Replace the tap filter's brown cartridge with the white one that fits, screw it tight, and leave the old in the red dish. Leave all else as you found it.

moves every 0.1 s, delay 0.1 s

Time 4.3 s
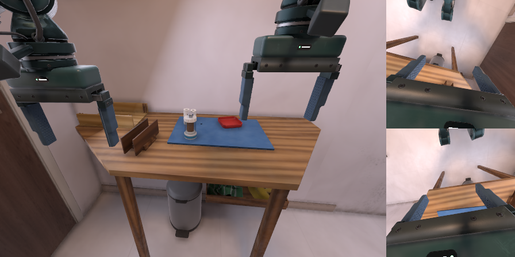C528 R539527318500600501400500504110e595487270 L450538313500600500400500504110e391497269

hold
B503500500
B512501500
B523502500
B535504500
B545505500
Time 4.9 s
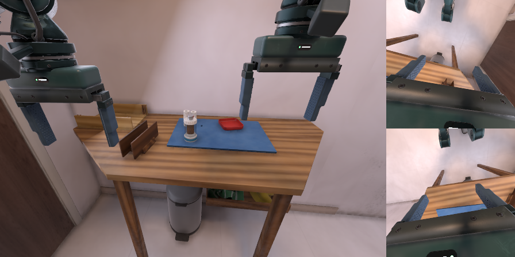C527 R539527318500600501400500504110e595487268 L450538313500600500400500504110e391497267

B553505501
B558505501
B561506500
B563507500
B563506500
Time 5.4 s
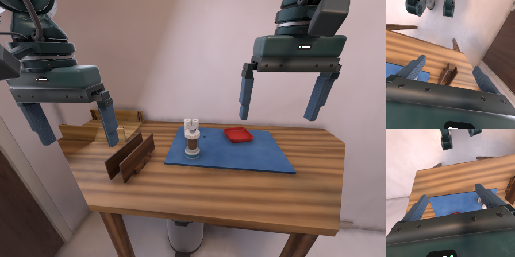C528 R539527318500600501400500504110e595487266 L450538313500600500400500504110e391497265

B561506501
B557506501
B550505500
B541504500
B531503500
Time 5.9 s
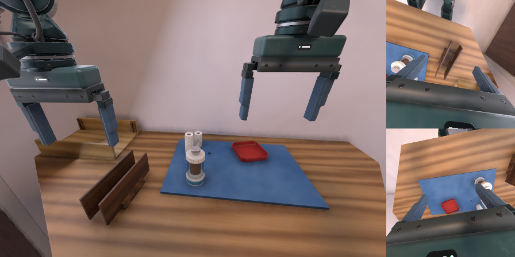C528 R539528318500600501400500504110e595487267 L450538312500600500400500504110e391497266

B520502500
B509501500
hold
hold
R499504500499503502500 L504501502 B501500500
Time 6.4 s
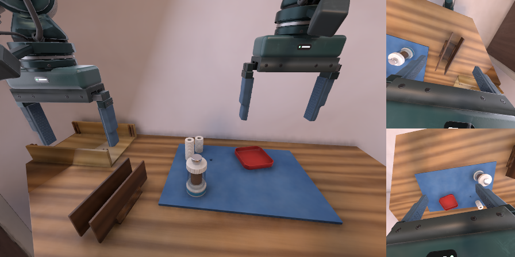C528 R539527318500600501400500504110e595487270 L450538313500600500400500504110e391497269

R497509501497508505497 L509503504500501500500
R494516502494514509500 L514505507500502500500
R491521502491520513496 L518506508500503500500
R489526503490524516500e515514504 L523507510500503500500
R488528504489526517497e517516502 L526508512500504500500
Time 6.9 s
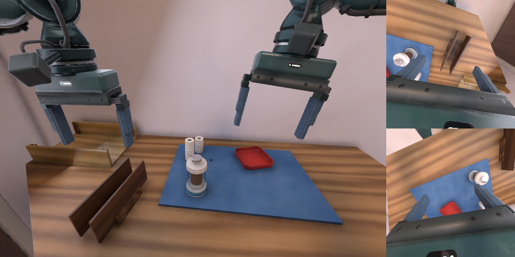C528 R536535319482598492406485529105e598491272 L457540316500600500400500507110e395495273

R488527504489526517500e519518501 L529509513500504500500
R488527504489526517497e521520500 L532510514500505500497
R489527505489526517500e521520498 L533510514501505499500
R489527506489526517496e520521497 L532510514501504499496
R489526506489526517500 L532510514500504500500
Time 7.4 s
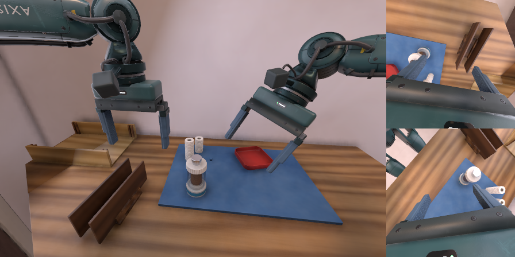C528 R529551321447584490440471575095e608501272 L474545323500600500401500516103e408492283

R489526507489527517496e522529497 L532510514500505500492e530500517
R490526508490527517500 L532510514501505500500e530501515
R490525508490526517496 L532510514501504500494e530503515
R490526508489526517500e516529496 L530509514500504499500e529505515
R491526508490526517497 L527508513500504499496
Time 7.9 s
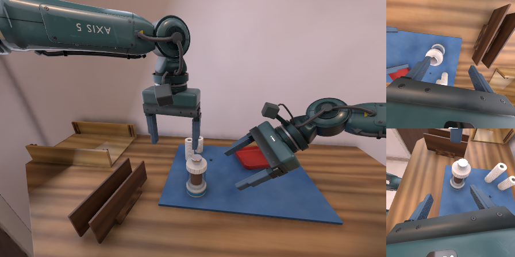C528 R523565325422561509494479598087e619515270 L492551330499600500403499524089e425493292

R492524508490525516500 L524508511500504500500
R494521508491522514500 L520506508501503500500
R496516506494517510500 L515505506
R498509503497510506500 L510503505500501500500
R499504502498505503500 L505501503500501500500
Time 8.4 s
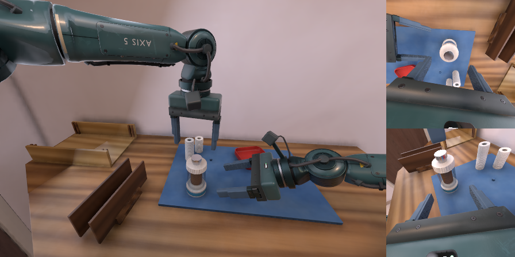C528 R520576329416544533536498593084e623526270 L503554335500600500404500529085e437496298

L502500501500501500497
hold
hold
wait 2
R496503501501500500497 L499505498500501499497
R490506502501500500496 L499512496500502499490
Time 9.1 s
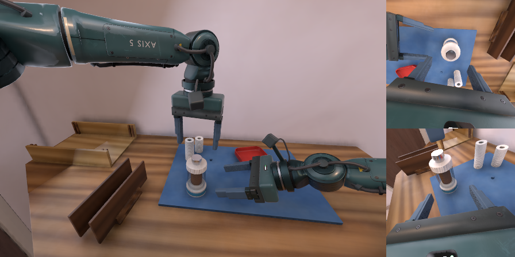C528 R519576330416543535538500592084e623527271 L504554336500600500405500530082e439497298

R483511503 L499519494500503500500
R477514505 L500524493500504500496e497503502
R475516506 L500524496500504500500
R476515506500500500494 L499520498500504500500
R480511505 L500517499500503500500
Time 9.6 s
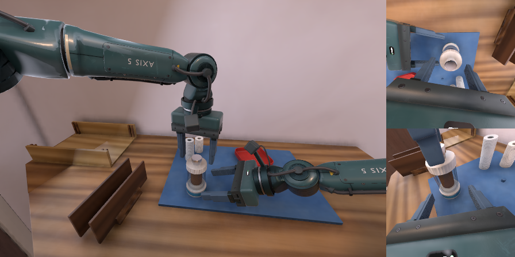C528 R510583332416542535538500592080e616528281 L504564333500600500407500536068e437499300

R484508505500500500497 L500513500500502500500
R488506504 L500507500
R491504503 L500502500500501500497
R495502501 L500500500500500500497
hold
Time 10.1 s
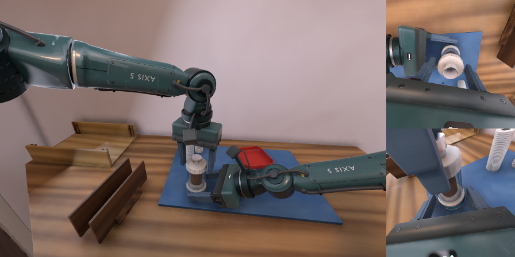C528 R501587334416542535538500592071e609530289 L504570333500600500408500539065e437502301

hold
R500500500500500500460 L500500500500500500460
R500500500500500500460 L500500500500500500460
R500500500500500500460 L500500500500500500460
R499500499500499500460 L500500500500500500490
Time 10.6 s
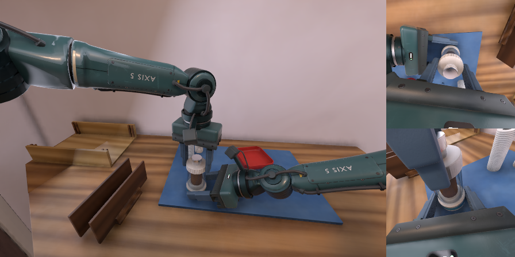C528 R501587335416542535538500592058e608530290 L504570333500600500408500539054e437502301

R499500500500499500490 L500500500500500500490
R500500500500500500490 L500500500500500500490
R500500500500500500490
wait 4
L500500500500492500500
L500500500500482500500
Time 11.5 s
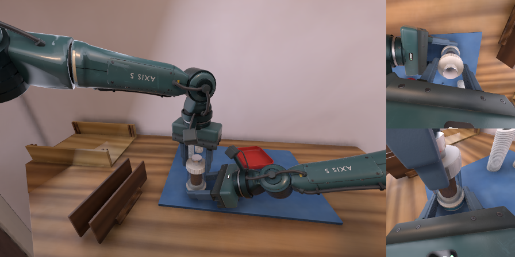C528 R501587335416542535538500592057e608531290 L504570333500600500408500539053e437502301

L501500501500471500500e505491494
L500500501500463500500
L500499501501453500500
L500499500501445500500e509485489
L500499500500442499500
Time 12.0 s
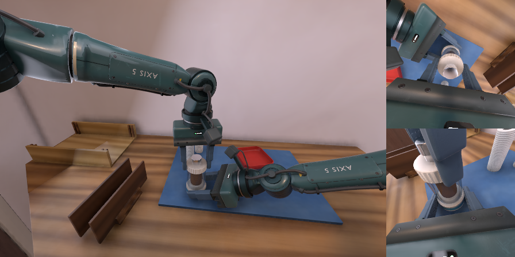C528 R501587335416542534538500593057e608531290 L504570333500600500402500480053e439497299

L500499500500441499500e513485487
L500499501500441500500
L500499500501441500500
L500499500501442500500e505494495
L500499500501441500500e500499499
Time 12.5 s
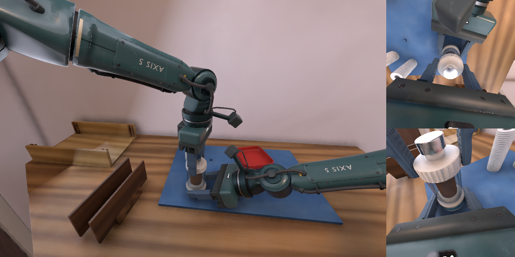C528 R501587335416542534538500593057e608530290 L504570333500600500475500403053e446490292

R500500500 L500499500500441500500e500500500
L500499500500441500500e500499499
L500499500500441500500e499499500
L500499500500441499500e498500500
L500499500501441499500e498500500
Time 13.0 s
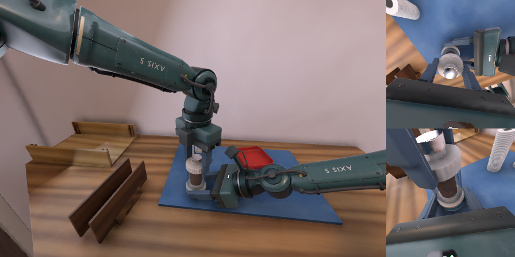C528 R501587334416542534538500593057e608530290 L504570333499600499576500435053e447490292

L500499499500441500500e498500500
L500499499500442500500e502498498
L501499500500441499500e502498497
L501499500500441499500e500499499
L501499500500441499500e498499500
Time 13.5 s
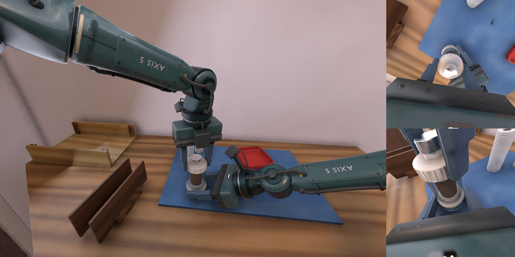C528 R501587334416542535538499593057e608530290 L504570333499600500591501541053e447489292

L501499500500442499500e498500500
L501499500500445499500e501497497
L501499500501466499500
L501499500501488499500
hold
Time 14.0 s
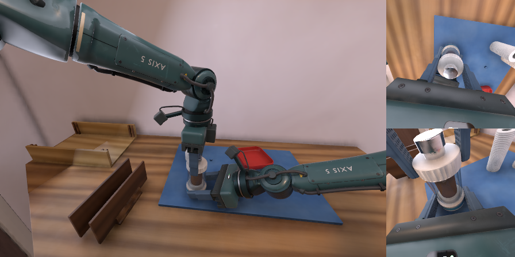C528 R501587335416542535538499592057e609531289 L504570333500600499519501598053e448489291

hold
L500499500501500500510
hold
hold
hold
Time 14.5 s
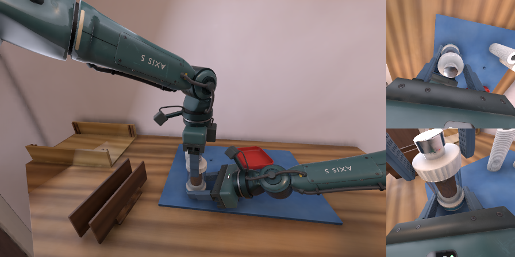C528 R501588334416542534538500592057e608531290 L504569333500600500517500599063e448488290

L500500500500505500500e495504504
L500500500500525500500e485513513
L499501500500547500500
L499501500500557500500
L500501500500558500500
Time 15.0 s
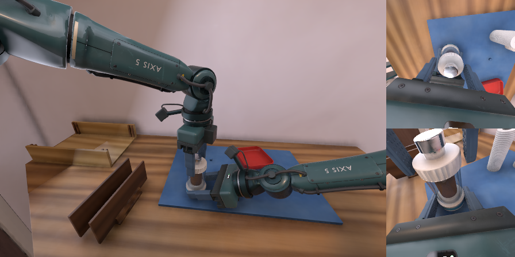C528 R501587335416542534538500592057e608530290 L504569333500600500552500585063e443492295

L501501500500558500500
L500500500500558501500
L500500500500558501500
L500500500500559500500e494512508
L500501500500559500500
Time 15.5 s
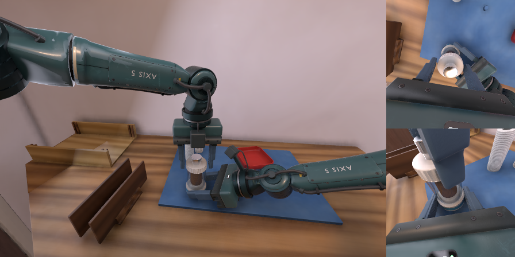C528 R501587335416542534538500592057e608530290 L504569333500600500600500490063e437501301

L500501500500559500500
L500501500500559500500
L500500500500558500500
L500500500500559500500e497510504
L500500500500559500500
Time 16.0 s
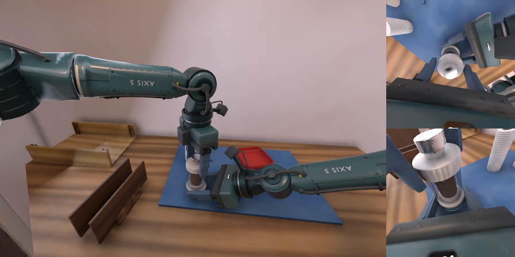C528 R501588335416542534538500592057e608531290 L504570333500600500534500406063e434509306

L500500499500559500500
L500501500500559500500
L500501500500559500500
L500500500500558500500e499507503
L500500500500558500500e500502501
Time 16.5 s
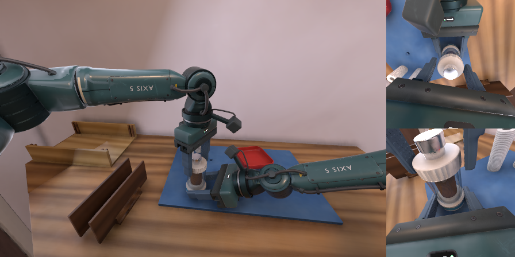C528 R501587335416542534538500592057e608530290 L504570333500600500430500429063e433516308

L500500500500559500500
L500500500500559500500
L500500500500555500460
L500500499500534500460
L500500499500512500460
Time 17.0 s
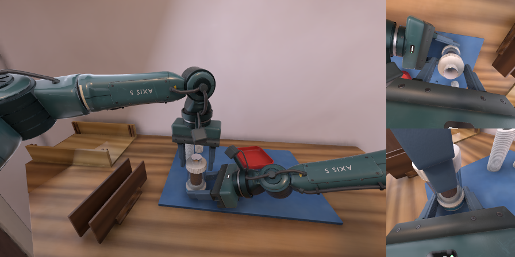C528 R501587335416542534538500592057e608530290 L504570333501600500405501530060e432520310

L501500500500502500490
L501500500500495500490
L500500500500474500490e501493498
L500500500500453500500
L500500500500443500500
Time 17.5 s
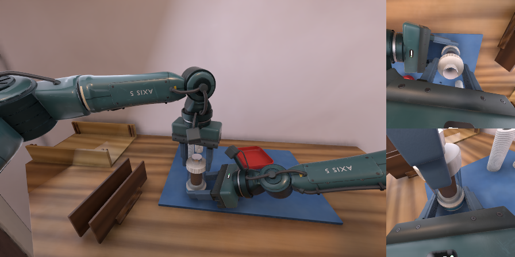C528 R501587335416542534538500593057e608531289 L504570333500600500403500524053e432519309

L500500500500441500500e503488496
L500500500500441500500
L500500500500441500500
L500500500500442500500e503488495
L500500500500441500500
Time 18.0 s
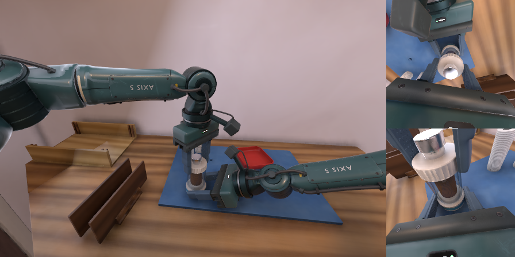C528 R501587335416542534538500593057e608530290 L504569333500600500435500424053e433513307

L500500500500441500500
L500500500500441500500e503486493
L500500500500441500500
L500499499500441500500
L500499500500441500500
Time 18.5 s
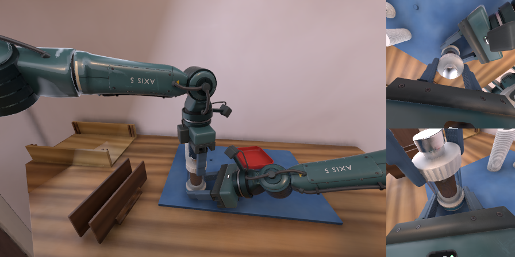C528 R501587334416542534538500593057e608530290 L504569333499600500540500409053e435506304

L500499500500442500500e506485491
L500499500500441500500
L501499499500441500500
L501499499500441499500
L501499500500442499500e509484488
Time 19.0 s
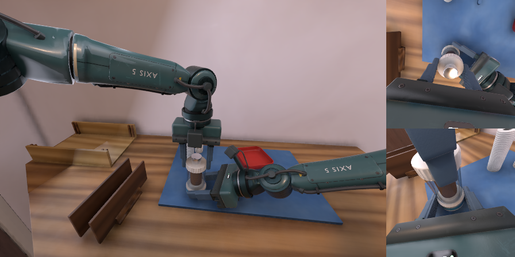C528 R501587334416543534538500593057e608530290 L504569333499600499600501498053e439499299

L500499500500442499500
L501499500500441499500
L501499500501441499500
L501498500501446500500
L500498500501466500500
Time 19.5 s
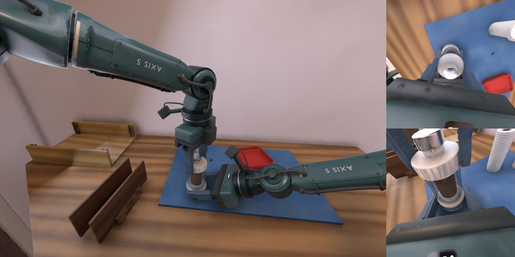C528 R501587335416542535538499592057e608530289 L504569333500600499546501589053e445491293

hold
hold
hold
L501499500501500499510
hold
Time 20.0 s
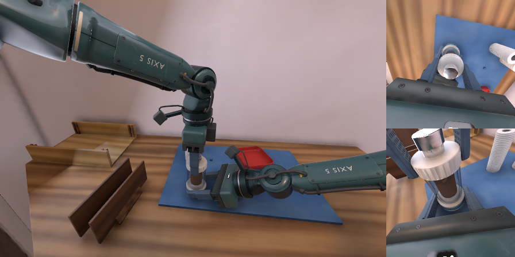C528 R501587335416542535538499592057e608531289 L504569333500600499518501598053e447489291

L499500500500500500500
hold
L500501500500504500500
L500500500500525500500e489510510
L500500500500547501500
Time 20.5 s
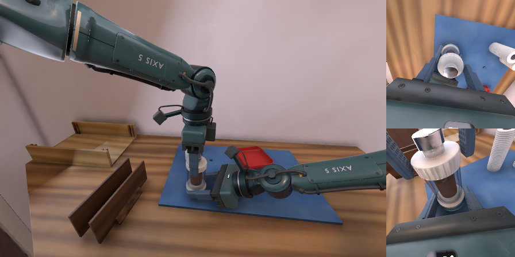C528 R501587334416542534538500592057e608530290 L504569333501600500520500598063e446489291

L499501500500556500500
L500501500500558500500
L500501500500559500500
L500500500500559500500
L500500500501559500500
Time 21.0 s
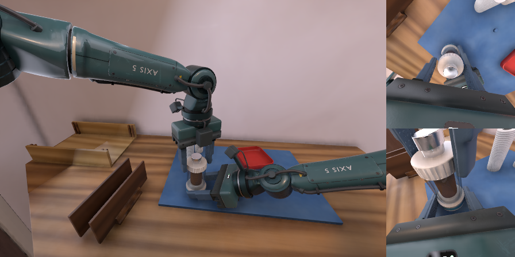C528 R501587335416542534538500592057e608530290 L504569333500600499594500535063e439498299

L500501500500558500500
L500501500500559500500
L500500500500559500500e496511506
L500500499500559500500
L500500500500559500500
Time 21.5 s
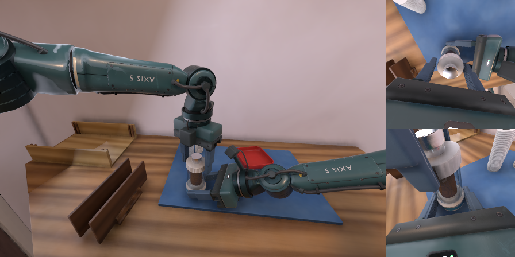C528 R501587335416542534538500592057e608530290 L504569333500600500572500431063e435506304

L500501500500559500500
L500501500500558500500
L500501499500559500500e498509504
L500500500500559500500
L500500500500559500500
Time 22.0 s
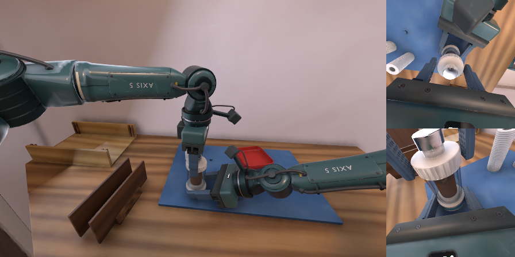C528 R501587335416542534538500592057e608530290 L504569333500600500469500405063e433512307

L500500500500559500500
L500500500500559500500e499504502
L500500500500559500500
L501500500501559500500
L500501500500554500460
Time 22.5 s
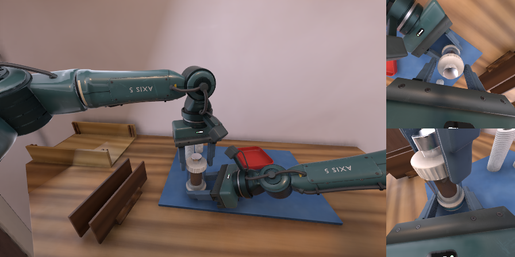C528 R501588335416542534538500592057e608531290 L504569333500600500401500488063e432517309

L500501500500534500460
L500500500500512500460
L501500499500502500490
L501500500500496500490
L500500500500475500490e501492497
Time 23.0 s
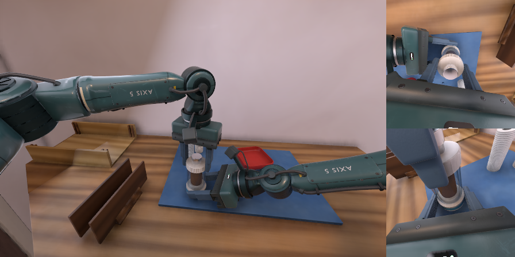C528 R501588335416542535538500592057e608531290 L504569333500600500408500540053e432521310

L500500500500452500500
L500500500500443500500
L500500500500442500500
L500500500500441500500e502487495
L500500500500441500500
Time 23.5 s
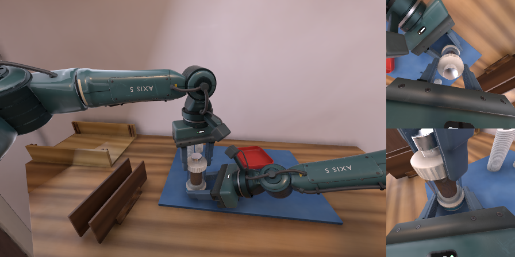C528 R501587334416542534538500593057e608530290 L504569333500600500408500460053e433516308

L500500500500441500500
L500499500500440500500
L500499500500441500500e503487494
L500499500501442500500
L500499500501441500500
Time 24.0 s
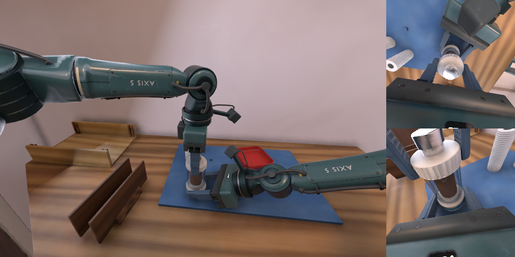C528 R501587334416542534538500593057e608530290 L504569333499600500497500400053e434509305

L500500500500441499500e504486493
L500499500500441499500
L500499499500441500500
L501499499500441500500
L501499500500441500500e508485490
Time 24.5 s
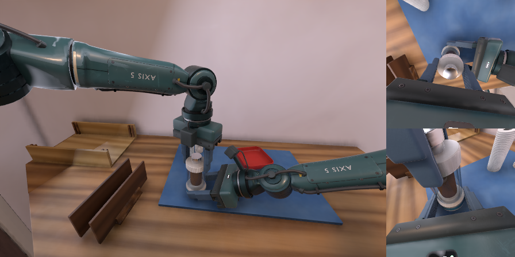C528 R501587334416542534538500593057e608530290 L504569333499600500589500454053e437502302

L500499500500441499500
L500499500500441499500
L500498500500441499500e511484487
L501498500500441500500
L501498500501441500500
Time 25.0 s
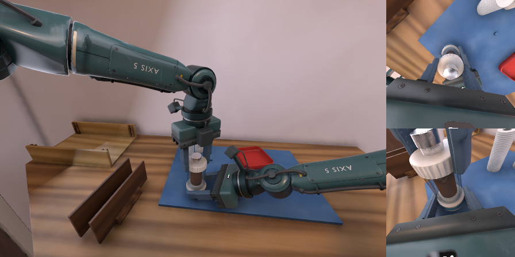C528 R501587335416542535538499593057e608530290 L504569333500600499580501560053e442494296

L501499500501446499500
L500499500501467499500
L500499500501488500500
hold
hold
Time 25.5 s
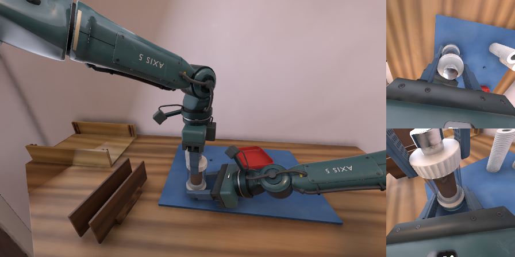C528 R501587335416542535538499592057e609531289 L504569333500600499517501598053e447489291

L500499501500500500510
hold
hold
hold
L500500499501505500500
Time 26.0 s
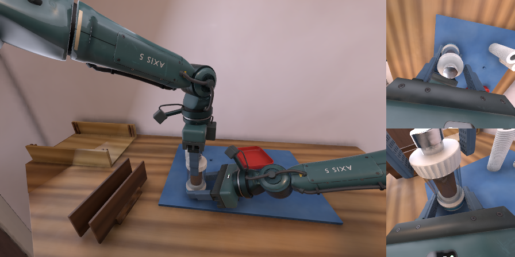C528 R501587334416542534538500592057e608530290 L504569333500600499517501599063e447489291

L500500499500525500500e487510510
L500500500500547500500
L499501501500557500500
L500501500500558500500
L500501500500559500500
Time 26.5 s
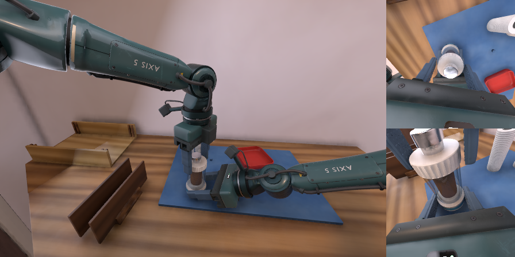C528 R501587334416542534538500592057e608530290 L504568333500600500570500572063e441494296

L500501500500558500500
L500500500500559500500
L500500500500559500500
L500500500500558500500e495511507
L500501499500559500500
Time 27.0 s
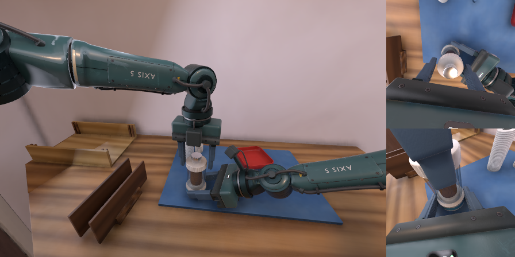C528 R501587335416542534538500592057e608530290 L504568333500600499595500468063e436503302

L500501499501559500500
L500501500500558500500
L500500500500559500500
L500500500500558500500e498510504
L500500500500559500500
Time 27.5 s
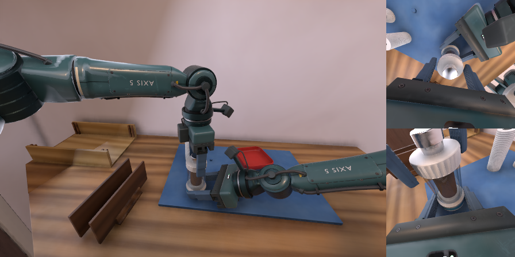C528 R501588335416542534538500592057e608531290 L504569333500600500512500401063e434511306

L500500500500559500500
L500501500500558500500
L500501500500559500500e499506503
L500500500500559500500
L500500499500554500460e500505502
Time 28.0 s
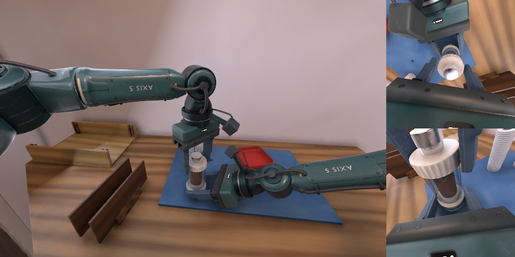C528 R501587334416542534538500592057e608530290 L504569333500600500416500446063e433516308

L500501500500533500460
L500500500501512500460
L500499500500502500490
L500500500500496500490
L501500500500475500490
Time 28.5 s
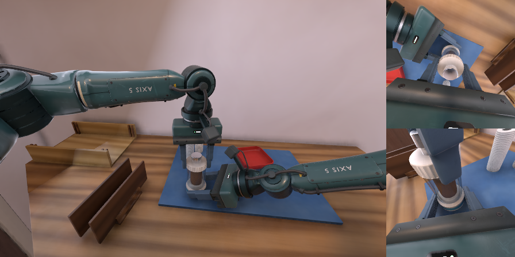C528 R501587335416542535538500592057e608530290 L504569333500600500400500496053e432517309

L500499500500452500500
L500499500500443500500e502487495
L500499500500441500500
L500499500500441500500
L500499500500441500500
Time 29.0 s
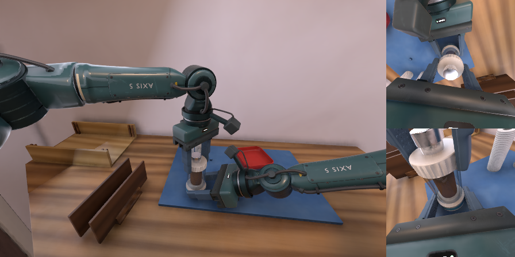C528 R501587335416542534538500593057e608530290 L504569333500600500435500424053e433513307

L500499500500441500500e503487494
L500499500500441500500
L500499500500442500500
L500499500500441500500e505486492
L500499500500441500500
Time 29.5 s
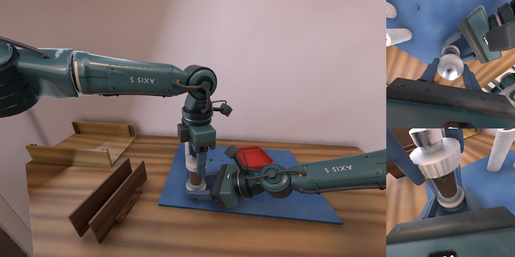C528 R501587334416543534538500593057e608530290 L504569333499600500540500408053e435507304

L500499499500441500500
L500499499500442499500e506484491
L500499499500441499500
L501498500500441500500
L501497500500441500500
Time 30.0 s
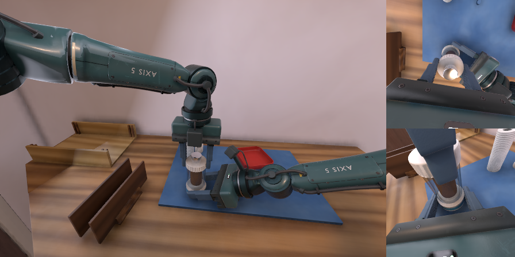C528 R501587334416543535538499593057e608530290 L504569333500600499600500497053e438498299

L501497500500441499500
L501496499501441499500e511483485
L501496500501442499500e514483484
L501496500500446499500
L500496500500466499500
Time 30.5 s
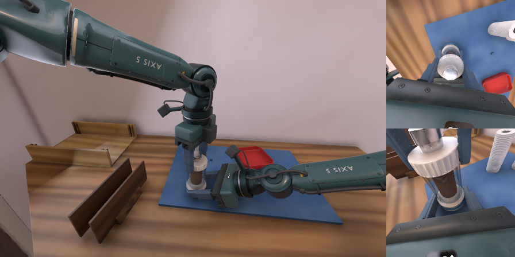C528 R501587335416542535538499592057e609531289 L504568333500600500546501589053e445490293

L499499500500488500500
hold
hold
L500494500e496501502
L500486500e493502502
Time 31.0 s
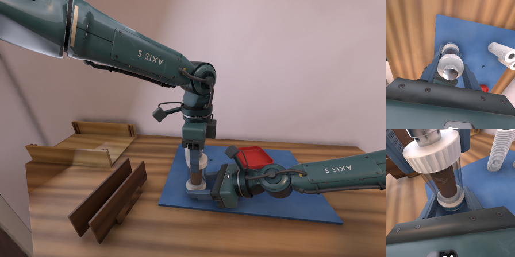C528 R501587335416542534538500592057e608530290 L504567333501600500517500599053e446488290

L499475500e494498498
R500500500500500500510 L499466500
L497463500
L492466500
L476476501
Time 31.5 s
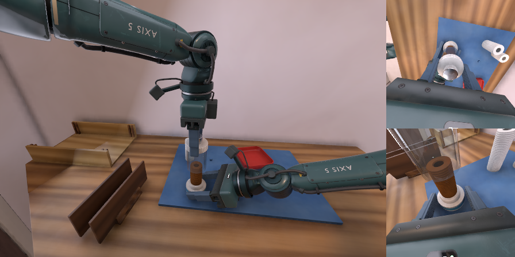C528 R501587335416542535538500592067e608530290 L503553333501600500518500598053e444486289

R500499500 L460489501e465499495
R500495500 L453497501e457504497
R500490500 L457500501e463505496
R500485500500500499497 L470500501e476503496
R499481500499500497500 L482500501e484504499
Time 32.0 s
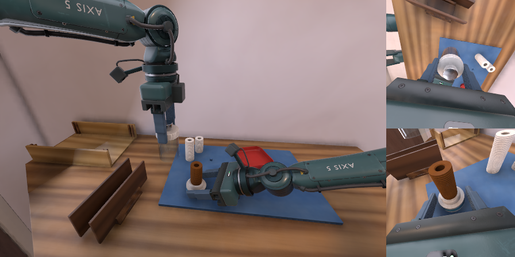C528 R501585335416542534538500592067e608528289 L484546334501600500518500598053e426486285

R499482501497500492491 L491500500e491504501
R499485501495500488485
R499487502495500488500
R499489502496500489500
R500492501497500492500
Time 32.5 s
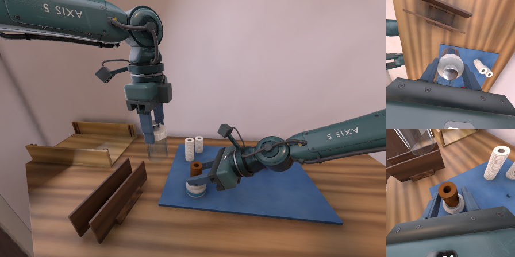C528 R500576335424557531538500593049e598506287 L479546334500600500518500598053e422487285

R500495500498500495500
hold
R500499500500501499497
R500500500
R500500500500500500481
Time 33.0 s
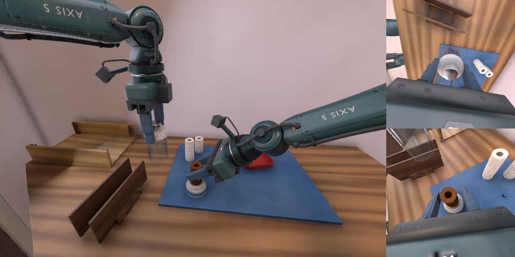C528 R500574335429564529538500592046e591498285 L479546334500600500518500598053e422487285

hold
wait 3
R500500500500500500495
hold
hold
R500494500
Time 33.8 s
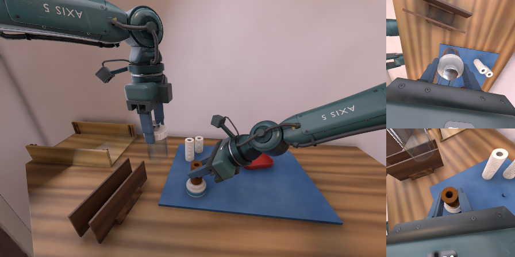C528 R500574335429564529538500592031e591498285 L479546334501600500518500598053e422487285

R500487500
R501480501
R505478504500501500500
R518484513500504500500
R531494521500507500500
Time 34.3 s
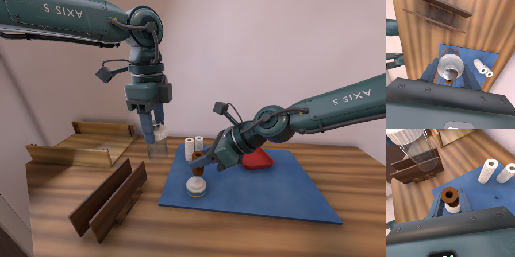C528 R502565336430564530539500592031e592494281 L479546334501600500518500598053e422487285

R540500527500509500500
R543501529500510500500
R543501529500510500500
R544502530500511500500
R544503529500511500500
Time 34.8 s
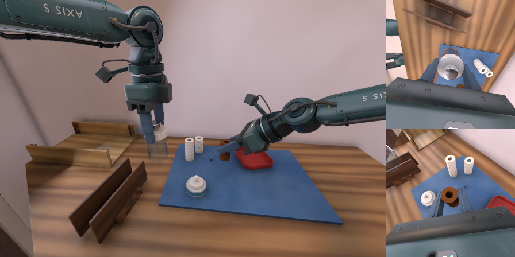C528 R524565351436564542555500584031e602498276 L479546334501600500518500598053e422487285

R543504529500510499500
R539508526500508499500e516519501
R534512523500506500500e518526503
R530515520e517530505
R526516517e515530505
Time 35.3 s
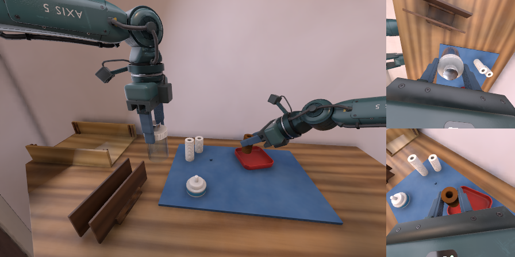C528 R546569366443564551567500574031e610507276 L479546334501600500518500598053e422487285

R519514512e511525504
R512510507e506515502
R505505503e502506501
R501501501e501502500
Re500500500
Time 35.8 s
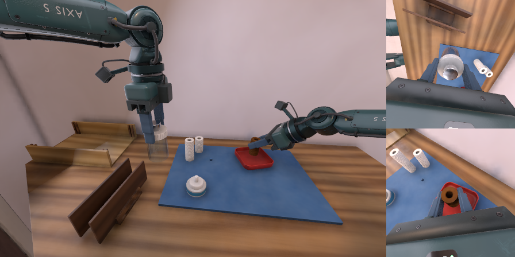C528 R554575371443564551567500574031e615518278 L479546334501600500518500598053e422487285

hold
R500501500
R500505500
R499509500e502508502
R499512500e503511502
R500512500e503511502
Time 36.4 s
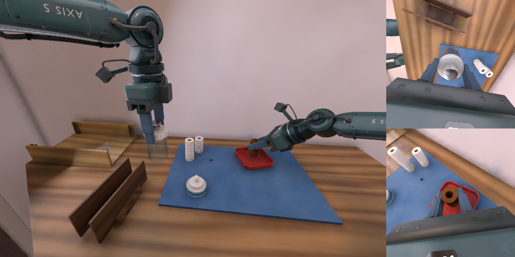C528 R553577371443564551567500574031e615519278 L479546334501600500518500598053e422487285

R500510500e502508501
R500507500500500500519e502506500
hold
hold
R500500500
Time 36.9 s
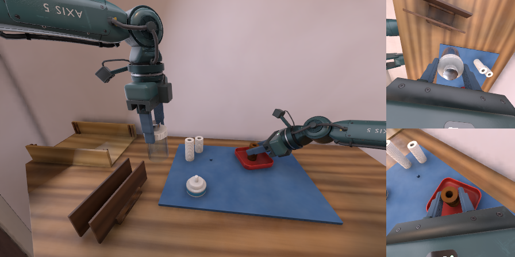C528 R553581371443564551567500574040e616523279 L479546334501600500518500598053e422487285

hold
hold
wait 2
R501494499
R503486497e506501493
R505475495e509502489
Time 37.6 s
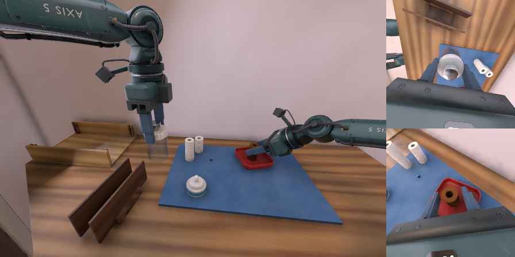C528 R554580370443564552567500574050e616523278 L479546334501600500518500598053e422487285

R503469495500499500500e506497490
R488471499500495500500e497495502
R471478504500490500500e487496516
R458489509499486500500
R451497513500485500500
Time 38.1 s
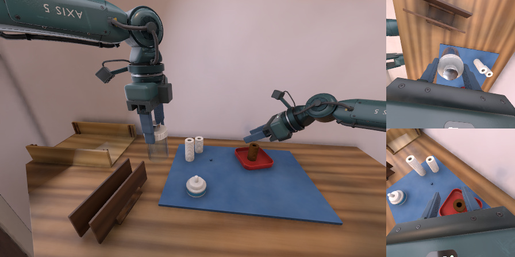C528 R547566370438564545559500581050e616522278 L479546334500600500518500598053e422487285

R447502514500484500500
R448505513500485500500
R452509513500491501500
R459511512
R472510509501500500500
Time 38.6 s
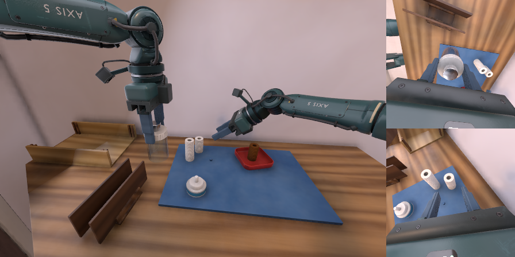C528 R519569378429564529538501592050e598527296 L479546334500600500518500598053e422487285

R483507506e486500507
R493504502
R498501501500500500500
hold
hold
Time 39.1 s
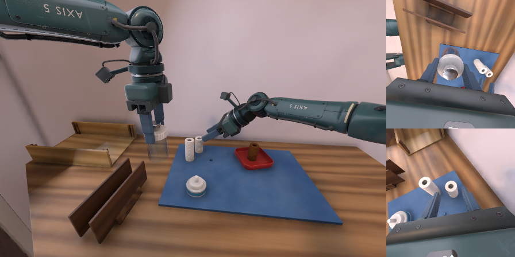C528 R513571380429564529538500592050e591528301 L479546334501600500518500598053e422487285

R498504501
R496509502500500500496
R492514504
R488517506
R487517506
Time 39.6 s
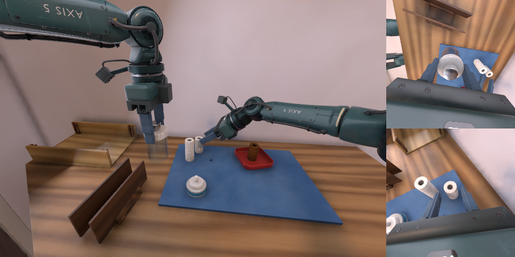C528 R510576381429564529538500592046e589531302 L479546334501600500518500598053e422487285

R488514505500500500497
R490511504
R491508503
R495504502
hold
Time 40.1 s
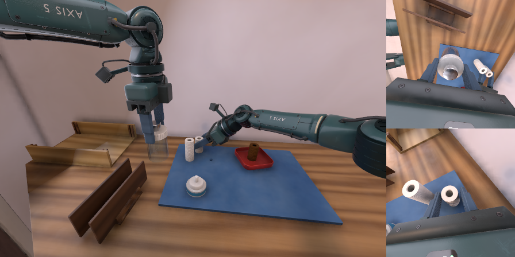C528 R504582384429564529538500592043e583535305 L479546334501600500518500598053e422487285

hold
R500500500500500500484
hold
hold
hold
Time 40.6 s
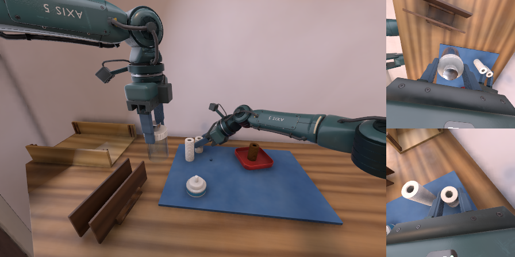C528 R504582384429564529538500592031e582536305 L479546334501600500518500598053e422487285

hold
R500500499500500500496
hold
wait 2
R501494501
R503488500
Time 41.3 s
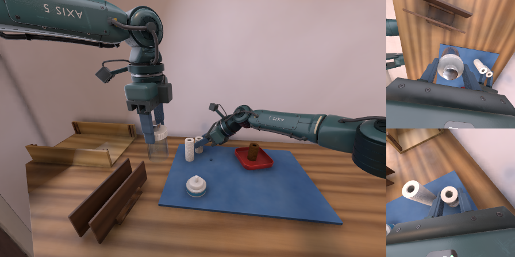C528 R504582384429565529538500592031e582535305 L479546334501600500518500598053e422487285

R511481496
R519478490
R521478479
R517481468
R508484460e529476477
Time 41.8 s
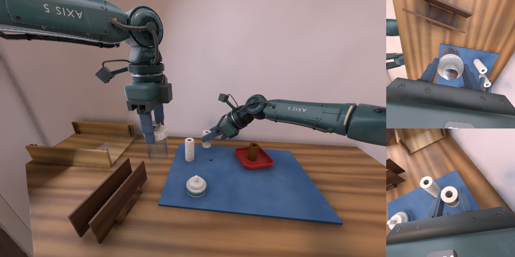C528 R512572377429564530538500592031e591529301 L479546334501600500518500598053e422487285

R498487455e522473477
R488491454
R481493455
R479496458
R480498461500500500500
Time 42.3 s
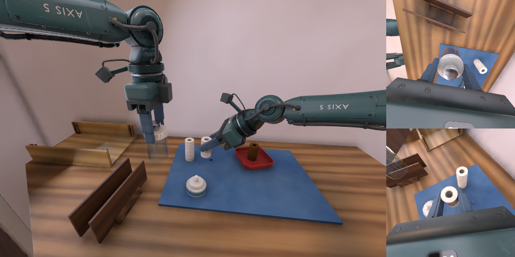C528 R507566352429564529538500592031e601515289 L479546334501600500518500598053e422487285

R484501464
R488504469
R493505478
R496504486
R498502493
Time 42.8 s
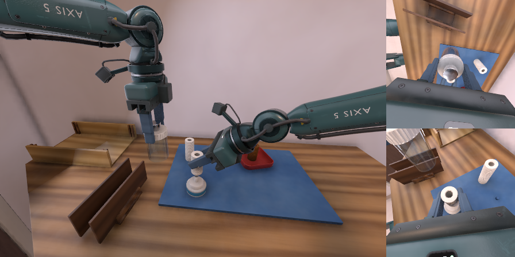C528 R500567336429564530538500592031e598503284 L479546334501600500518500598053e422487285

hold
hold
R500504500
R500508499
R500510499
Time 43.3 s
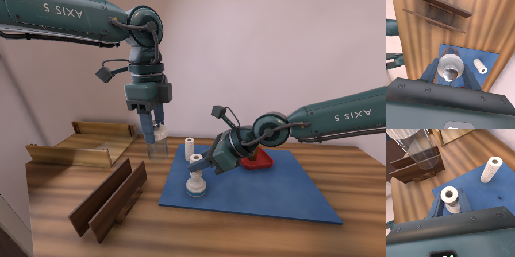C528 R500569335429564529538500592031e597502284 L479546334501600500518500598053e422487285

R500510500
R500510500
R501509500
R500505500
hold
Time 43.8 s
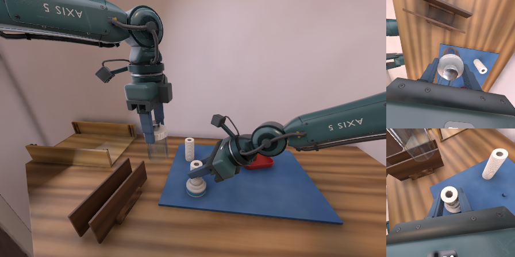C528 R500574335429564529538500592031e596503286 L479546334501600500518500598053e422487285

R500500500
hold
R500500500500500500520
R500500500
hold
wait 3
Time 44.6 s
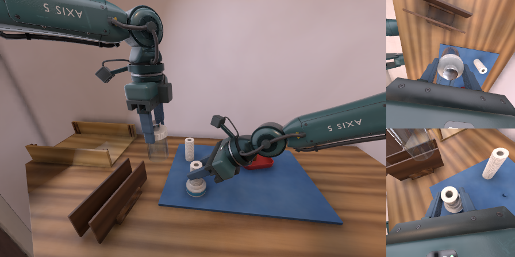C528 R500574335429564529538500592043e596503286 L479546334501600500518500598053e422487285

R500500500500500500504
R500502500501500502500
R500505500502500503512 L501500500
R500510500502500506500 L507500500
R500514499503500508511 L515500500
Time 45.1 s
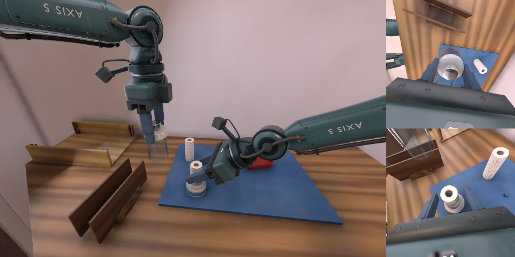C528 R500575335428562530538500592064e597504286 L479546334501600500518500598053e422487285

R501516499504500509500 L529500499
R501515499504500508500 L539500499
R501516499503500508500 L542503499
R501516499502500507500 L539508498
R501514500502500506500 L528509499
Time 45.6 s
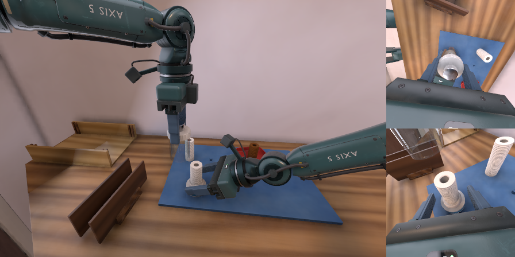C528 R500583335419548534538500592075e602516290 L495547333500600500518500598053e435487289

R500509500502500504497 L516508500
R500505500501500502497 L507505500
hold
hold
R500500500500500500460
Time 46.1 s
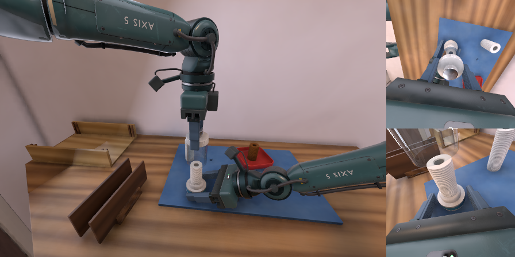C528 R501588335416542535538500592072e605525291 L504550333500600500518500598053e441489291

R500500500500500500460
R500500500500500500460
R500500500500500500490
R500500500500500500490
R500500500500500500490
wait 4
L500505500
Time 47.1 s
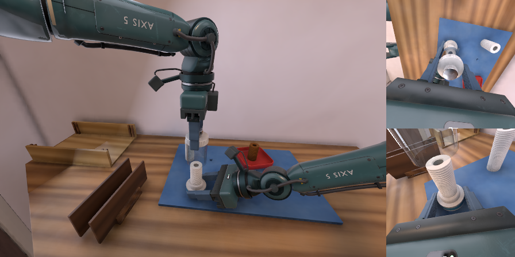C528 R501588335416542535538500592057e605525291 L504550333500600500518500598053e441489291

L499513499
L499521500
L500526500
L500527500
L500524500
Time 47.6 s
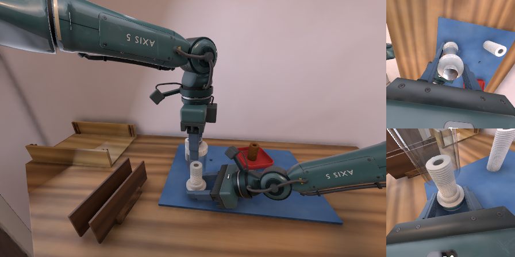C528 R501588335416542535538500592057e605525291 L504559333500600500518500598053e441491293

L500517500
L500511500
L500508500
L500507500
hold
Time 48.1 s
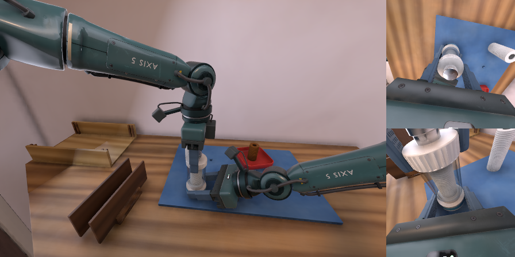C528 R501588335416542535538500592057e605525291 L504568333501600500518500598053e441493295

hold
hold
L500500500501525500500
L500500500501550500500
L500500500500558500500e492512510
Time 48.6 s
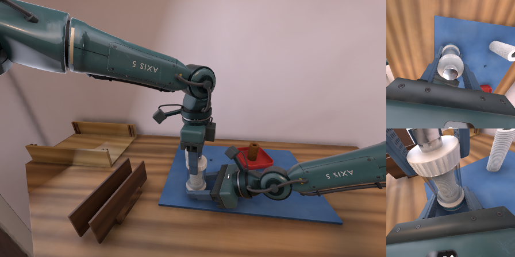C528 R501588335416542535538499592057e605525291 L504569333500600500532500595053e440495297

R500500500499500500500 L500500500500558500500
L500500499500558500500
L499501499500559500500
R500500500 L500501499500559500500
L500501499500559500500
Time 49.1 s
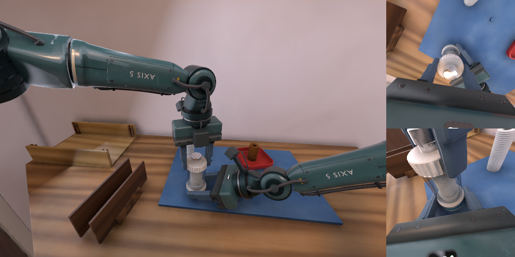C528 R501588335416542535538499592057e605525291 L504569333500600500599500513053e436503302

L500501499500559500500
L499501499500559500500e496511505
L499501499500559500500
L499501499500558500500
L499501500500559501500
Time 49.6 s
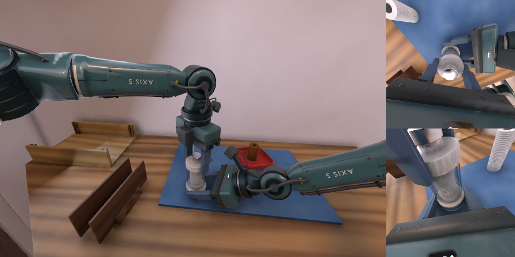C528 R501588335416543535538499592057e605524291 L504569333500600500555500416053e433510306

L499501500500559501500
L499501500500559501500e498510504
L499501500500558500500
L499501500500558501500
L499501500500559501500
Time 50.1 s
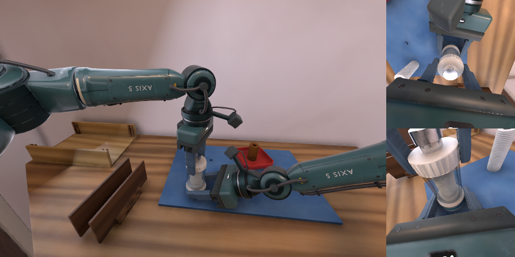C528 R501588335416542535538500592057e605525291 L504569333500600501448501415053e432516308

L500501500500559501500e500508503
L499501500500558501500
L500501500500559501500
L500501500500556501500
L500501500500534501500
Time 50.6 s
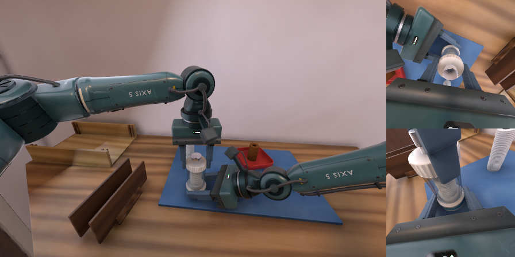C528 R501588335416542535538500592057e605525291 L504569333501600501400501509053e432522310

L500501500500512500500
hold
hold
L500501500500500501511
hold
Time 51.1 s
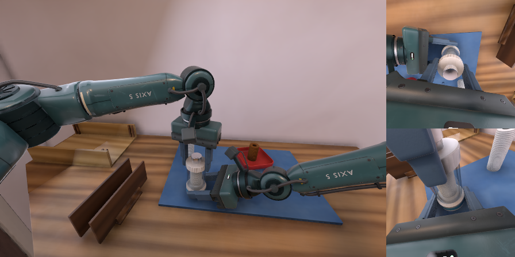C528 R501588335416542535538500592057e605525291 L504569333501600501408501540053e431524311

hold
hold
L500500499500495500500
L500500500500475500500e500493498
L500499500500453500500
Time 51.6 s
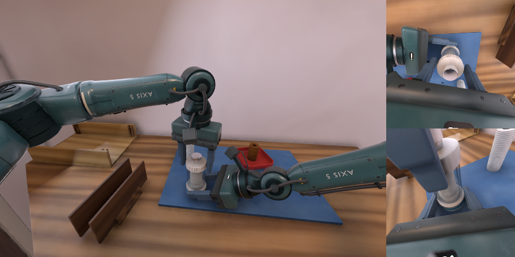C528 R501588335416542535538500592057e605525291 L503569333500600501407500537064e432523311

L500499500500443500500
L500500500500441499500
L500500500500441499500e500490496
L500500500500441500500
L500500500500441500500
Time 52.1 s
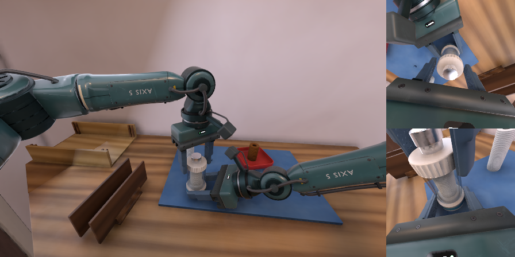C528 R501588335416542535538500592057e605525291 L503569333500600500420500440064e432518309

L500500500500441500500
L500499500500442500500e502487495
L500499500500442500500
L500500500500441500500
L500500500500441500500
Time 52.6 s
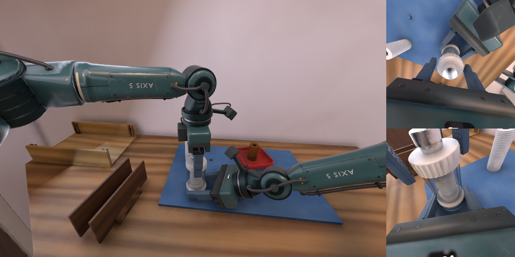C528 R501588335416542535538500592057e605525291 L503569333499600500519500402064e433512307

L500499500500442500500e503486493
L500500500500441499500
L500500500500441500500
L500500500500441500500
L500499500500442500500e506484491
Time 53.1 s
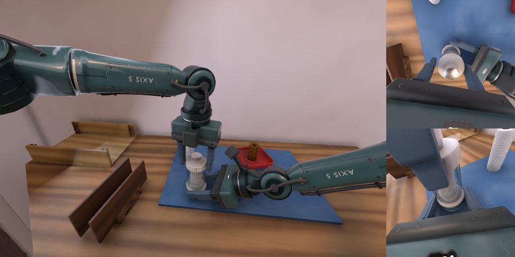C528 R501588335416542535538500592057e605525291 L503569333500600499597500475064e435505304

L500499500500442500500
L500499500500441500500
L500500500500441500500
L500500500500442500500
L500500500500445500460
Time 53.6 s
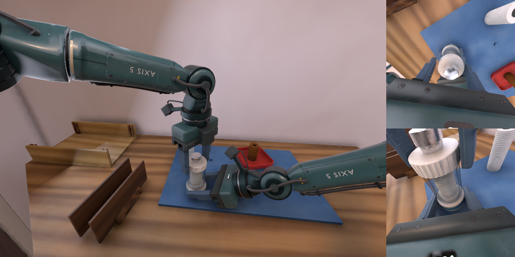C528 R501588335416542535538500592057e605525291 L503569333500600500565500576064e438498299

L500499500500467500460
L500500500500489500460
L500500500500498500490
L500500500500504500490
L500500500500525500490
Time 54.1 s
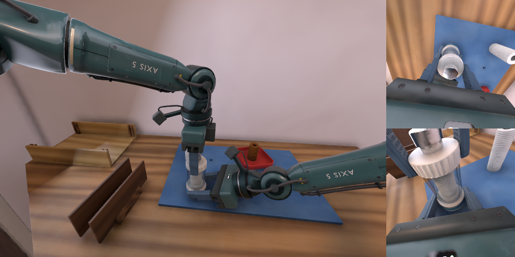C528 R501588335416542535538500592057e605525291 L504569333500600500517500599054e441494296

L500500500500547500500
L500501500500557500500e492512509
L500501499500559500500
L500501499500559501500
L499501499500559501500
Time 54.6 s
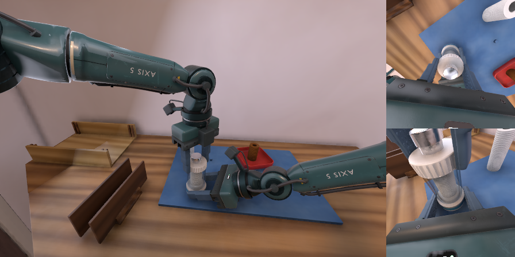C528 R501588335416542535538500592057e605525291 L504569333500600500584500555053e437499300

L499501500499559500500
L499501500499559501500
L499501499500558501500
L499501499500558501500e497511505
L499501499500559501500
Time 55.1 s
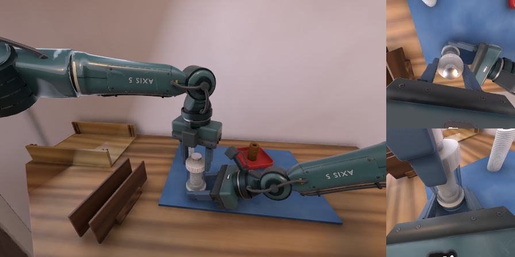C528 R500588334416542535538500592057e605525291 L504569333500600500585500448053e434508305

L500501500500559501500
L499501500500559501500
L499501500500559501500
L499501500500558500500e498508504
L499501500500559500500
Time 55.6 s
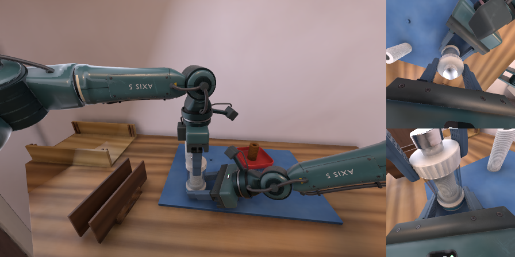C528 R501587335416542535538499592057e605525291 L504569333500600500490500401053e433515308

L500501500500559501500
L500502499500558501500
L500502499500559500500
L500501500500559500500
L500502500499559500500e500507502
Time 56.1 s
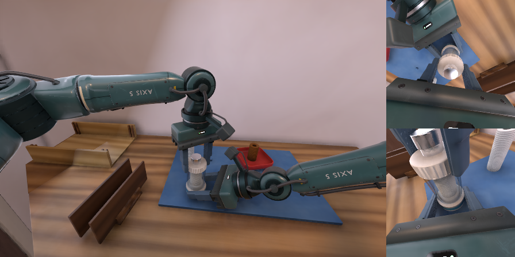C528 R501588335416542535538500592057e605525291 L504569333500600501406501466053e432521310

L500502500499555501500
L500501499500534500500
L500501499500511500500
hold
hold
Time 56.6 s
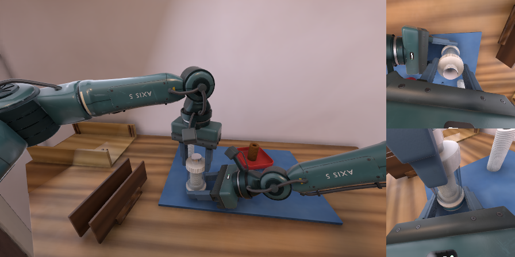C528 R501588335416542535538500592057e605525291 L504569333501600501408500539053e432523311

L500501500499500500510
hold
hold
hold
L500500500500487500500
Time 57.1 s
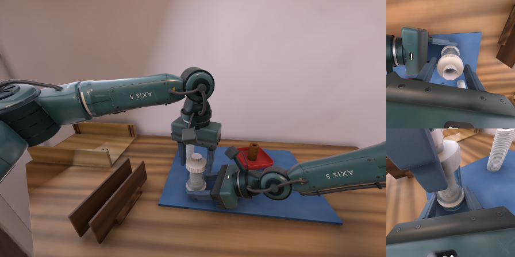C528 R501588335416542535538500592057e605525291 L503570333501600500408501539063e432523311

L500500500500463500500
L500500500500446500500
L500500500500442500500
L500500499500441500500e502487496
L500500500500441500500
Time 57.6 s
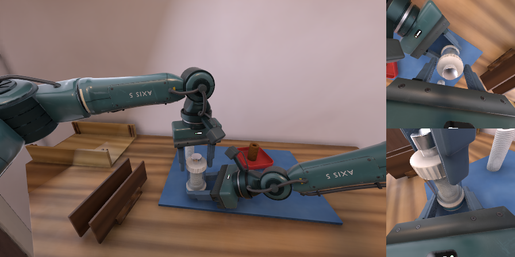C528 R501588335416542535538500592057e605525291 L503570333500600500405500470063e432521310

L500499500500441500500
L500500500500441500500
L500500500500442500500
L500500500500442500500e502488495
L500499500500441500500
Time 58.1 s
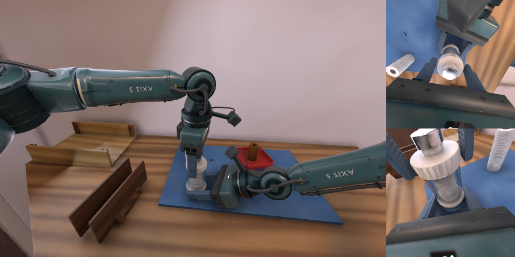C528 R501588335416542535538500592057e605525291 L503570333499600500486500401063e432515308

L500499500500441500500
L500500500500442500500
L500500500500441500500e503486494
L500500500500441500500
L500499500501441500500
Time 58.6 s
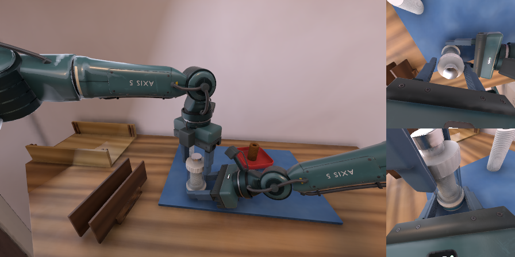C528 R501588335416542535538500592057e605525291 L503570333499600499583500444063e434508305

L500500500500442500500
L500500500500442500500e506485491
L500500500500441500500
L500499500500441500500
L500499500500442499500
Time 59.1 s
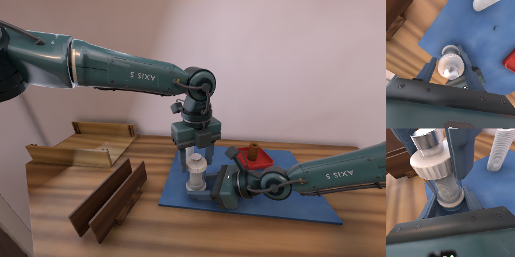C528 R501588335416542535538500592057e605525291 L503570333500600499586501551063e437501301

L500500500500441500500
L500500500500455500460
L500500500500479500460
L500500500500495500460
L500500500500500500460
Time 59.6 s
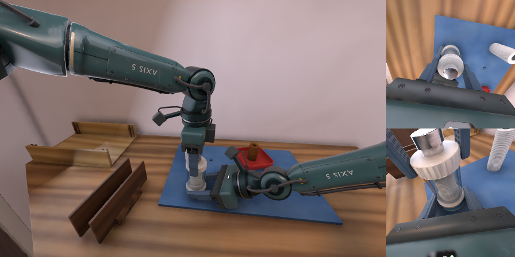C528 R501588335416542535538500592057e605525291 L503570333500600500518500598054e440495297

L500500500500500500490
L500500500500500500490
L500500500500514500490e500501501
L500501500500538500500
L500501499500554500500
L500501499500558500500
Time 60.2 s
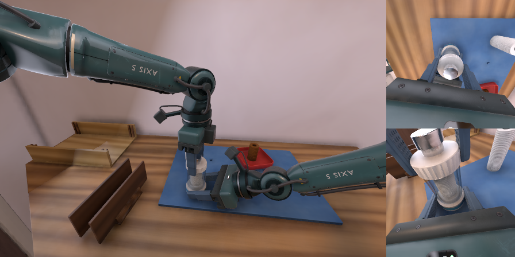C528 R501588335416542535538500592057e605525291 L503570333500600500543500590053e439496298

L500501499500558500500
L500501499500559501500
L500501500500559501500
L499501500499559501500
L499501499499558501500e496512506
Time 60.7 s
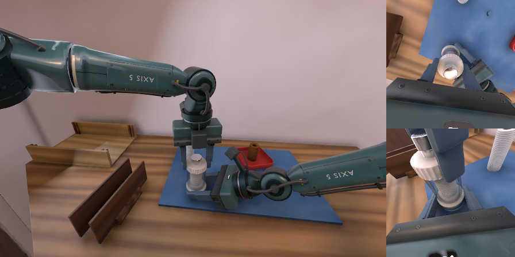C528 R501588334416542535538500592057e605525291 L504570333500600500600500501053e435505303

L499501499500559501500
L499501499500559501500
L499501499500558501500
L499502500500558501500
L499502500500559501500e499510504
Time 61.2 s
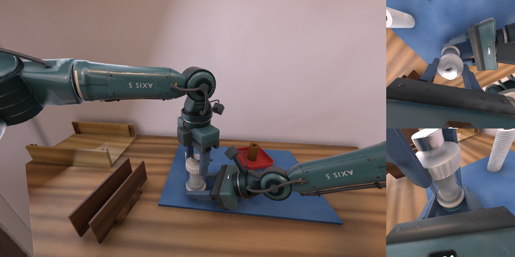C528 R500588334416542535538499592057e605525291 L504570333500600500545500411053e433512307

L499502500500559501500
L499502500500559501500
L499502500500558501500
L499502500500559500500
L499502500500559500500e499508503
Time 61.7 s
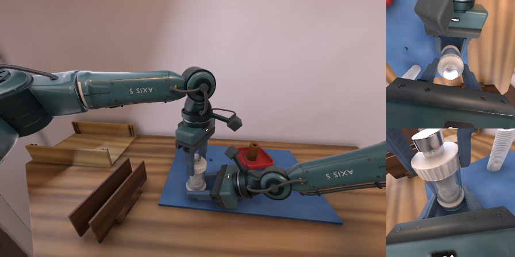C528 R501588335416542535538500592057e605525291 L504569333500600500439500421053e432518309

L499502500500559500500
L500502500500558500500
L500502500500559500500
L500502500500546500500
L500502500500522500500
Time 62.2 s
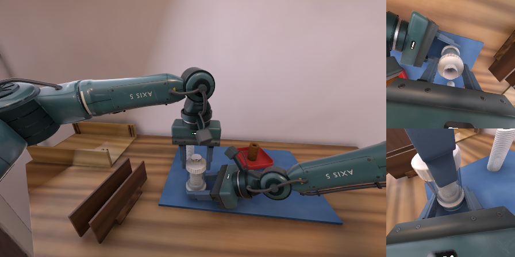C528 R501588335416542535538500592057e605525291 L503570333500600500402500521053e432523311

hold
hold
L500502500500500500511
hold
hold
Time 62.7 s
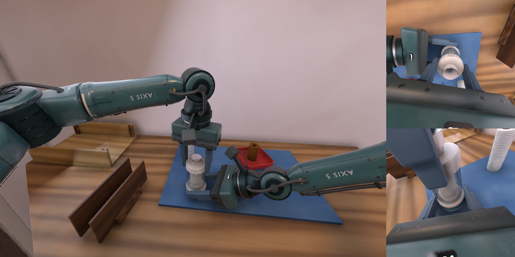C528 R501588335416542535538500592057e605525291 L503570333500600500408500540059e432524311

hold
L500499500500495500500
L500499500500475500500e501493498
L500500500500453500500
L501500500500443500500
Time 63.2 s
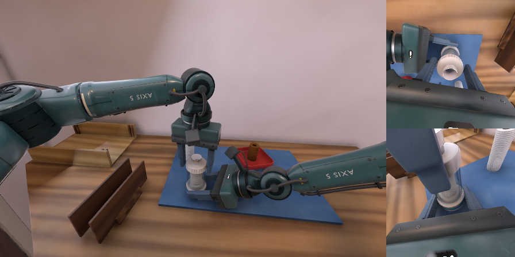C528 R501588335416542535538500592057e605525291 L503570333500600500403500524064e432523311

L500500500500441500500
L500500500500441500500e500490497
L500500500500441500500
L500499500500441500500
L500500500500441500500e501488495
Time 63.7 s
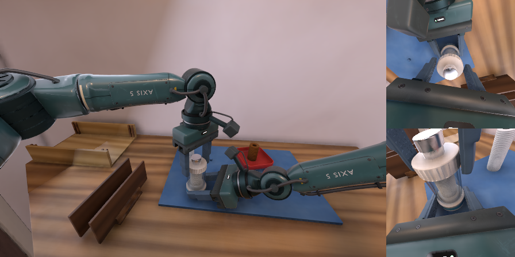C528 R501588335416542535538500592057e605525291 L503570333499600500435500424064e432518309

L500500500500441500500
L500499500501441500500
L500500500501441500500
L500500500500441499500
L500500500500441499500e503486494
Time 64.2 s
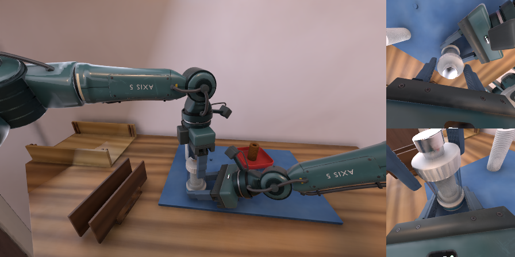C528 R501588335416542535538500592057e605525291 L504570333499600500540500408064e433512307

L500500500500441500500
L500499500500441500500
L500500500500442500500
L500500500500442500500
L500500500500445500460e506485492
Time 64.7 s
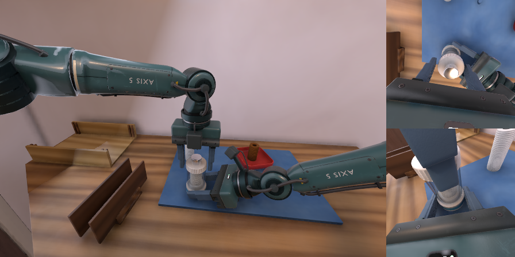C528 R501588335416542535538500592057e605525291 L504570333500600500600500496064e435505304

L500499500500466500460
L500499500500488500460
L500500500500498500490
L500500500500504500490
L500500500500526500490
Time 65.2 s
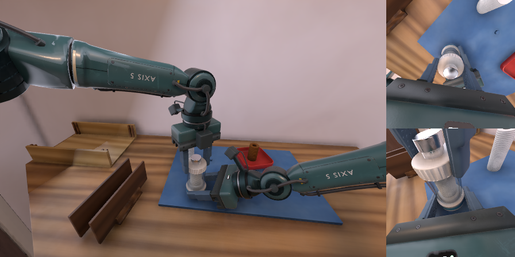C528 R501588335416542535538500592057e605525291 L504570333500600500588500548053e437502301

L499500500500548500500
L499500500500557500500
L500501500500558500500
L500501500500558501500
L500501499500559501500e498511505
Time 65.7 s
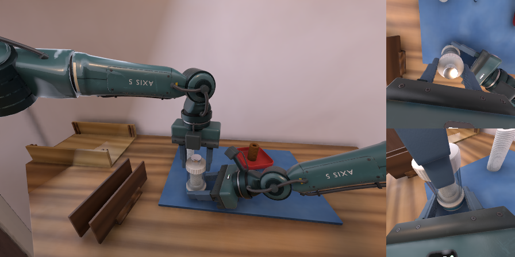C528 R501588335416542535538500592057e605525291 L504570333500600500595500468053e434508305

L499501499499559501500
L500501499499559501500
L500501500500559500500
L500501500500559500500
L500501500499559500500e498509503
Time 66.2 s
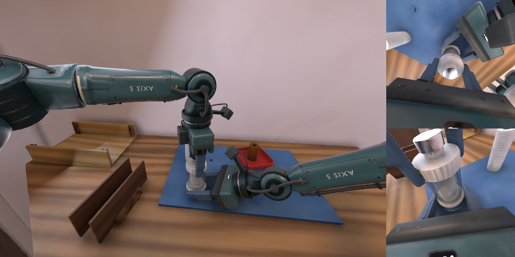C528 R501588334416542535538500592057e605525291 L503570333499600501513501401053e433514308

L500501500499559500500
L500501499500559500500
L500501499500559500500
L500501499499559501500
L500502499499557501500
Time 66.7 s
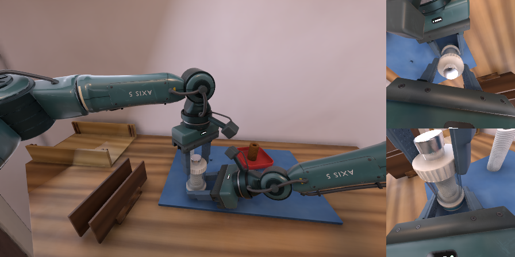C528 R501588335416542535538500592057e605525291 L504570333500600501416501446053e432520310

L500502499499552501500e500506502
L500502499499546501500
L499502499500538501500
L499503499500532501500
L499503499499527501500
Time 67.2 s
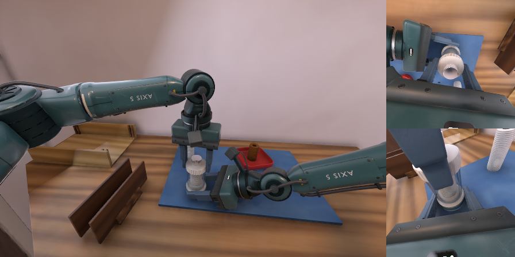C528 R501588335416542535539500592057e605525291 L504571333501600501406501534053e431524311

L499503500499522501500
L499503499500517501500
L500503499500514501500
L500503499499510500500
hold
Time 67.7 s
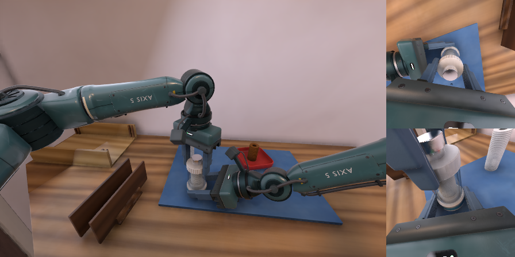C528 R501588335417542537541500591057e603522291 L504571333501600501423500563053e432526311

hold
hold
R500500500500500500500 L500500500500500500500
hold
hold
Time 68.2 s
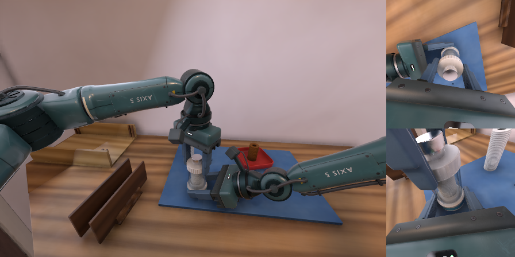C528 R501588335418542538541499591057e603521291 L503571333501600501424500565053e431526311

hold
R500500500500500500518 L500500500500500500520
hold
hold
hold
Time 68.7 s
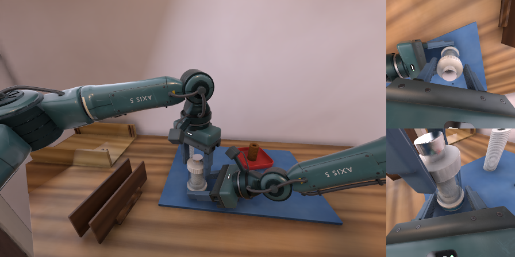C528 R501588336418542538541499591071e603521291 L503571333501600501424500565066e431526311

hold
R502499497499498500500 L500497500500501500500
R505496493499497500500 L500492499499503501500
R515491491500497500500 L501481498499503501500
R524485489500498500504 L500469499500502500505
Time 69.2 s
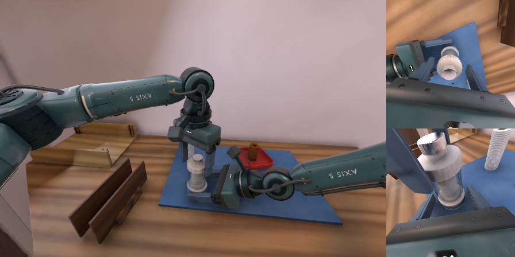C528 R502587334417542535539500592075e606524289 L503569333500600500425500567073e432525311

R531480487 L493464496
R534476485500500500503 L481464492500500500510
R533475486 L471472488
R529477488 L468483486
R522483491 L473491489500500500503e474494490
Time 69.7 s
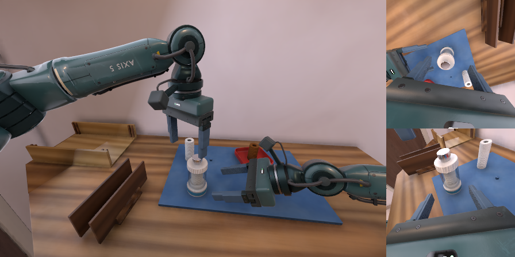C528 R519576327416543535538499592082e626535268 L496552330500600500427500568085e427518308

R513489494 L482495493e482493491
R506494497500500501500 L491497497e491495495
L497499499
hold
hold
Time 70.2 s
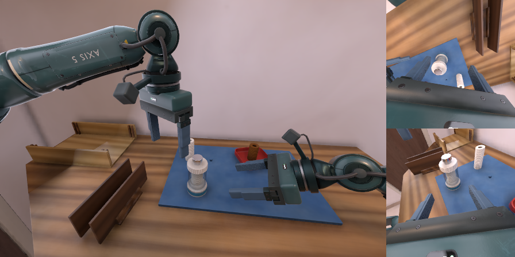C528 R526570324416542535538500592082e630538259 L487549326501600500427500568088e418515304

hold
hold
hold
hold
hold
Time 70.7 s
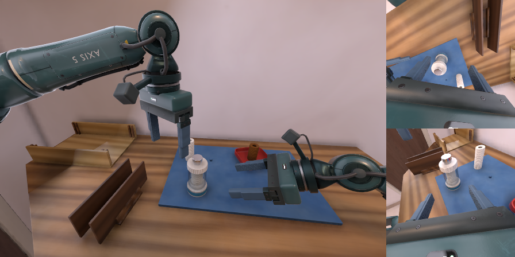C528 R526571324416542535538500592082e630538259 L487549326500600500427500568088e418516304

hold
hold
hold
hold
hold
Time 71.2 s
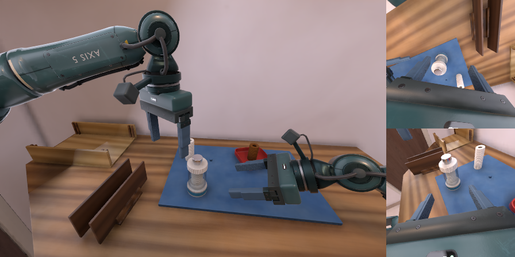C528 R526571324416542535538500592082e630538259 L487549326500600500427500568088e418516304

done
